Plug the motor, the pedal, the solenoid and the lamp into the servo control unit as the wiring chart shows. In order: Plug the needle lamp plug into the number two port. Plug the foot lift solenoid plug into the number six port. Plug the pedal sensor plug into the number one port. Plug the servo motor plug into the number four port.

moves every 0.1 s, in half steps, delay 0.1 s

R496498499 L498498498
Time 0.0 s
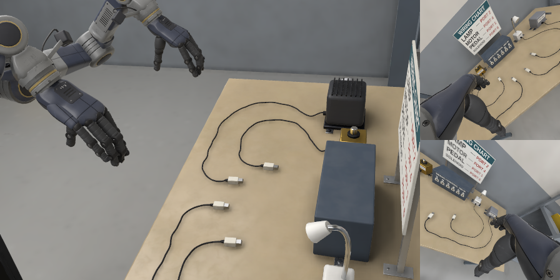C535 R433628429500600500591500458096t515488623i521606624m504606625r487607622l472604602e372610379 L462646535500600500409500541096t515512623i521394624m504394625r487393622l472396602e397647585

Re507510503
Re518526507
R498500498e522536510
Re516524509
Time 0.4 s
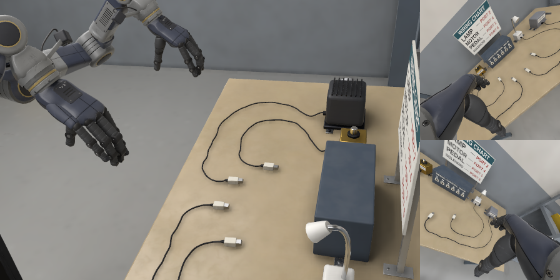C535 R433628429500600500591500459096t515488623i521606624m504606625r487607622l472604602e373612379 L462646535500600500409500541096t515512623i521394624m504394625r487393622l472396602e397647585

hold
hold
hold
L496498499 B502503500
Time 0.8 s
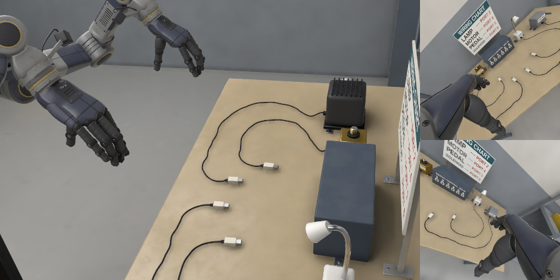C535 R433628429500600500591500458096t515488623i521606624m504606625r487607622l472604602e375615380 L462646535500600500409500541096t515512623i521394624m504394625r487393622l472396602e397647585

B509510500
B518519500
B526527500
B533535500
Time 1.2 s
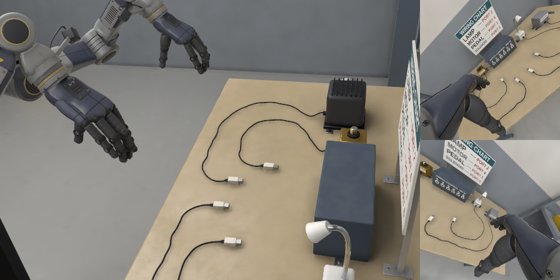C535 R439628431500600500591500458096t515488623i521606624m504606625r487607622l472604602e380615383 L468645537500600500409500541096t515512623i521394624m504394625r487393622l472396602e402647587

B539541500
B542545500
B543546500
B542545500
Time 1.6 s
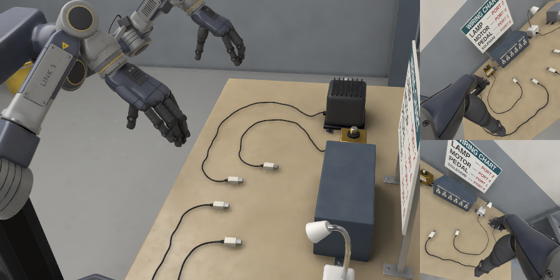C535 R464628441500600500591500458096t515488623i521606624m504606625r487607622l472604602e402615392 L493646547499600500409500541096t515512623i521394624m504394625r487393622l472396602e424647596

B539542500
B535537500
B530531500
B522524500
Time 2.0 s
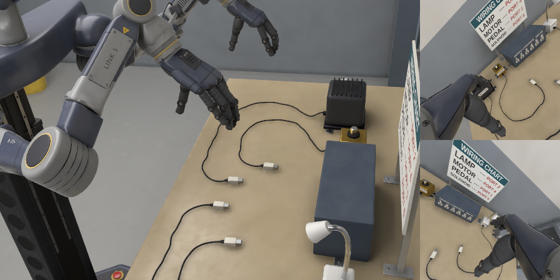C535 R487628451500600500591500459096t515488623i521606624m504606625r487607622l472604602e426615401 L516646557499600500409500541096t515512623i521394624m504394625r487393622l472396602e447647606

B513515500
hold
hold
hold
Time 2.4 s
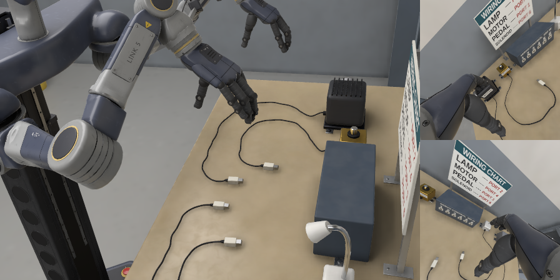C535 R493628454500600500591500459096t515488623i521606624m504606625r487607622l472604602e435615405 L522646560499600500409499541096t515512623i521394624m504394625r487393622l472396602e456646609

hold
hold
hold
hold
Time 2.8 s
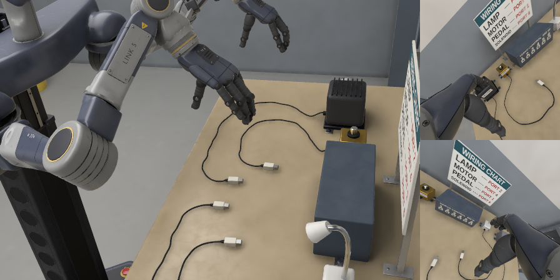C535 R493628453500600500591500458096t515488623i521606624m504606625r487607622l472604602e434615405 L522646560499600500409500541096t515512623i521394624m504394625r487393622l472396602e456647609

hold
hold
hold
hold
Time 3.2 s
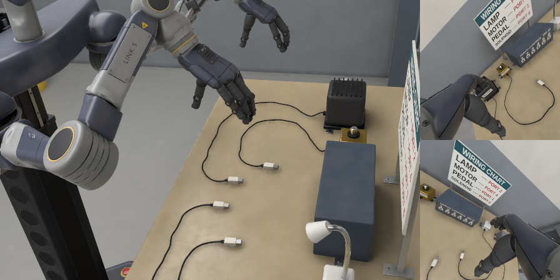C535 R493628453500600500591500459096t515488623i521606624m504606625r487607622l472604602e435615405 L521646559500600500409500541096t515512623i521394624m504394625r487393622l472396602e456647609

Ri499500500m500491500r500498500
Ri497500500m500470494r500475500l501490505
Ri495500500m501447474r501445484l504460505
Ri495500500m502448453r502440459l507438484
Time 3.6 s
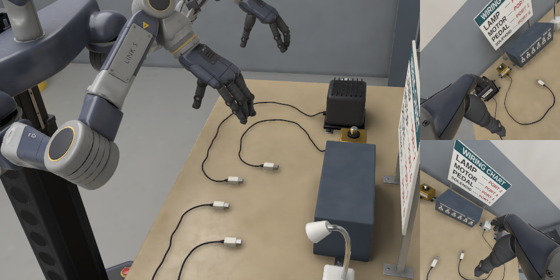C535 R493628453500600500591500459093t515488623i519606624m504586623r487592622l472599605e435615405 L522646560499600500409500541096t515512623i521394624m504394625r487393622l472396602e456647609

Rm502469457r503460446l506447457
Rm501490474r502486464l503474455
Rl500497472
Rr500500498l500500493
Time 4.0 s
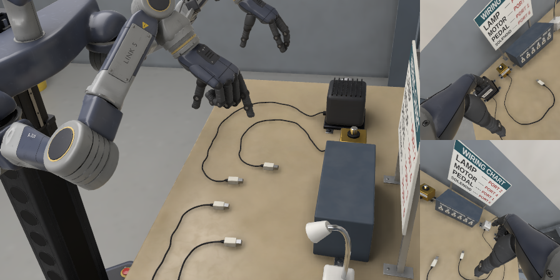C535 R493628453500600500591500458072t515488623i515605624m506544576r490540570l479538566e435615405 L522646560500600500409500541096t515512623i521394624m504394625r487393622l472396602e456647609

R496500499t500503501i500492502m500500499r500501496l500501496
R494510499496492499500t500511502i500483502e492498489
R492522500491484496500t500511501i500484501e481496479
R488534500489476494500t500513500i500489500r500500499e480506473
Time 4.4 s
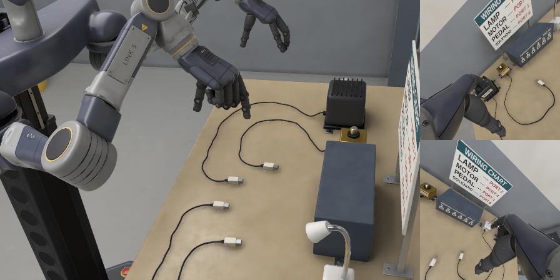C535 R492630453500600498593499462059t515494625i515593626m506544574r490541567l478539560e434615404 L522646560500600500409500541096t515512623i521394624m504394625r487393622l472396602e456647609

R488540500488470492500t500510500i500490500e482522471
R488544500486468493500t500511500i500488500
R488544500484470493500t500513500i500489500
R486544503486470493500t500511500i500488500
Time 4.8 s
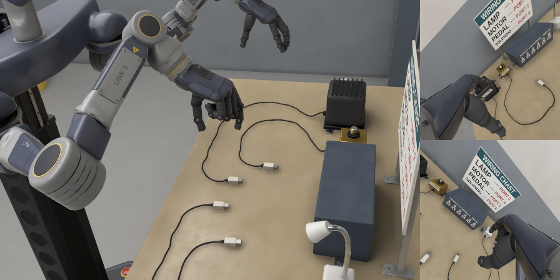C535 R491639453507599488598491484039t515508625i515579626m506544574r490540566l478539559e430619398 L521646560500600500409500541096t515512623i521394624m504394625r487393622l472396602e456647609

R486544503486468493500t500510500i500495500
R486544501484468493500t500509500i500494500
R486544501484470493500t500500499i500496499
R486544501486470493500t501510498i502484497m500500498r500500498l501500499
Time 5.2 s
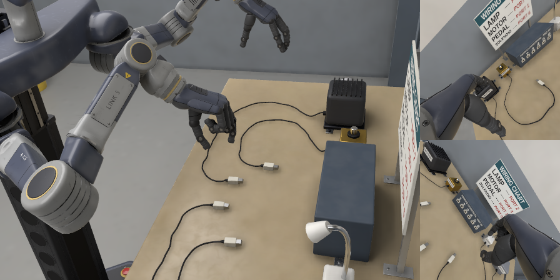C535 R489649454517596479598485509022t515520625i515571626m506544574r490540566l478539559e426626393 L522646560500600500409500541096t515512623i521394624m504394625r487393622l472396602e456647609

R486544501486468493500t500504500i500499500m501500500r499500500l501500500
R485546499486468493500t501513498i501490498m500500499r500500499l501500499
R485546499486470493500t499500501i498507501m500500501r500500501l500500501
R486544501486470493500
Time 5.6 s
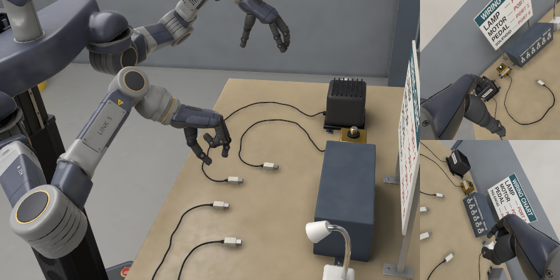C535 R487659454527593474592482534010t516528623i516562624m506544573r490540565l479539559e421634387 L522646560500600500409500541096t515512623i521394624m504394625r487393622l472396602e456647609

R486544501484468493500
R486544501484468493500
R485544499486468493500
R487544499486470493500
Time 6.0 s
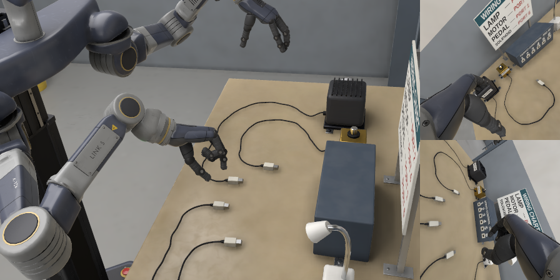C535 R485669454539587471580483557016t515525624i515568625m506544574r490540566l479539560e414641383 L522646560500600500409500541096t515512623i521394624m504394625r487393622l472396602e456647609

R487546499486470493500
R487546499486468493500e458516484
R487544497486468493500
R491544494486470493500
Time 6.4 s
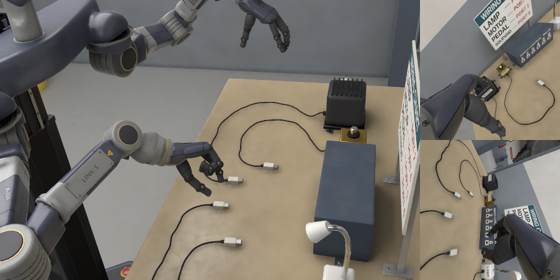C535 R483679454551582472564486576016t515525624i515569625m506544574r490540566l479539560e405646380 L522646560500600500409500541096t515512623i521394624m504394625r487393622l472396602e456647609

R494546491486470493500
R498546488484468493500
R499544486484468493500
R501542484486468493500e484456491
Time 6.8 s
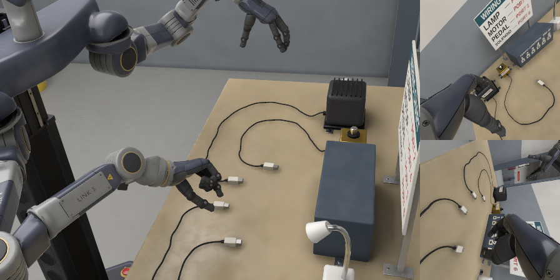C535 R483688452561576476543493590016t515525624i515569625m506544574r490540566l479539560e397647377 L521646560500600500409500541096t515512623i521394624m504394625r487393622l472396602e456647609

R504540481486470493500
R510540478491480496500
R513538475495490497500
R512528479
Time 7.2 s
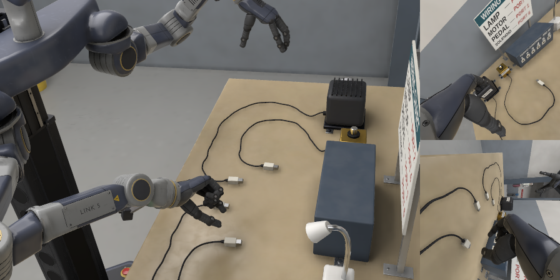C535 R485698448568571482526500597016t515525624i515569625m506544574r490540566l479539560e395639376 L521646560500600500409500541096t515512623i521394624m504394625r487393622l472396602e456647609

R507518486
R503510493
R501506496
hold
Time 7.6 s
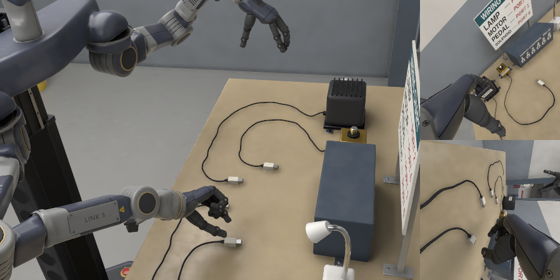C535 R487701445569571482525500597016t515525624i515569625m506544574r490540566l479539560e396638376 L521646559500600500409500541096t515512623i521394624m504394625r487393622l472396602e456647609

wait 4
R496498499
R494498499
R496498501
hold
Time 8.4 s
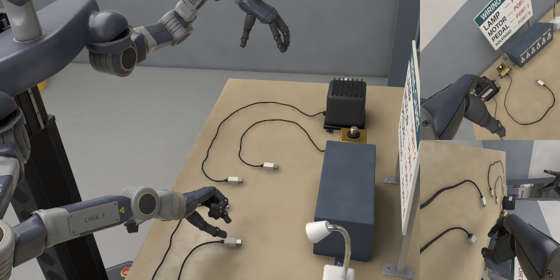C535 R487701445569571482525500597016t515525624i515569625m506544574r490540566l479539560e396638376 L522646560500600500409500541096t515512623i521394624m504394625r487393622l472396602e456647609

hold
R498512498500496500500
R500526498500494500500
R502538500500492500500
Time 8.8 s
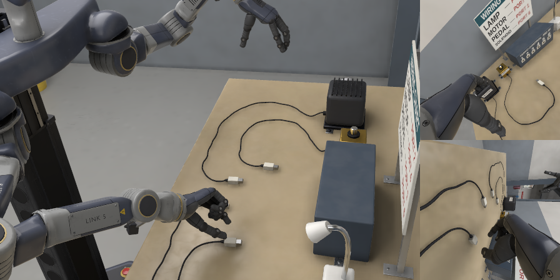C535 R487703445569571484523500597016t515525624i515569625m506544574r490540566l479539560e396637376 L521646560500600500409500541096t515512623i521394624m504394625r487393622l472396602e456647609

R502546500500490500500
R502538498500492500500
R500526498t500505500i500497500
R496514501t500506500i500496500
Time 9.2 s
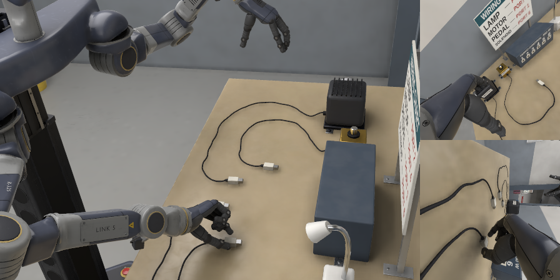C535 R488712445570571488518500598016t515525624i515569625m506544574r490540566l479539560e401637377 L522646560500600500409500541096t515512623i521394624m504394625r487393622l472396602e456647609

R496508501t500506500i500496500
Rt500505500i500496500
Rt500505500i500496500
Rt500505500i500496500
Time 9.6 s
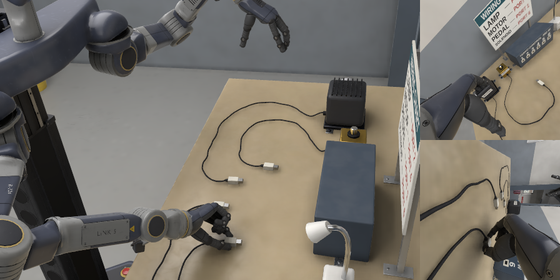C535 R488714445570571488518500598007t515532625i515564625m506544574r490540566l479539560e401639377 L521646560500600500409500541096t515512623i521394624m504394625r487393622l472396602e456647609

Rt500501500i500499500
Rt501506498i501494498m500500499r500500499l500500499
Rt501513496i502487496m500500497r500500497l500500497
Rt502517494i503483494l501500497
Rm500500497r500500497
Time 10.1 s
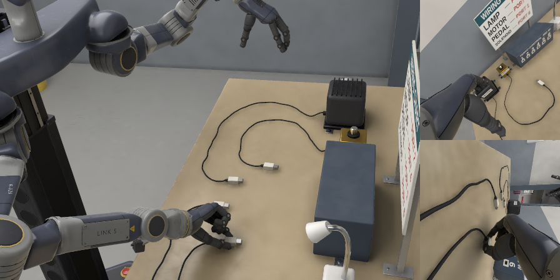C535 R488714445570571488518500598005t515534624i515562625m506544573r490540565l478539559e401639377 L522646560500600500409500541096t515512623i521394624m504394625r487393622l472396602e456647609

R498496500t502517494m500500497r500500497l501501498
R500486500m500500497l501500498
R504474501m500500497r500500497l500500498
R515464513m500500497r500500497l500500498
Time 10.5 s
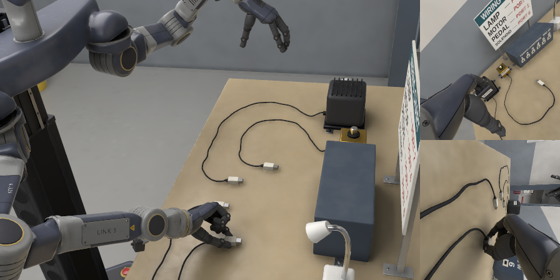C535 R488712445570571488518500598004t515534624i516562625m506544569r490540562l479540556e401637377 L521646559500600500409500541096t515512623i521394624m504394625r487393622l472396602e456647609

R528462527500502500500
R545470548500504500500m500500497r500501497l500501498
R557482566500506500500
R561488575500506500500m500500497l500501498
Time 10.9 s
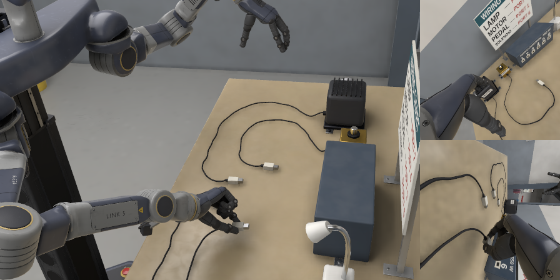C535 R495705451569571487519500598004t515534624i516562625m507544566r490540559l479540553e408636380 L521646560500600500409500541096t515512623i521394624m504394625r487393622l472396602e456647609

R563490577500506498500m500501498r499501499
R563488577500506498500
R563488577500506498500
R563488577500506498500r500501499l500501499
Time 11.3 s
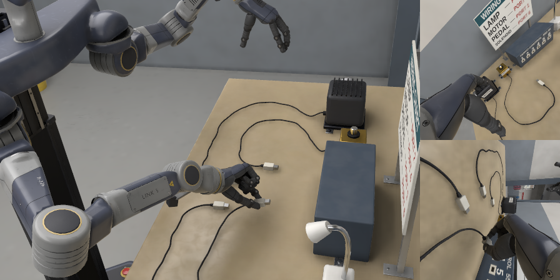C535 R509703468568571483523500597004t515534624i516562625m507545563r490542557l478541552e423647391 L522646560500600500409500541096t515512623i521394624m504394625r487393622l472396602e456647609

R565490574502506500500
R572494561e561494575
R574498542500502498500e554482573
R567502517
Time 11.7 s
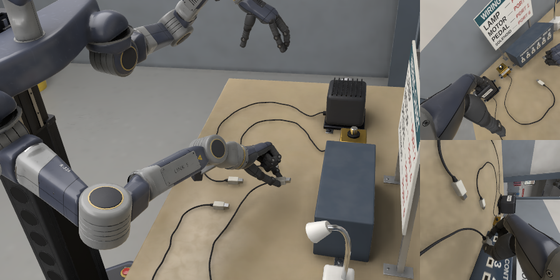C535 R524702484567572481527500596004t515535624i516562625m507545563r490542556l478542551e438649407 L522646560500600500409500541096t515512623i521394624m504394625r487393622l472396602e456647609

R554504495
R538504486
R524500489
R513498493
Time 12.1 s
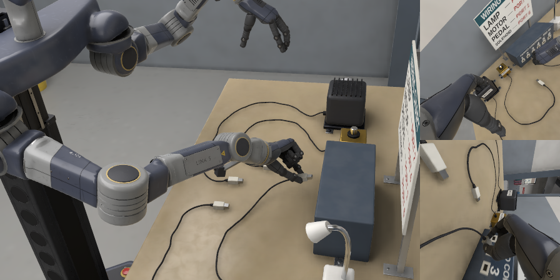C535 R536703485567571480528500596004t515535624i516562625m507545563r490542556l478542551e444646416 L522646560500600500409500541096t515512623i521394624m504394625r487393622l472396602e456647609

R509496494
R505498497
hold
R500498498
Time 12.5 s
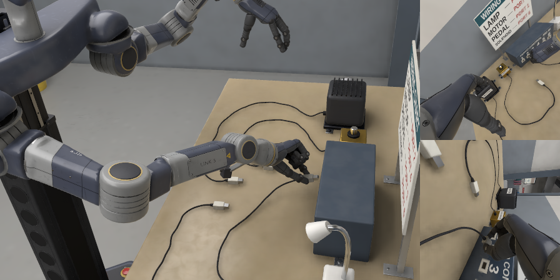C535 R539703484568571480528500596004t515535624i516562625m507545563r490542556l478542551e444646417 L522646560500600500409500541096t515512623i521394624m504394625r487393622l472396602e456647609

hold
hold
hold
R498498498503502505500
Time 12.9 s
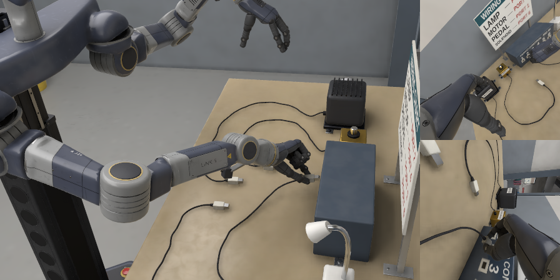C535 R540703484568571480528500596004t515535624i516562625m507545563r490542556l478542551e444646417 L522646560500600500409500541096t515512623i521394624m504394625r487393622l472396602e456647609

R500496498504502511500e506494511
R500494498505500515500
R500494498507500515500
R499496496507502515500
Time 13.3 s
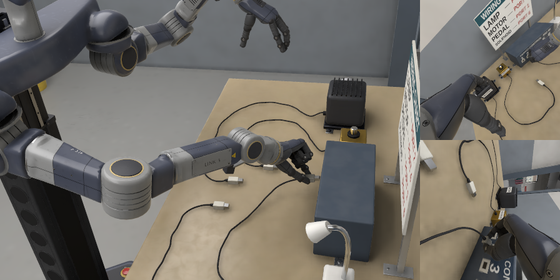C535 R540702484561577482528499596004t515535624i516562625m507545563r490542556l478542551e445645418 L522646560500600500409500541096t515512623i521394624m504394625r487393622l472396602e456647609

R499496496505502513500
R500496498505502513500
R500496498507500513500
R504498497
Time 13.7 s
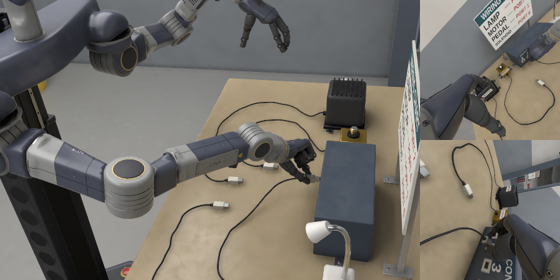C535 R540702484552584485530498595004t515535624i516562625m507545563r490542556l478542551e446647420 L522646560500600500409500541096t515512623i521394624m504394625r487393622l472396602e456647609

R509498496500500502500
R509498496e507494515
R505498495e504498509
R503496495e501500506
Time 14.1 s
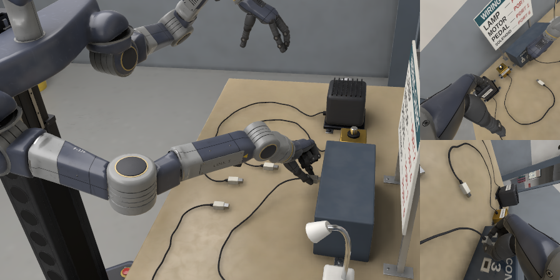C535 R542702483550585486530498596004t515535624i516562625m507545563r490542556l478542551e447647423 L522646560500600500409500541096t515512623i521394624m504394625r487393622l472396602e456647609

R503498495
hold
hold
R507498492t502520493i503480493r500501500
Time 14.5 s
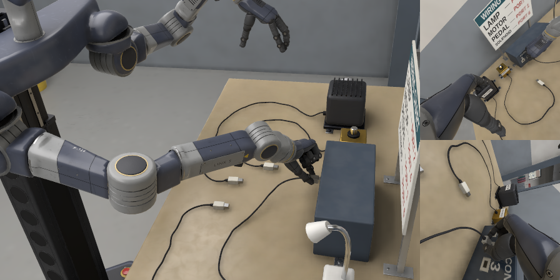C535 R543702483550585486529498596004t516535624i516562625m507545563r490542556l478542551e447647424 L521646560500600500409500541096t515512623i521394624m504394625r487393622l472396602e456647609

R512498491t503530486i505470486l500499501
R514498489t504533484i506468484
R515498485t503533484i506468484
R517498482l501500500
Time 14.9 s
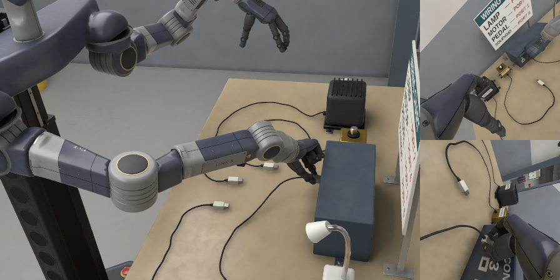C535 R544702483550586487529498596003t518536624i516562625m507545563r490543556l478541551e447648425 L521646560500600500409500541096t515512623i521394624m504394625r487393622l472396602e456647609

R520498479
R522498477
R524498477
R526498476
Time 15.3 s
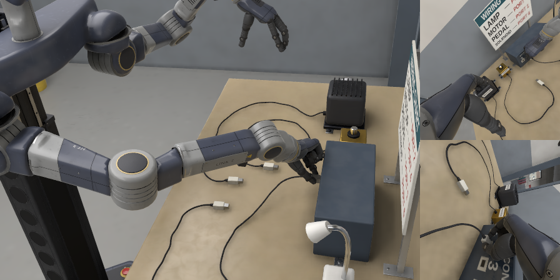C535 R545702483550586487528498596003t519536624i516562625m507545563r490543556l479541551e448649427 L521645560500600500409500541096t515512623i521394624m504394625r487393622l472396602e456647609

hold
R518500480
R513502485
R506502491
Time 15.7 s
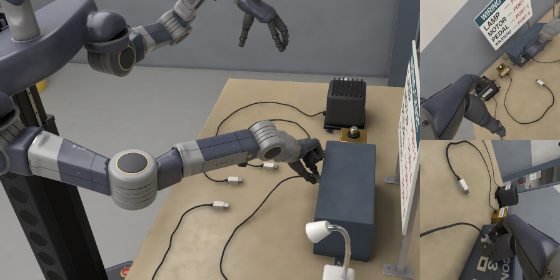C535 R545702483551585487528498596003t520536624i516562625m507545563r490543556l479541551e448649427 L521645560500600500409500541096t515512623i521394624m504394625r487393622l472396602e456647609

R501502494
R501502494
hold
hold
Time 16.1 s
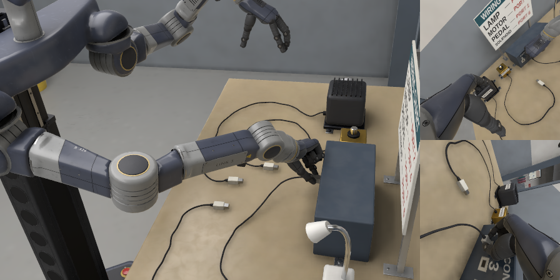C535 R545702483550585486529498596003t518536624i515562625m507545563r490543556l479541551e447648426 L522646559500600500409500541096t515512623i521394624m504394625r487393622l472396602e456647609

R505500493t501525489i505475489
Rt500509497i501491497
R507500492t500499500i500501500
R505500493500502498500t500498500i500502500
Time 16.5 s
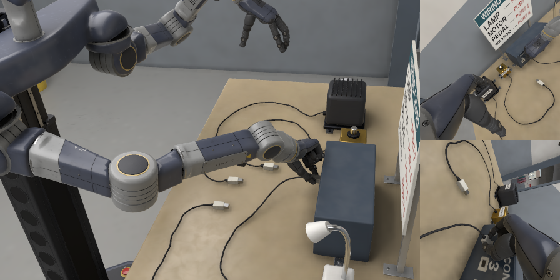C535 R545702483550585486529498596004t518535624i515563625m507545563r490543556l479541551e447648426 L521646560500600500409500541096t515512623i521394624m504394625r487393622l472396602e456647609

R501502494495502487500t500497500i500503500
R493504497491500477500t500496500i500504500
R486504501490498473500t498493500i500504500m500498503r500498503l500500503e492484471
R483502506490498473500t497495500i500504500m500498507r500499503l500499503
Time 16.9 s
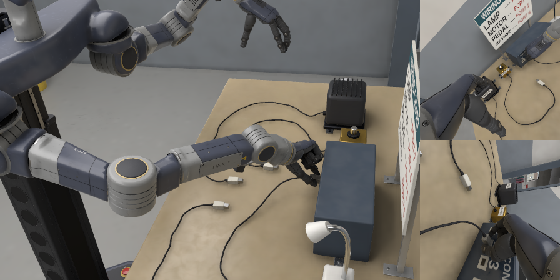C535 R545703482560578483529499596010t519531624i515567625m507545563r490543556l478541551e446648423 L522646560499600500409500541096t515512623i521394624m504394625r487393622l472396602e456647609

R485502505494498483500i500499500m500499509r500498506l501498506
R489500504t498499500i500499500r500500504l500498504
Ri500498500m500500502r500500504l500500503
Rm500500502r500500502l500500502
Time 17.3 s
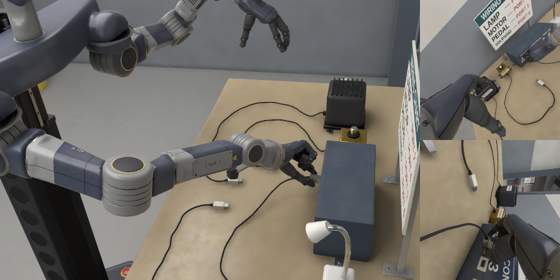C535 R543703483568571481528499596014t516527624i515568625m507543572r490541562l479539557e446645419 L521646560500600500409500541096t515512623i521394624m504394625r487393622l472396602e456647609

Rt500503500i500496500m500500502r500499503l501500503
Rt500504500i500496500r500499503
Ri500495500
Rt499503500i500495500
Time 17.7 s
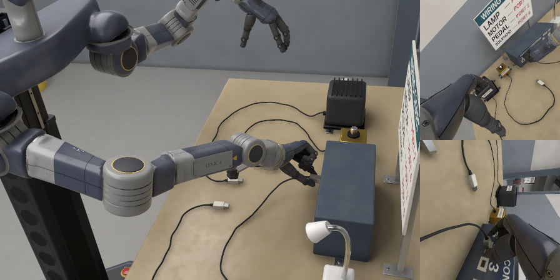C535 R543703483568571481528499596010t516530624i515565625m507543574r490541566l479539560e446645419 L522646560500600500409500541096t515512623i521394624m504394625r487393622l472396602e456647609

Rt499503500i500495500
Rt500503500i500501500
Rt501500500i500498499
Rt501512496i502485495m500500499r500500498l500500498
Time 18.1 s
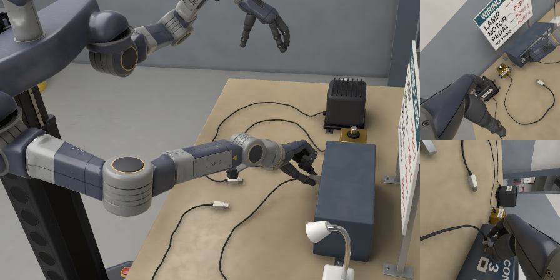C535 R543703483568571481528499596007t515532624i515563626m507543574r490540566l479539560e446645419 L522646560500600500409500541096t515512623i521394624m504394625r487393622l472396602e456647609

R498498500500500498500t503524491i505473489m500500497r500500497
Rt504532485i507467483l500500497
R496498499m500500497r500500497l501500497
Rt503532485m500500497r500500497
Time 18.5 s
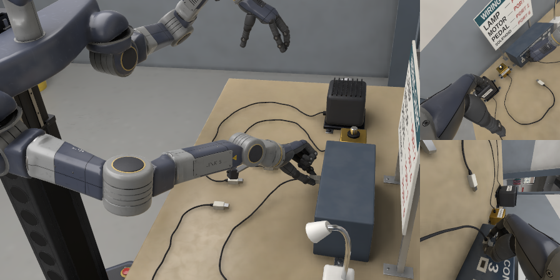C535 R543703483568571481528499596004t516533624i516559625m507543571r490540563l479539557e446645419 L522646560500600500409500541096t515512623i521394624m504394625r487393622l472396602e456647609

Rm500500497l501500498
Rm500500497r500500497l500500498
hold
Rm500500497r500500497l500500498
R501498496
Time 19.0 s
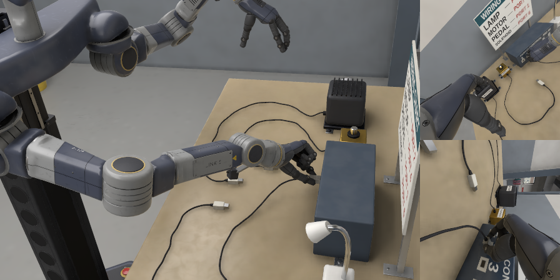C535 R543703483568571481528499596003t515534624i516560625m507544567r491540559l479539554e445645419 L522646560500600500409500541096t515512623i521394624m504394625r487393622l472396602e456647609

R507496492m500500497r500501498l500501498
R510494488
R515496485
R519498482m500501498r499501499l500501499
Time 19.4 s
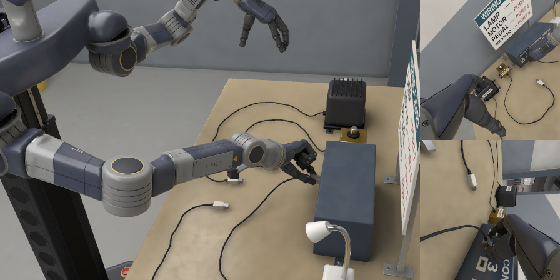C535 R544702483568571481527499596003t516534624i516560625m507544564r491541557l479540552e446645420 L521645560500600500409500541096t515512623i521394624m504394625r487393622l472396602e456647609

R520496479
R520496479
R518496480i506468484r500501499l500501499
hold
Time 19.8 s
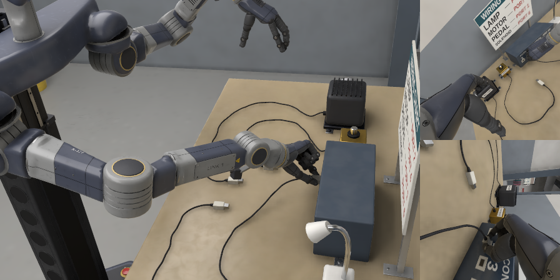C535 R545703483567572482527499596004t518534624i516560625m507545563r490542557l478541551e446647420 L521646560500600500409500541096t515512623i521394624m504394625r487393622l472396602e456647609

hold
R511498485
R506500489
R501500494
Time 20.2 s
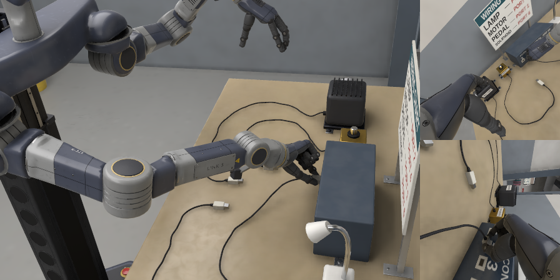C535 R545702483568571482527499596004t518534624i517560625m507545562r490542556l478542551e446647421 L521646560500600500409500541096t515512623i521394624m504394625r487393622l472396602e456647609

R496500499
R496500499e502488502
hold
Rt504531485i506467483r500501500
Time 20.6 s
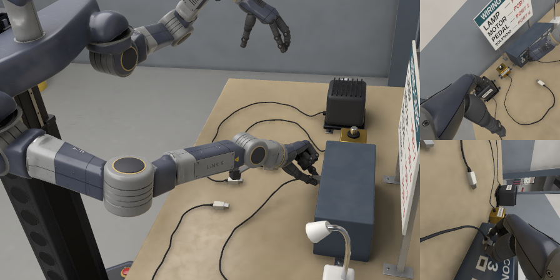C535 R545703483568571481528499596004t516534623i516560625m507545562r490542556l478542551e446645420 L522646559499600500409500541096t515512623i521394624m504394625r487393622l472396602e456647609

hold
Rt502524491i504475489
R500498498t501509497i502491497r500499500
R502498498t500499500i500501500
Rt500498500i500502500
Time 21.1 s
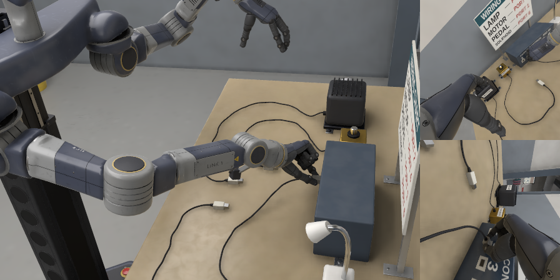C535 R545703483568571481528499596004t517533624i516560625m507545562r490543556l478542551e446645420 L521646560500600500409500541096t515512623i521394624m504394625r487393622l472396602e456647609

R500498498t499500500i500501500
R490490500t500499500i500501500
R477480507t500494500i500506500m500500502r500500501l500499501
R461470518t499493500i499508500m500499506r500499502l501497503
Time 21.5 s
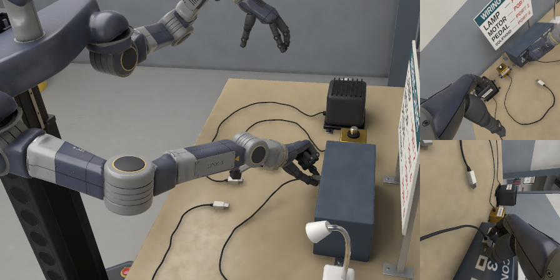C535 R545702483568571481528500596008t516531624i516563625m507545562r490542556l478542551e446644420 L522646560499600500409500541096t515512623i521394624m504394625r487393622l472396602e456647609

R445468532i499506500m499500507r500499506l500499504
R437484552i499502500m499500506r500499504l501498504
R435504571500498502500m499500506l500499505
R435514581m500499504r500500502
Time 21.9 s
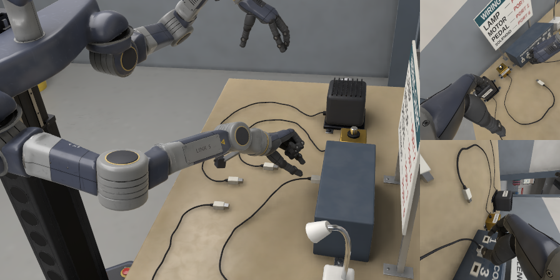C535 R535697490568570481528499596018t516525624i515570625m506544569r490541561l478540554e445639417 L521646560500600500409500541096t515512623i521394624m504394625r487393622l472396602e456647609

R441516578500498500500m500499503l500500503e510528531
R448514566m500500502r500500502
R457512550500498500500r500500502l501500502
R470508535500498500500
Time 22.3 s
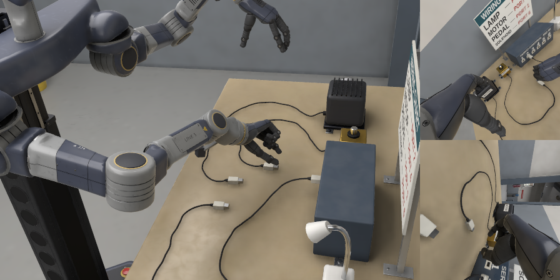C535 R522700506568571482526499597017t516524624i515570625m506543573r490541563l478539558e447645422 L522646560499600500409500541096t515512623i521394624m504394625r487393622l472396602e456647609

R482504522r500500502
R488502511
R493500506r500500502
hold
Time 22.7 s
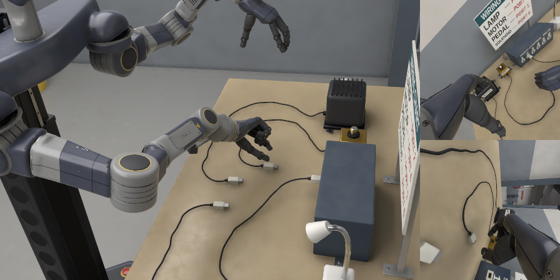C535 R518702512568571482525500597018t516524624i515570625m506543574r490541565l479539560e447648425 L522646560500600500409500541096t515512623i521394624m504394625r487393622l472396602e456647609

hold
hold
hold
R496512499500502500500
R496526501500504500500
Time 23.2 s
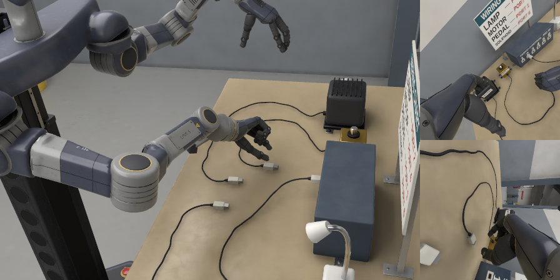C535 R518702512568571482526500597018t516524624i515570625m506543574r490541566l479539560e447648425 L522646560500600500409500541096t515512623i521394624m504394625r487393622l472396602e456647609

R496538501500506500500
R496544501500508498500
R496538501
R498524498t500503500i500496500
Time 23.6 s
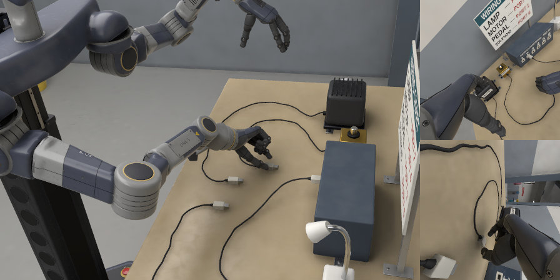C535 R517711512567571479530500595018t516524624i515570625m506543574r490541566l479539560e446655428 L522646560500600500409500541096t515512623i521394624m504394625r487393622l472396602e456647609

R498512498i500495500
R498506500t500503501i500495500
R498502500t499503501i500495500e503494505
Rt500504500i500495500
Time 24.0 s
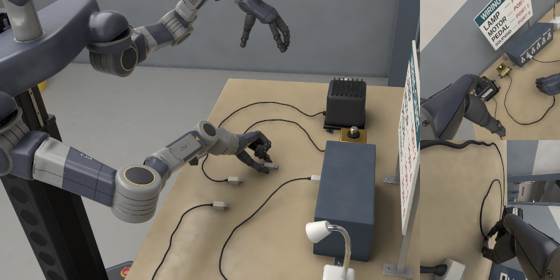C535 R517714512568571479530500595013t515527624i515565626m506543574r490541566l479539560e446658428 L521646560500600500409500541096t515512623i521394624m504394625r487393622l472396602e456647609

R498500498t500506500i500494500
Rt501506500i501494500
Ri501494500
Rt501504498i501494498
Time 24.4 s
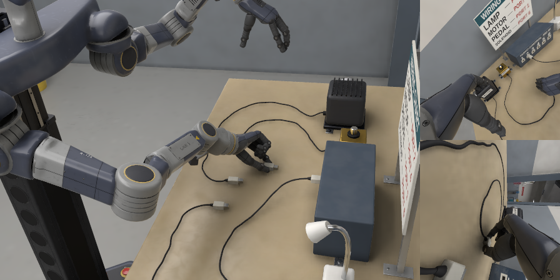C535 R517714513568570479530499595007t515531625i515561626m506543574r490541566l479539560e446657429 L522646560500600500409500541096t515512623i521394624m504394625r487393622l472396602e456647609

Rt501510497i502488496m500500497r500500498l500500498
Rt502516494i503483493r500500497
Rt502518494i503483493m500500497l501500497
R498498498t502518494i503482493m500500497r500500497l501501497
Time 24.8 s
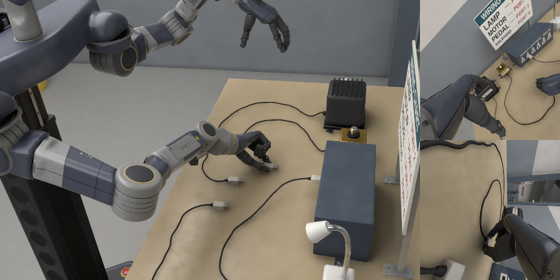C535 R517714513568570479530499595005t515532624i516559626m506544572r490541564l479539558e446657428 L522646560500600500409500541096t515512623i521394624m504394625r487393622l472396602e456647609

R499486496m500500497r499500497
R500472492t501515496i502485495m500500497l500500497
R501462475t501510497i502490497m500500497r500500497l500500498
R498460453t501508498i502492498m500500497l500500498
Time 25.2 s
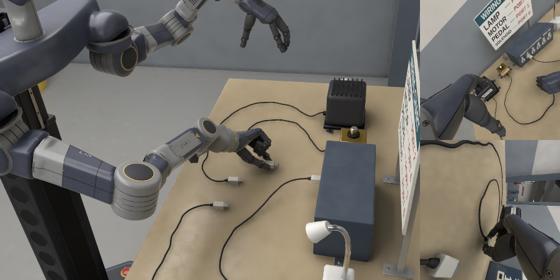C535 R518710511568571479530500595005t515532624i516560626m506544569r490541561l479539555e446655428 L522646560500600500409500541096t515512623i521394624m504394625r487393622l472396602e456647609

R497470425m500500497r500501497l500501498
R493484406i501491497m500500497e472474426
R490490394500498500500t501509498i501490497
R490490392m500501498r500501498l500501499
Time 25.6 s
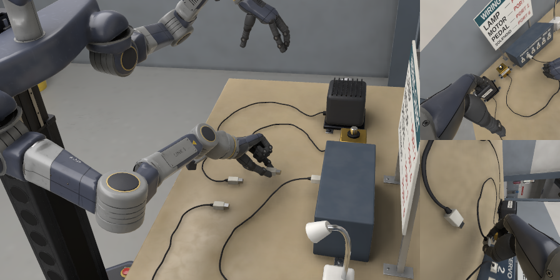C535 R517705494568570479530500595005t515532624i516560626m506544565r490541558l479540553e442650414 L522646560500600500409500541096t515512623i521394624m504394625r487393622l472396602e456647609

R490490392t501511497i501489496
R490490392t502513496i502487495l500501499
R490490392500498502500t501511497i501489497m500500499r500501499l500501499e456432446
R492490393t501510497i501491497e464416463
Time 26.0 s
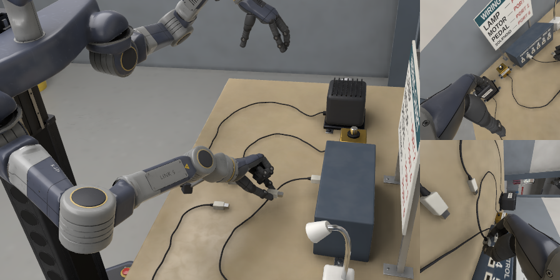C535 R516703470568571480529499596006t515532624i516559625m506545564r490542556l478541552e432643397 L522646560500600500409500541096t515512623i521394624m504394625r487393622l472396602e456647609

R501494398500498500500e474406481
R513500407t501508498
R532504430
R546504456i501491498
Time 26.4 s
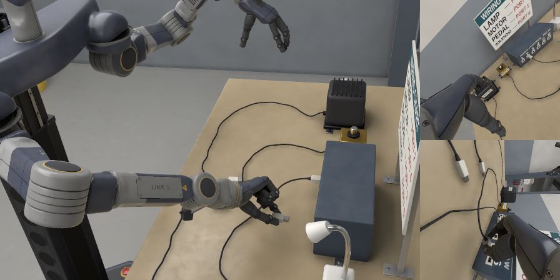C535 R518702449568571481528499596006t515532624i516560626m506545563r490543556l478542551e426624393 L521646559500600500409500541096t515512623i521394624m504394625r487393622l472396602e456647609

R543502479m500500501
R529500490
R515500493e514500518
R509500494e508506507
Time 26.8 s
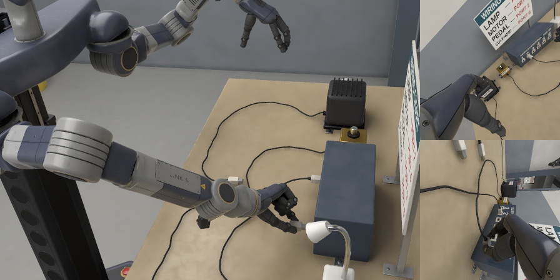C535 R527703444568571481527500596006t515531624i515560626m506545564r490543556l478542551e434613405 L522646560499600500409500541096t515512623i521394624m504394625r487393622l472396602e456647609

R505500497e505508503
R502500500e505506503
R500500500e502506500
Re502506498
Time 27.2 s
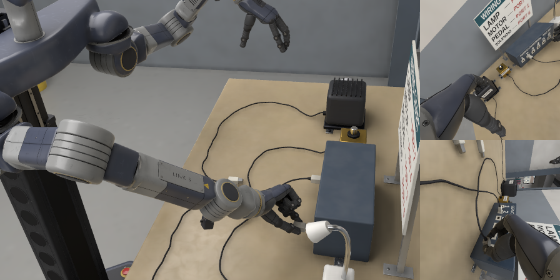C535 R528703444568571481528500596006t515531624i515560626m506545564r490543556l478542551e434614405 L522646560500600500409500541096t515512623i521394624m504394625r487393622l472396602e456647609

hold
hold
R498498498
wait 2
R500496498502498500500
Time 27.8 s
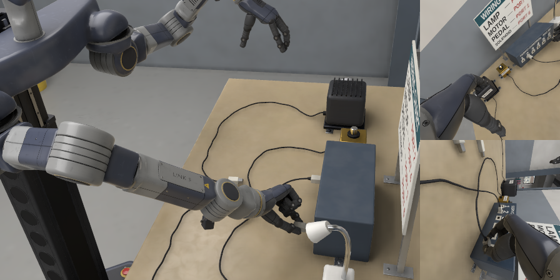C535 R528703444568571481528500596006t515531624i515560626m506545564r490543556l478542551e434615405 L522646560500600500409500541096t515512623i521394624m504394625r487393622l472396602e456647609

R502496498502494502500
R504496497502494502500e510496516
R506498499e506504507
R505500497e505508503
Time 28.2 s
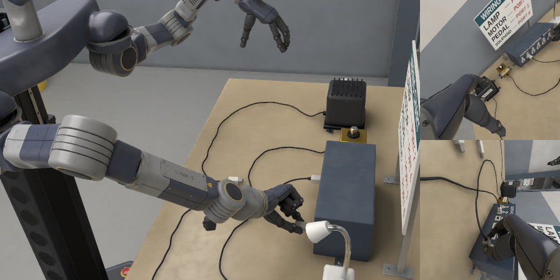C535 R529703444568571484525499597006t515531624i515560626m506545564r490543556l478542551e435613407 L522646560500600500409500541096t515512623i521394624m504394625r487393622l472396602e456647609

R504498497e502504502
R503498495e502504502
R503498495e502506500
Re502506500
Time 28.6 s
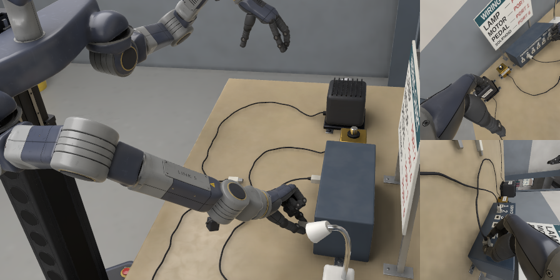C535 R531703443568572484524498597006t515531624i515560626m506545564r490543556l478542551e436614407 L522646560500600500409500541096t515512623i521394624m504394625r487393622l472396602e456647609

Rt500511497i502489496
Rt500512496i502488495m500500499
Rt500514496i502486495
Rt501519494i503482493
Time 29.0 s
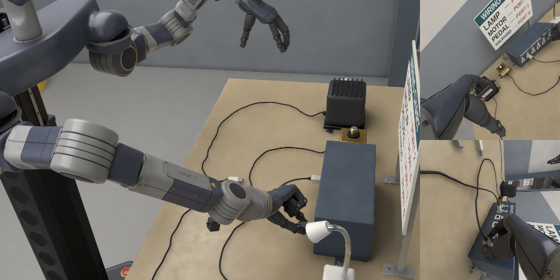C535 R531703443568572484524498597006t515531624i516559626m506545564r490543556l478542551e436615407 L521646560500600500409500541096t515512623i521394624m504394625r487393622l472396602e456647609

R505498495t503529488i506472487m500500501r499500501l501500501
R511498492t504534484i507467482e508508507
R514498491m500501500e506506507
R514498489i507466482m500500499r500500499l500500499e508508507
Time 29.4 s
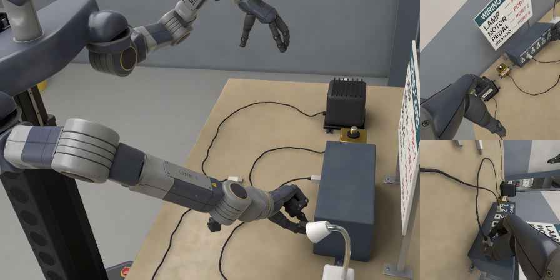C535 R532703443568572484524498597004t516533624i516559625m507545564r490543557l478542552e436615407 L521646560500600500409500541096t515512623i521394624m504394625r487393622l472396602e456647609

R515496485t502533485e505506505
R519496484e505510503
R521498481e505510503
R523498481e505510503
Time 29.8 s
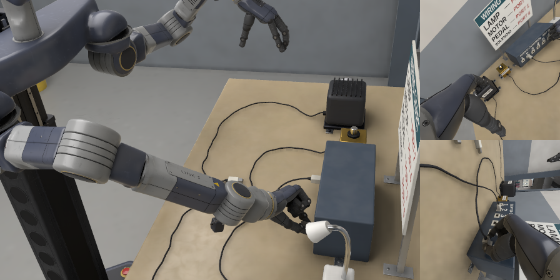C535 R533702443567572485523498597004t517533624i516559625m507545563r490543556l478542551e437616408 L521645560500600500409500541096t515512623i521394624m504394625r487393622l472396602e456647609

R517496482e502508500
R515496483e502510498
R512498487e499510494
R504498491e498508492
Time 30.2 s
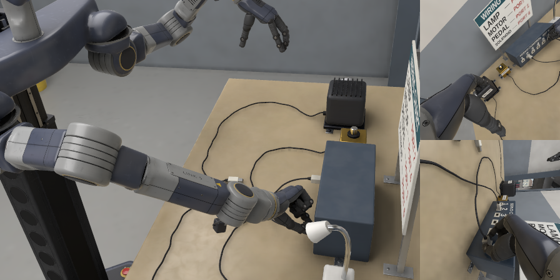C535 R534703442567573486523498597004t517533624i516559625m507545563r490543556l478542551e437618407 L521646560500600500409500541096t515512623i521394624m504394625r487393622l472396602e456647609

R499498496e496506491
R494500501t503533485r500501500e494506489
R494498501e497502495
Re500500500
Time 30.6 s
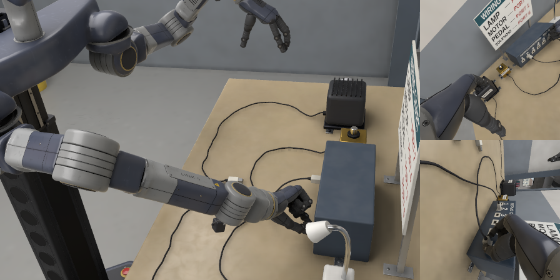C535 R534703442568572484524498597004t516533624i516559625m507545563r490543556l478542551e436619405 L522646559499600500409500541096t515512623i521394624m504394625r487393622l472396602e456647609

Rt502527489i505473487
Rt501519493i503480492m500501499r500500499
Rt501516495i502483494
Ri503483494
Rt501508498i502491498
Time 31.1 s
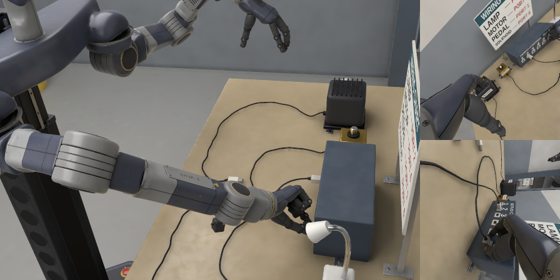C535 R533703443568572484525498597006t516532624i516560626m507546562r490543555l478542551e435619405 L522646560500600500409500541096t515512623i521394624m504394625r487393622l472396602e456647609

R500498498t500501500i500499500m500499501r500500501
Rt500499500i500501500
R500500498t500498499i499503499
R496496499t500500499i500500499
R484486503t500499500i500501500
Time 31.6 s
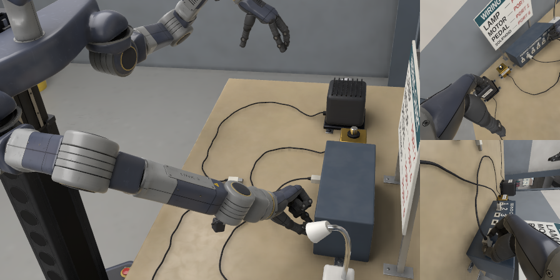C535 R534703442568572484525498597009t516530624i515562626m507545563r490543556l478542551e436619405 L521646560500600500409500541096t515512623i521394624m504394625r487393622l472396602e456647609

R469474510t500493500i500507500m500499503r500498502l500499501
R453466518t499494500m500499507r500497504l501498505
R437472531m500500505r500497504l500498504
R423488545t499499500m500500503r500499506l501498506
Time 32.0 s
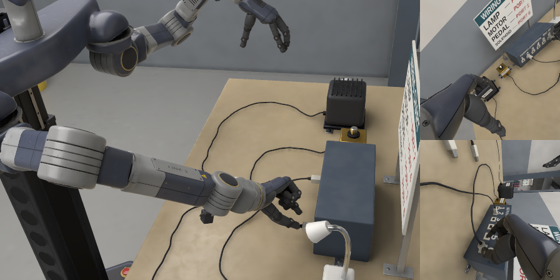C535 R526697445568571484525498597016t516525624i515568625m507544567r490541559l478540553e432614402 L522646560500600500409500541096t515512623i521394624m504394625r487393622l472396602e456647609

R418502556m500500502
R417510560498500500500l501500504
R417512560m500500502r500500502l500500502
R417512560m500500502r500500502
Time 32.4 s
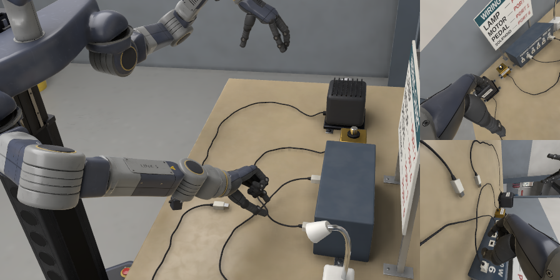C535 R509698458568571483525499597017t515524624i515569625m507544570r490540564l479539558e425616394 L522646560500600500409500541096t515512623i521394624m504394625r487393622l472396602e456647609

R417512560500500498500l500500501
R420510557m499500502e498554488
R429508552m499500502
R441508543m500500502
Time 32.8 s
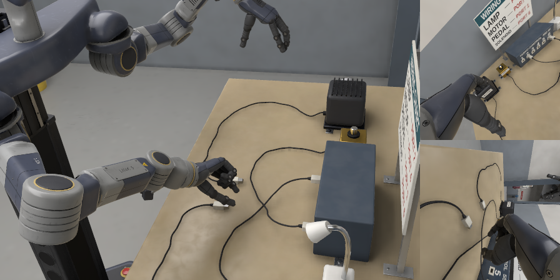C535 R491700470569571483525499597017t515524624i515569625m506543572r490540566l479539560e422628389 L521646560500600500409500541096t515512623i521394624m504394625r487393622l472396602e456647609

R457506531m500500502
R471504518
R482502510
R489502506
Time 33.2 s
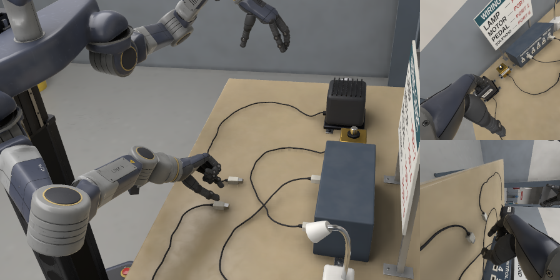C535 R483702476569571483525499597017t515524624i515570625m506543574r490540566l479539560e424635390 L522646560500600500409500541096t515512623i521394624m504394625r487393622l472396602e456647609

R493500504
hold
hold
hold
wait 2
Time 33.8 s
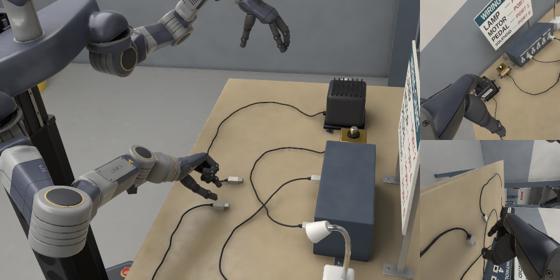C535 R482702477568571483525499597017t515524624i515570625m506543574r490540566l479539560e424636390 L522646560500600500409500541096t515512623i521394624m504394625r487393622l472396602e456647609

R499500496
hold
hold
hold
R496512499
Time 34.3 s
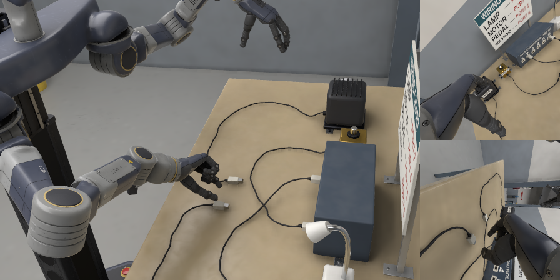C535 R482702477568571483525499597017t515524624i515570625m506543574r490540566l479539560e424636390 L522646560500600500409500541096t515512623i521394624m504394625r487393622l472396602e456647609

R496526499498498500500
R495538497498496500500
R495544497500496498500
R497538496
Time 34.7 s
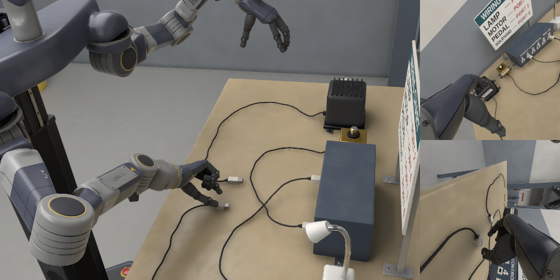C535 R482709477569571483523500597017t515524624i515570625m506543574r490540566l479539560e423640390 L522646560500600500409500541096t515512623i521394624m504394625r487393622l472396602e456647609

R498524498t500503500i500496500e498518500
R498514498t500504500i500495500e502504502
R498508498t500504500e500504500
R498502498t500504500i500495500e498504498
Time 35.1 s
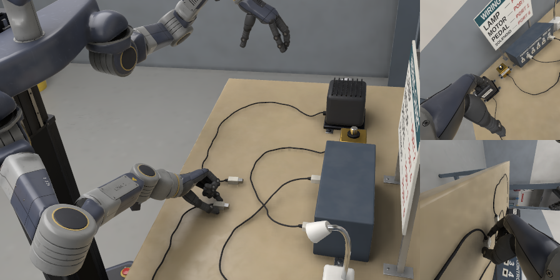C535 R482714476569570484522500597013t515527624i515566626m506543574r490540566l479539560e422646389 L521646560500600500409500541096t515512623i521394624m504394625r487393622l472396602e456647609

Ri500495500
Rt500504500i500494500
Ri501493499
Rt500504500i501493499
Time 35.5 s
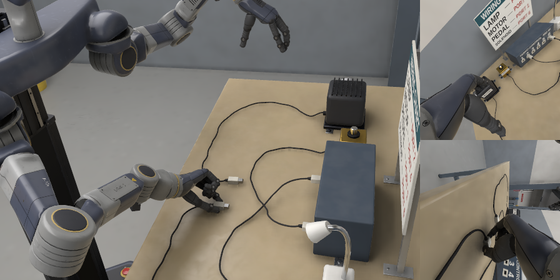C535 R482714476569570484522500597008t515531624i515563626m506543574r490540566l479539560e422647389 L521646560500600500409500541096t515512623i521394624m504394625r487393622l472396602e456647609

Rt500499500i501495499
Rt501506498i502492497m500500499l500500499
Rt501513496i502486495m500500497r500500497l501500497
Rt502518494i503482493
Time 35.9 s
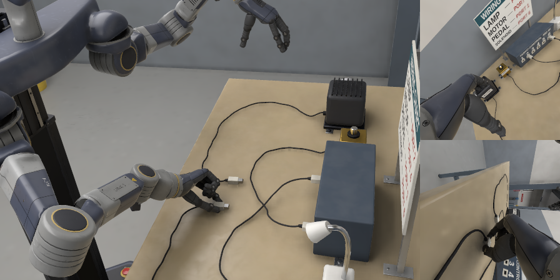C535 R482714476569570484522500597006t515531624i516560625m506544574r490540566l478539559e422647389 L522646560500600500409500541096t515512623i521394624m504394625r487393622l472396602e456647609

R498500498i503483494m500500497r500500497
R500488498m500500497r500500497l501500497
R506474499m500500497
R524462507t501511497i501488496m500500497r500500497
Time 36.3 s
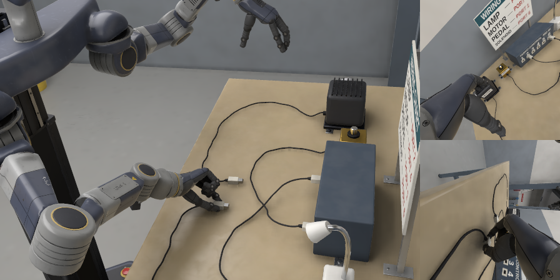C535 R482712476569570484523500597005t515532624i516560625m506544570r490540562l479539556e422646389 L522646560500600500409500541096t515512623i521394624m504394625r487393622l472396602e456647609

R543460518t501506498i501493498m500500497r500500497l500500498
R568468531500502500500m500500497l500500498
R586480541500504500500m500500497r500501498l500501498
R593486546500504500500t501508498i501492498m500500497
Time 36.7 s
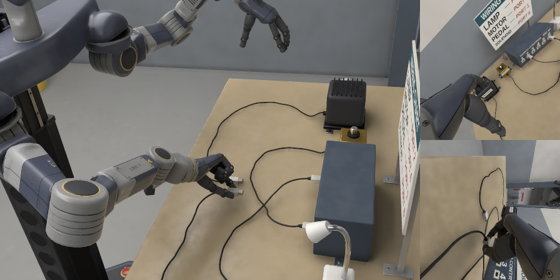C535 R495705481569570483524500597006t515531624i516560625m506544566r491540559l479539553e430636395 L521646560500600500409500541096t515512623i521394624m504394625r487393622l472396602e456647609

R593488544t501510498i501490497l500501499e557470578
R593488544502504500500t501512497i501488496m500501498r499501499l500501499e552470583
R593488544t502514496i502487495
R593490536500502498500t502515495i502485495l500501499
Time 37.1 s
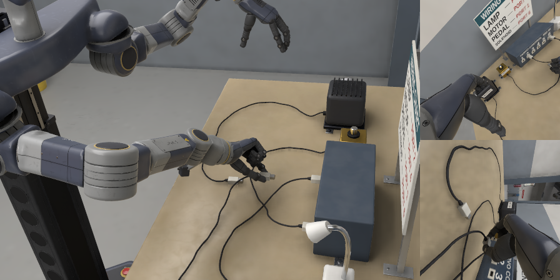C535 R516703492568571481527500596006t515532624i516560625m506545563r490541557l479541552e442630412 L522646560500600500409500541096t515512623i521394624m504394625r487393622l472396602e456646609

R593496524500504498500t502517494i502484494r500501499
R583502507i502484494
R566508494500500500500t502516495r500501499
R544508487r500501499
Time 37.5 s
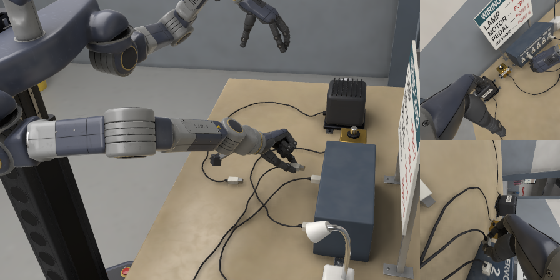C535 R535703496567571480529500596005t515533624i516560625m506545563r490542556l478542551e449624431 L522646560500600500409500541096t515512623i521394624m504394625r487393622l472396602e456647609

R531498490
R521496492499502496500t502513496i503486495e504522501
R511496494500500498500t501508498i501491498e504558448
R504502489i501492498e502558449
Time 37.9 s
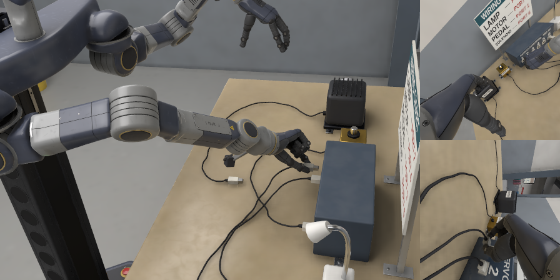C535 R542703495568570479529500596005t516532624i516560625m506545563r490543556l478542551e450621442 L521646560500600500409500541096t515512623i521394624m504394625r487393622l472396602e456646609

R501498494t501507498i501493498e501534477
R498498500e500522488
Rr500500501
hold
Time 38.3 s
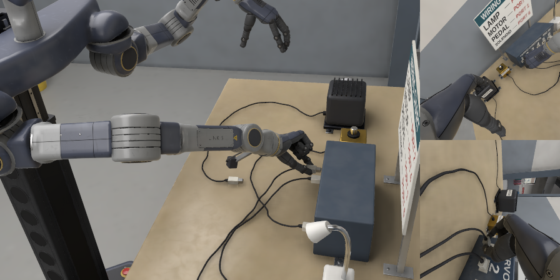C535 R543703494568570480528500596006t516532624i516560626m506545563r490543556l478542551e450629434 L522646560500600500409500541096t515512623i521394624m504394625r487393622l472396602e456647609

R496498499
hold
hold
hold
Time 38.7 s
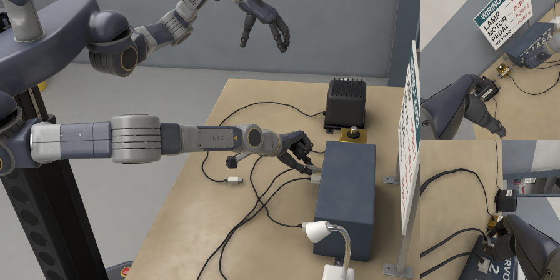C535 R543703494568570480528500596006t516532624i516560626m506545563r490543557l478542551e450629434 L522646560500600500409500541096t515512623i521394624m504394625r487393622l472396602e456647609

hold
R494498501
R492498502
hold
hold
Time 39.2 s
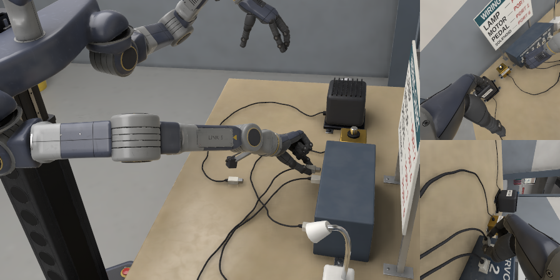C535 R543703494568570480528500596006t516532624i516560626m506545563r490543557l478542551e450629434 L522646560500600500409500541096t515512623i521394624m504394625r487393622l472396602e456647609

hold
R498496498502498500500
R502494498504496501500
R503496495504496499500
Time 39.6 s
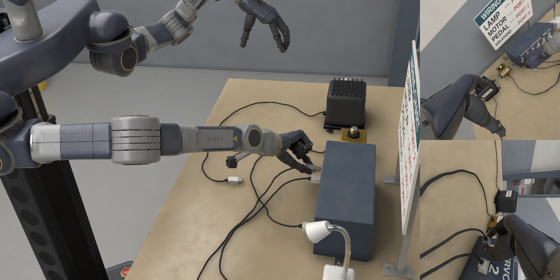C535 R543703494568571481527499596006t516532624i516560626m506545563r490543557l478542551e450630433 L522646560500600500409500541096t515512623i521394624m504394625r487393622l472396602e456647609

R501498496
R502498498
R502498498
R502498498
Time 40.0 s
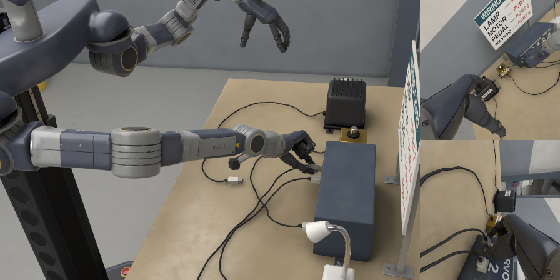C535 R545703494569571483526498597006t516532624i516560626m506545563r490543557l478542551e450634431 L522646560500600500409500541096t515512623i521394624m504394625r487393622l472396602e456647609

R502498498500500500500
R500498498
hold
hold
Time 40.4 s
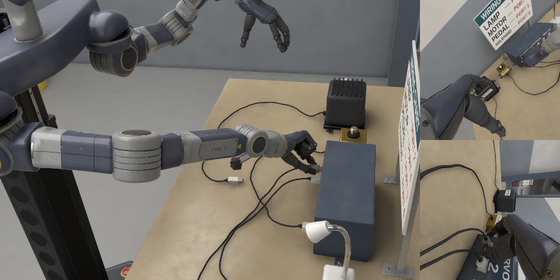C535 R546703493568571483526498597006t516532624i516560626m506545563r490543557l478542551e450636430 L522646560500600500409500541096t515512623i521394624m504394625r487393622l472396602e456647609

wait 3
R498498498
hold
hold
R503498495t501509498i501491497m500500501l500500501
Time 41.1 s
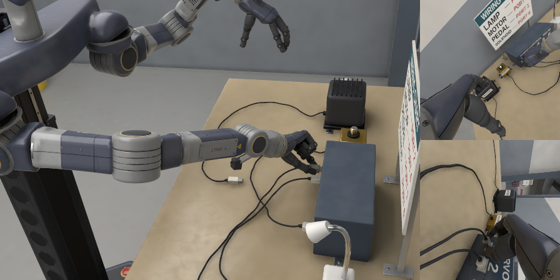C535 R546703493569571483526498597006t516532624i516560626m506545563r490543557l478542551e450637430 L521646560500600500409500541096t515512623i521394624m504394625r487393622l472396602e456647609

R509498492t501514496i501486495
R512496489t501519494i502481493
R516496487t501522492i503478491r500500499
R516496487t502525490i505475489m500500499l500500499
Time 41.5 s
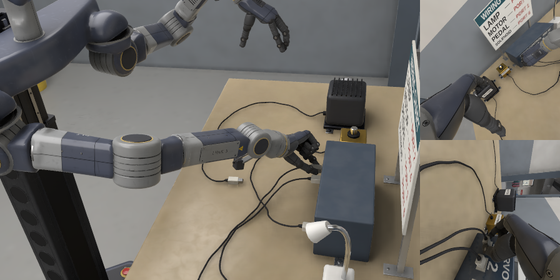C535 R547703493568571484525498597005t517533624i515560625m506545564r490543557l478542552e450639430 L521646560500600500409500541096t515512623i521394624m504394625r487393622l472396602e456647609

R517496484t502528488i506472487
R519496482t501530486i506469484
R520496479t501531485i507467483
Rr499501500
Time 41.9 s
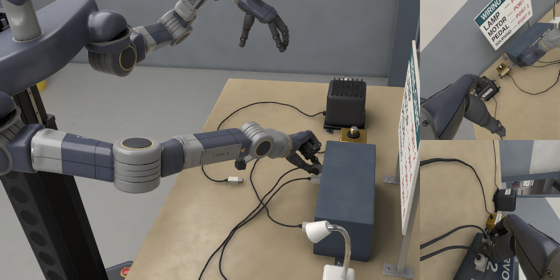C535 R548703493568572484525498597004t519534623i516560625m506545563r490542556l478542551e450642431 L521645560500600500409500541096t515512623i521394624m504394625r487393622l472396602e456647609

Ri506466482
R508496488
R500496492
R495498497
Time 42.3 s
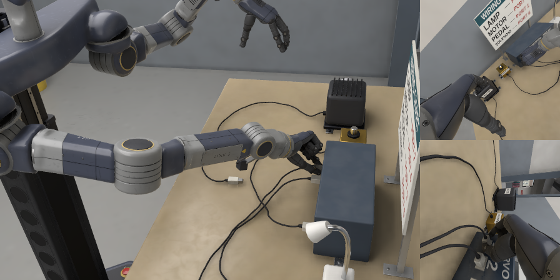C535 R549703492568571484525498597004t518534623i516560625m506545563r489543556l478542551e450643431 L521646560500600500409500541096t515512623i521394624m504394625r487393622l472396602e456646609

R490498502e500478502
R488498502
R490498502
hold
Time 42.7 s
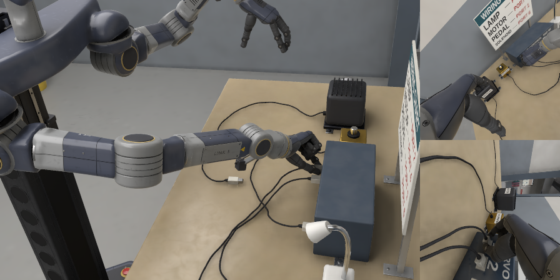C535 R548703493569571483526498597004t516534623i516560625m506545563r489543556l478542551e450639431 L522646559499600500409500541096t515512623i521394624m504394625r487393622l472396602e456646609

Rt504531485
R492498502t503524490i504474488
R494498501t501508497i501491497
R494498501t500499500i500501500
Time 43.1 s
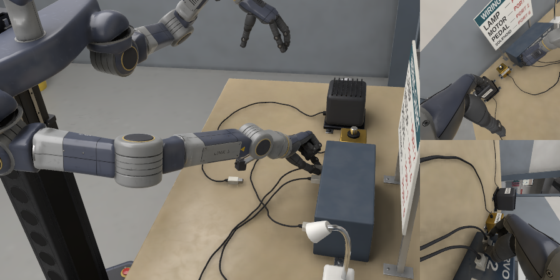C535 R548703492569571483526498597004t517534623i517560626m506545563r489543556l478542551e450639431 L522646560500600500409500541096t515512623i521394624m504394625r487393622l472396602e456647609

R494498501t500498500i499502500
R494496501t500499500i499500500
R486488503t500499500i499501500
R475478507t500494500i499506500m500500502r500499501l500499501
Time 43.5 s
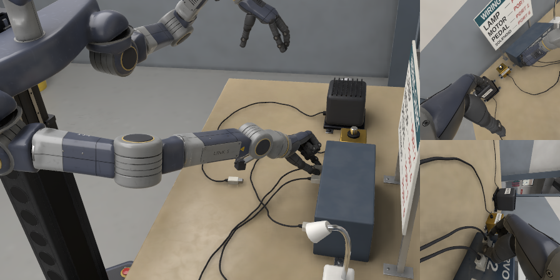C535 R548702493568571483526498597008t516531624i516562626m506545563r489543556l478542551e450639431 L521646560500600500409500541096t515512623i521394624m504394625r487393622l472396602e456647609

R457470511t499492500i499507499r500500503
R441468510t499494500m500499507r500499504l501498505e493418495
R432480508500498500500t499498501i500502500m500499504r501497505l501499504e488446480
R428498507500496502500m500499507r500498506l501498504e487500458
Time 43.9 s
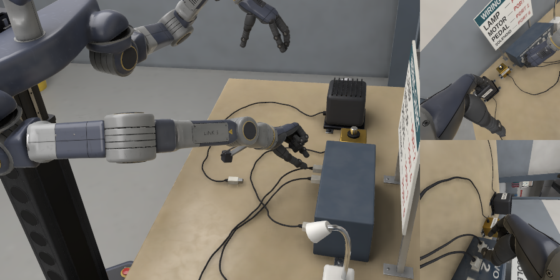C535 R539696495569570483525498597018t515524624i515569625m507544567r490542559l478540554e449625430 L521646560500600500409500541096t515512623i521394624m504394625r487393622l472396602e456647609

R430506506m500500505l501499503e485526448
R422508506500496500500m500500505r500501503
R404510508498492500500r500500502l501500502
R394512510498492500500
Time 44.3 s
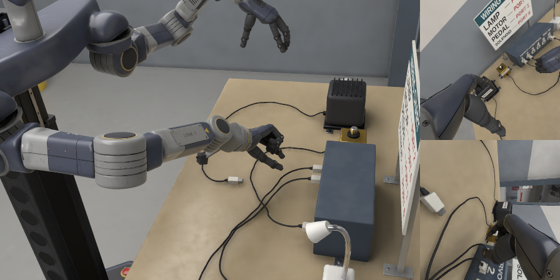C535 R522698497569571486522499598017t515524625i515569626m507543573r490541565l479538558e445629418 L522646559499600500409500541096t515512623i521394624m504394625r487393622l472396602e456647609

R394512510498492500500l500500501
R404512510500494500500l500501501
R420510508500494498500e485528479
R438508507e489520486
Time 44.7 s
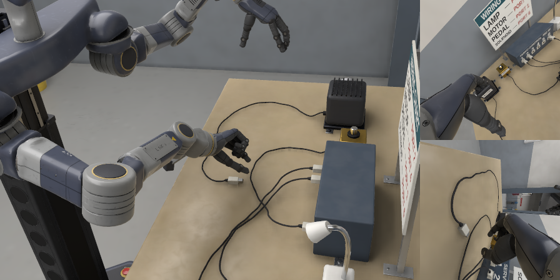C535 R500701499570571489516499599017t515524625i515569626m507543574r490540566l479539559e440639408 L521646560500600500409500541096t515512623i521394624m504394625r487393622l472396602e456647609

R460504502
R476502501
R484504499
hold
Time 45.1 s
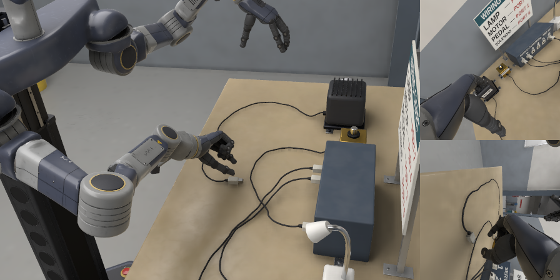C535 R493702500570570490515499599017t515524625i515569626m507543574r490540566l479539559e438643406 L521646560500600500409500541096t515512623i521394624m504394625r487393622l472396602e456646609

R496500501
hold
hold
hold
R498512498500502500500
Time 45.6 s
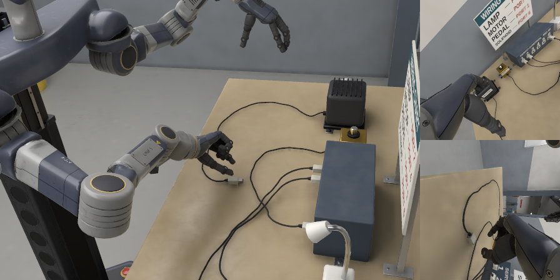C535 R492702500570570490515499599017t515524625i515569626m507543574r490540566l479539559e438643406 L522646560500600500409500541096t515512623i521394624m504394625r487393622l472396602e456646609

R496526501500504500500
R495538503500504500500
R496544503500506500500
R496538501
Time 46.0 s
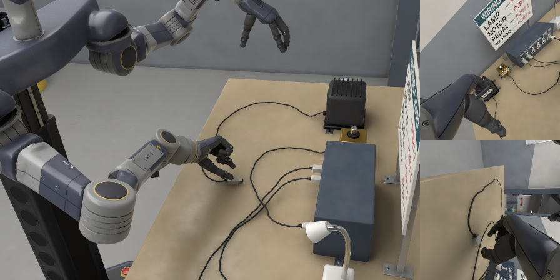C535 R492707500570571488518500598017t515524625i515569626m507543574r490540566l479539559e438649407 L522646560500600500409500541096t515512623i521394624m504394625r487393622l472396602e456646609

R496526501t500505500i500495500
R498514500t500506500i500494500
R498506498t500506500i500494500
Rt500505500i500493500
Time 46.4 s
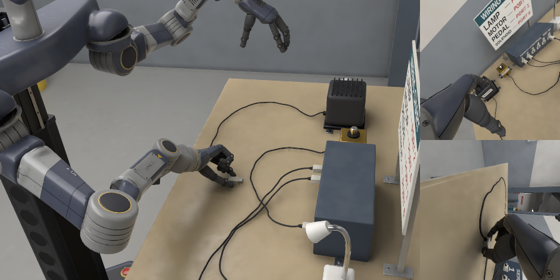C535 R492714500569571487519500598012t515528625i515566626m507543574r490540566l479539559e437656408 L522646560500600500409500541096t515512623i521394624m504394625r487393622l472396602e456646609

Rt501506500i501493500
Rt501506500i501493500
Rt501504499i501494498
Rt501510496i502488495m500500498r500500498l500500499
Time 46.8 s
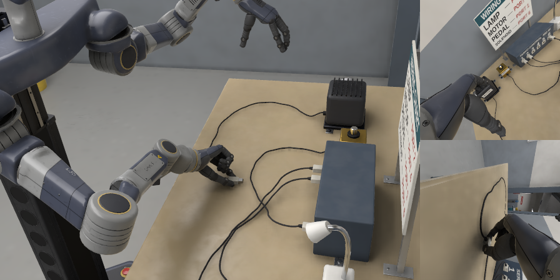C535 R492714500570571487519499598006t515532625i515562627m507543574r490540566l479539559e436656408 L521646560500600500409500541096t515512623i521394624m504394625r487393622l472396602e456646609

Rt502517494i503482493m500500497r500500497l500500497
Ri503484494l501500497
Rt502518494i503483494m500500497r500500497
Rm500500497r500500497l501501498
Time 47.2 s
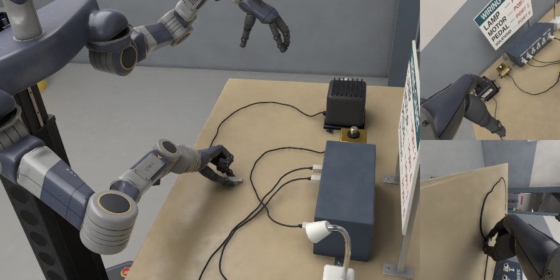C535 R492714500570571487519499598005t515532624i516560626m507544571r490540563l479539557e436656408 L522646560500600500409500541096t515512623i521394624m504394625r487393622l472396602e456646609

R500488498m500500497l501500498
R505476495m500500497r500500497l500500498
R515462485t501512497i502487496m500500497l500500498e511450496
R526458470500502500500t501507498i501492498m500500497r500501497l500500498e505442487
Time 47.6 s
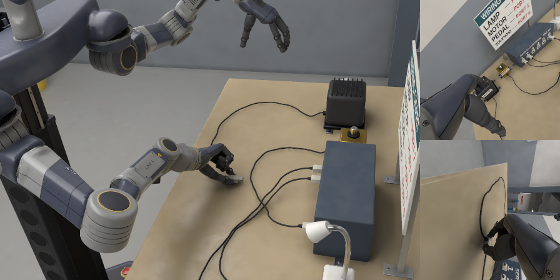C535 R493711500570571487519500598004t515533624i516560626m507544568r490540560l479540555e437654407 L522646560500600500409500541096t515512623i521394624m504394625r487393622l472396602e456646609

R541468451500504500500m500500497l500501498
R554478434500504500500
R560486426500506500500t501508498i501491497m500501498r500501499l500501499
R562486424500506500500
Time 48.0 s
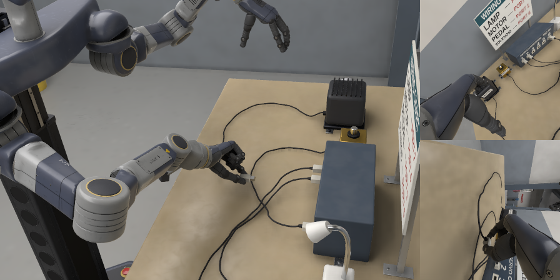C535 R502705490569571485522500598005t515532624i516560626m507544564r490541558l479541552e436642403 L522646560500600500409500541096t515512623i521394624m504394625r487393622l472396602e456647609

R562488424500506500500
R563488428500506500500
R566494435
R567500447500502500500
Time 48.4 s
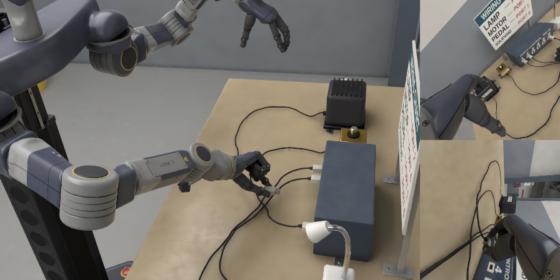C535 R516702473568571482526500596006t515532625i516560626m507545563r490542557l478541552e434631400 L522646560500600500409500541096t515512623i521394624m504394625r487393622l472396602e456647609

R558504465
R547504480
R532502489
R521500492
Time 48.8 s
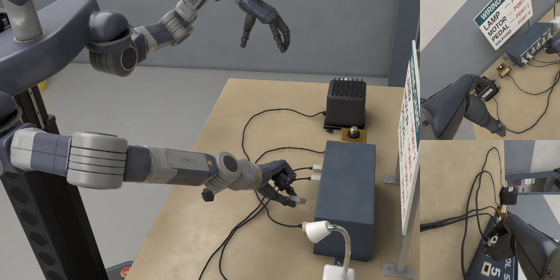C535 R530703465568571481527500596006t515532625i516560626m507545563r490542557l478541552e440620410 L522646560500600500409500541096t515512623i521394624m504394625r487393622l472396602e456647609

R511498494
R505498495
R504498497
R502500498500502498500
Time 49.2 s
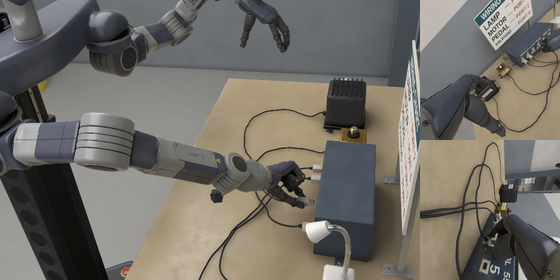C535 R533703464568571481527500596006t515532625i516560626m507545563r490542557l478541552e442617416 L521646560500600500409500541096t515512623i521394624m504394625r487393622l472396602e456647609

hold
R498500498500500500500
hold
hold
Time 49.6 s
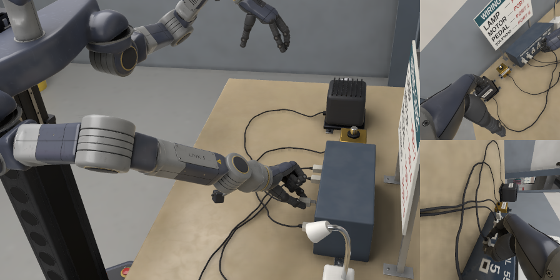C535 R534703464568571480528500596006t515532625i516560626m507545563r490542557l478541552e442618416 L522646559500600500409500541096t515512623i521394624m504394625r487393622l472396602e456647609

hold
hold
R498498498502502500500
R502496500502504500500
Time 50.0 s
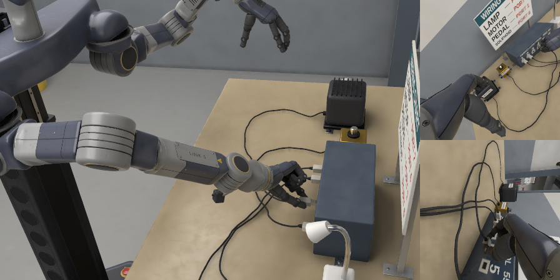C535 R534703464568571481528500596006t515532625i516560626m507545563r490542557l478541552e442617416 L522646560500600500409500541096t515512623i521394624m504394625r487393622l472396602e456647609

R502496500
R502498500
R504498497
R504498497
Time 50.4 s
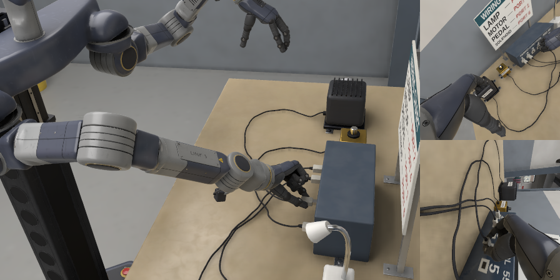C535 R536703464568571480529499596006t515532625i516560626m507545563r490542557l478541552e442618416 L522646560500600500409500541096t515512623i521394624m504394625r487393622l472396602e456647609

R504498497
R502498498
hold
hold
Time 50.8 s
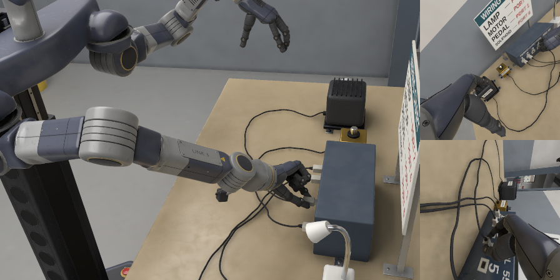C535 R537703464568571480529499596006t515532625i516560626m507545563r490542557l478541552e443617418 L521646560500600500409500541096t515512623i521394624m504394625r487393622l472396602e456647609

Rt500509498i501492498r499501499
Rt500510497l500501500
R500500498t501514496i502488496
R505500495t502522492i504479492m500500501
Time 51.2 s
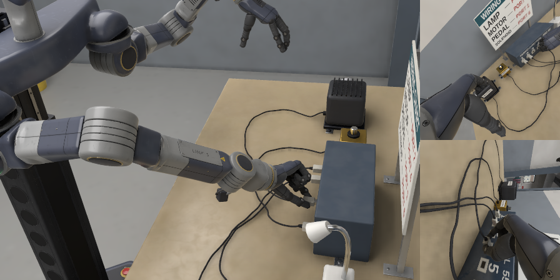C535 R537703464568571480529499596006t515532624i515560626m507545563r490542556l478542552e443617419 L521646560500600500409500541096t515512623i521394624m504394625r487393622l472396602e456647609

R511500492t503530487i506471486
R512498489t503533485i506468484m499500500
R514498489t503533484i506466482m500500499e504504509
R516496487l500500499e504506507
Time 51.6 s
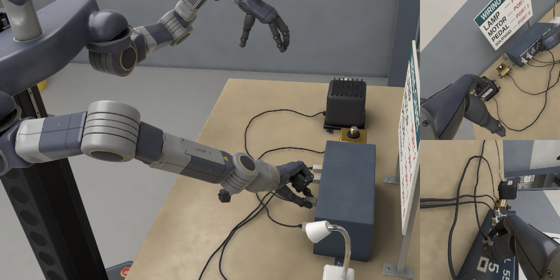C535 R538703463568571481529499596004t516534624i516560626m506545564r489542556l478542552e444616421 L521646560500600500409500541096t515512623i521394624m504394625r487393622l472396602e456647609

R517496482r500501499e506504511
R521496481500502498500e506504511
R520498479e506504511
R520498479e503506505
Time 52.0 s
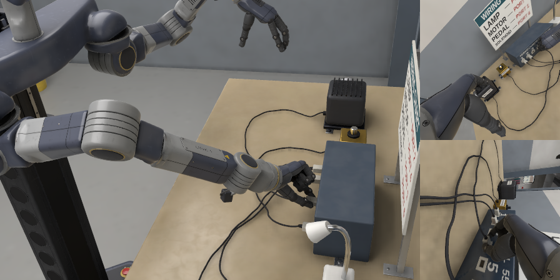C535 R539703463567572482528498596004t517534624i516560626m507545563r490543556l478542551e444616422 L521645560500600500409500541096t515512623i521394624m504394625r487393622l472396602e456646609

hold
R509498486
R504498491
R499500496
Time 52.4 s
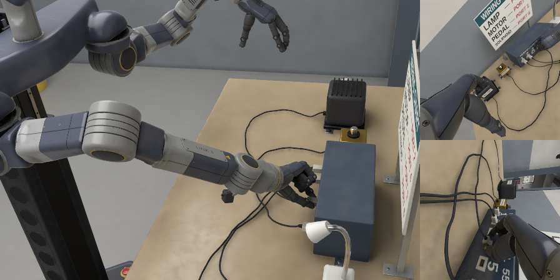C535 R540703463567572482528498596004t517534624i516560626m507545563r490543556l478542551e445617422 L521646560500600500409500541096t515512623i521394624m504394625r487393622l472396602e456647609

R494500501
R494500501
hold
Rt503530487i506469485
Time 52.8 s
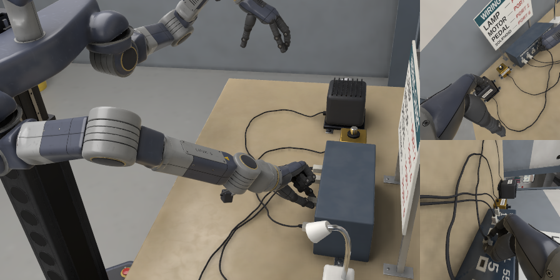C535 R539703463568571480529499596004t516534624i516560626m507545563r490543556l478542551e444618420 L522646559500600500409500541096t515512623i521394624m504394625r487393622l472396602e456647609

Rt503523491i505476489m500500499
Rt502515495i503484494
hold
R494500499t502516495
hold
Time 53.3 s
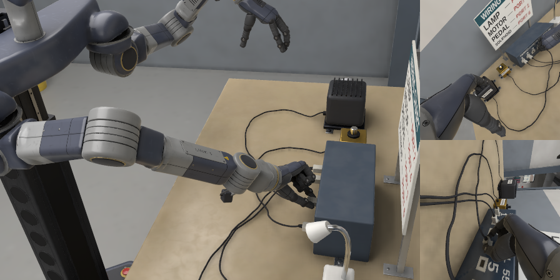C535 R539703463568571480529499596005t516533624i516560626m507545562r490543556l478542551e444618420 L522646560500600500409500541096t515512623i521394624m504394625r487393622l472396602e456647609

Rt502518494i503482493
R494500501t503522492i503479491
Rt504525490i504475489
Rt504528488i505473487
R496500501t502515495i502486495
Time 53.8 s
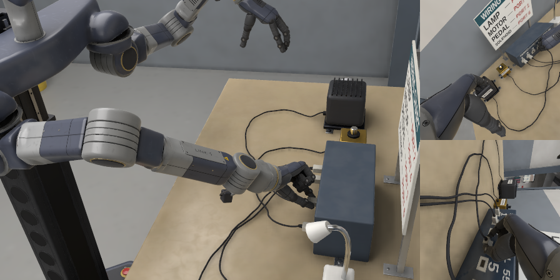C535 R539703463568571480529499596005t516533624i516560625m507545562r490543556l478542551e444618419 L522646560500600500409500541096t515512623i521394624m504394625r487393622l472396602e456647609

R498500500t500499500i499500500
Rt500498500i499502500
Rt500497500i499503500
R494494499t501500500i500501500
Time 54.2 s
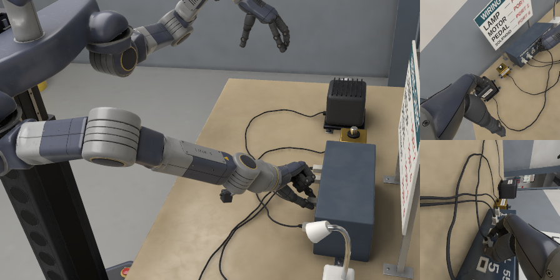C535 R539703463568571480529499596008t515530624i515562626m507545562r490543556l478542551e444618420 L521646560500600500409500541096t515512623i521394624m504394625r487393622l472396602e456647609

R486486501t501499500i500501500
R472472504t500494500i500507500m500499504r500498504l501499503
R457460507r500499504
R458464507t499496500m499499508r500498507l501498506
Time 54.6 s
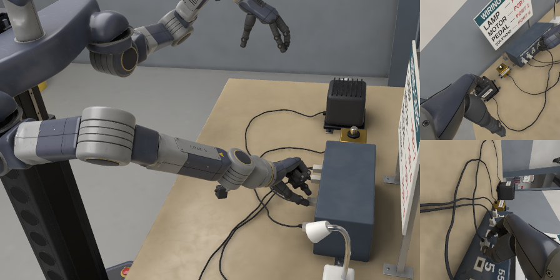C535 R535699464568571480529499596013t516527624i515566626m507544564r490542558l478541552e442616417 L522646560499600500409500541096t515512623i521394624m504394625r487393622l472396602e456647609

R478482503r500500504l500499504
R494496499m499500506r500500504l500500503
Rm500500505r500500502l500500502
Rm500500502r500500502
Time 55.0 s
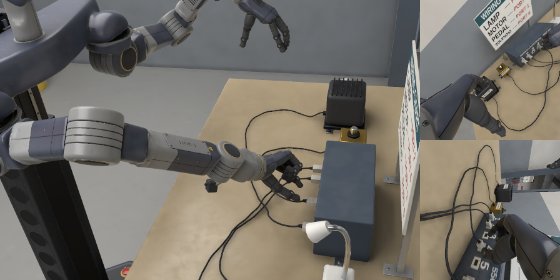C535 R531696464568571480529499596017t515525624i515570626m506543571r490541563l478540557e439612413 L522646560500600500409500541096t515512623i521394624m504394625r487393622l472396602e456647609

R494496499t500497500i500502500m500500502
R463480498t500494500i500505500r500500501l501500501e477506460
R430458496t500494500r500499501e451514420
R409448492
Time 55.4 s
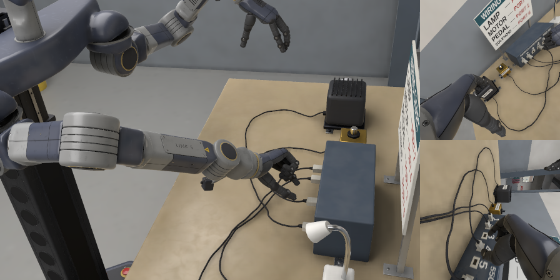C535 R527693464568571480530499596022t515521624i515573626m506543574r490541565l478540558e437613410 L522646560499600500409500541096t515512623i521394624m504394625r487393622l472396602e456647609

R412450492r500499501l500499501
R429460494
R444470497
R463482498
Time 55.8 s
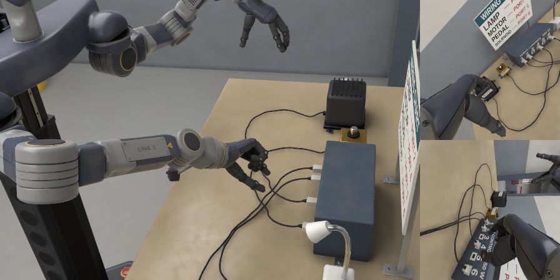C535 R510683463568571480529499596026t515518624i515575626m506543574r490540566l478539559e424613395 L521645559500600500409500541096t515512623i521394624m504394625r487393622l472396602e456647609

R475488499
R485492497
R489494498
hold
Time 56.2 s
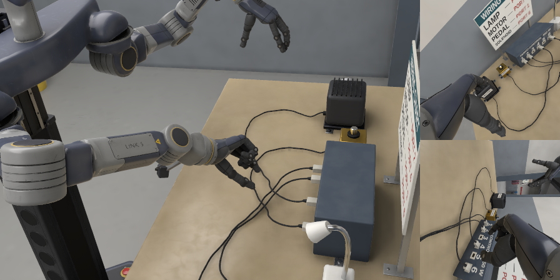C535 R506681462568571480529499596026t515518624i515575626m506543574r490540566l478539560e420611392 L522646560499600500409500541096t515512623i521394624m504394625r487393622l472396602e456647609

hold
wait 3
R498498498
hold
R498500498
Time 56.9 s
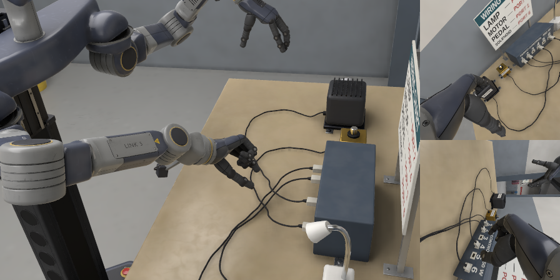C535 R505681462568571480529499596026t515518624i515575626m506543574r490540566l478539560e420611392 L522646560500600500409500541096t515512623i521394624m504394625r487393622l472396602e456647609

R498500498
hold
hold
hold
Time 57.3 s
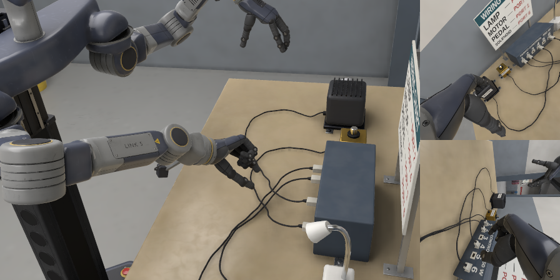C535 R505681462568571480529499596026t515518624i515575626m506543574r490540566l478539560e420611392 L522646560500600500409500541096t515512623i521394624m504394625r487393622l472396602e456647609

hold
hold
hold
hold
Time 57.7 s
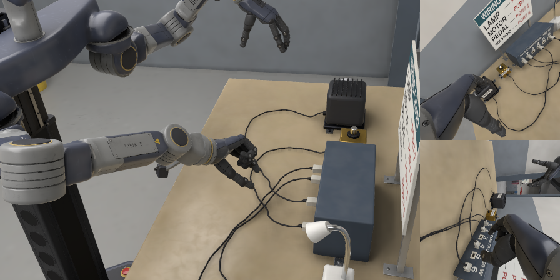C535 R505681462568571480529499596026t515518624i515575626m506543574r490540566l478539560e420611392 L522646560500600500409500541096t515512623i521394624m504394625r487393622l472396602e456647609

done
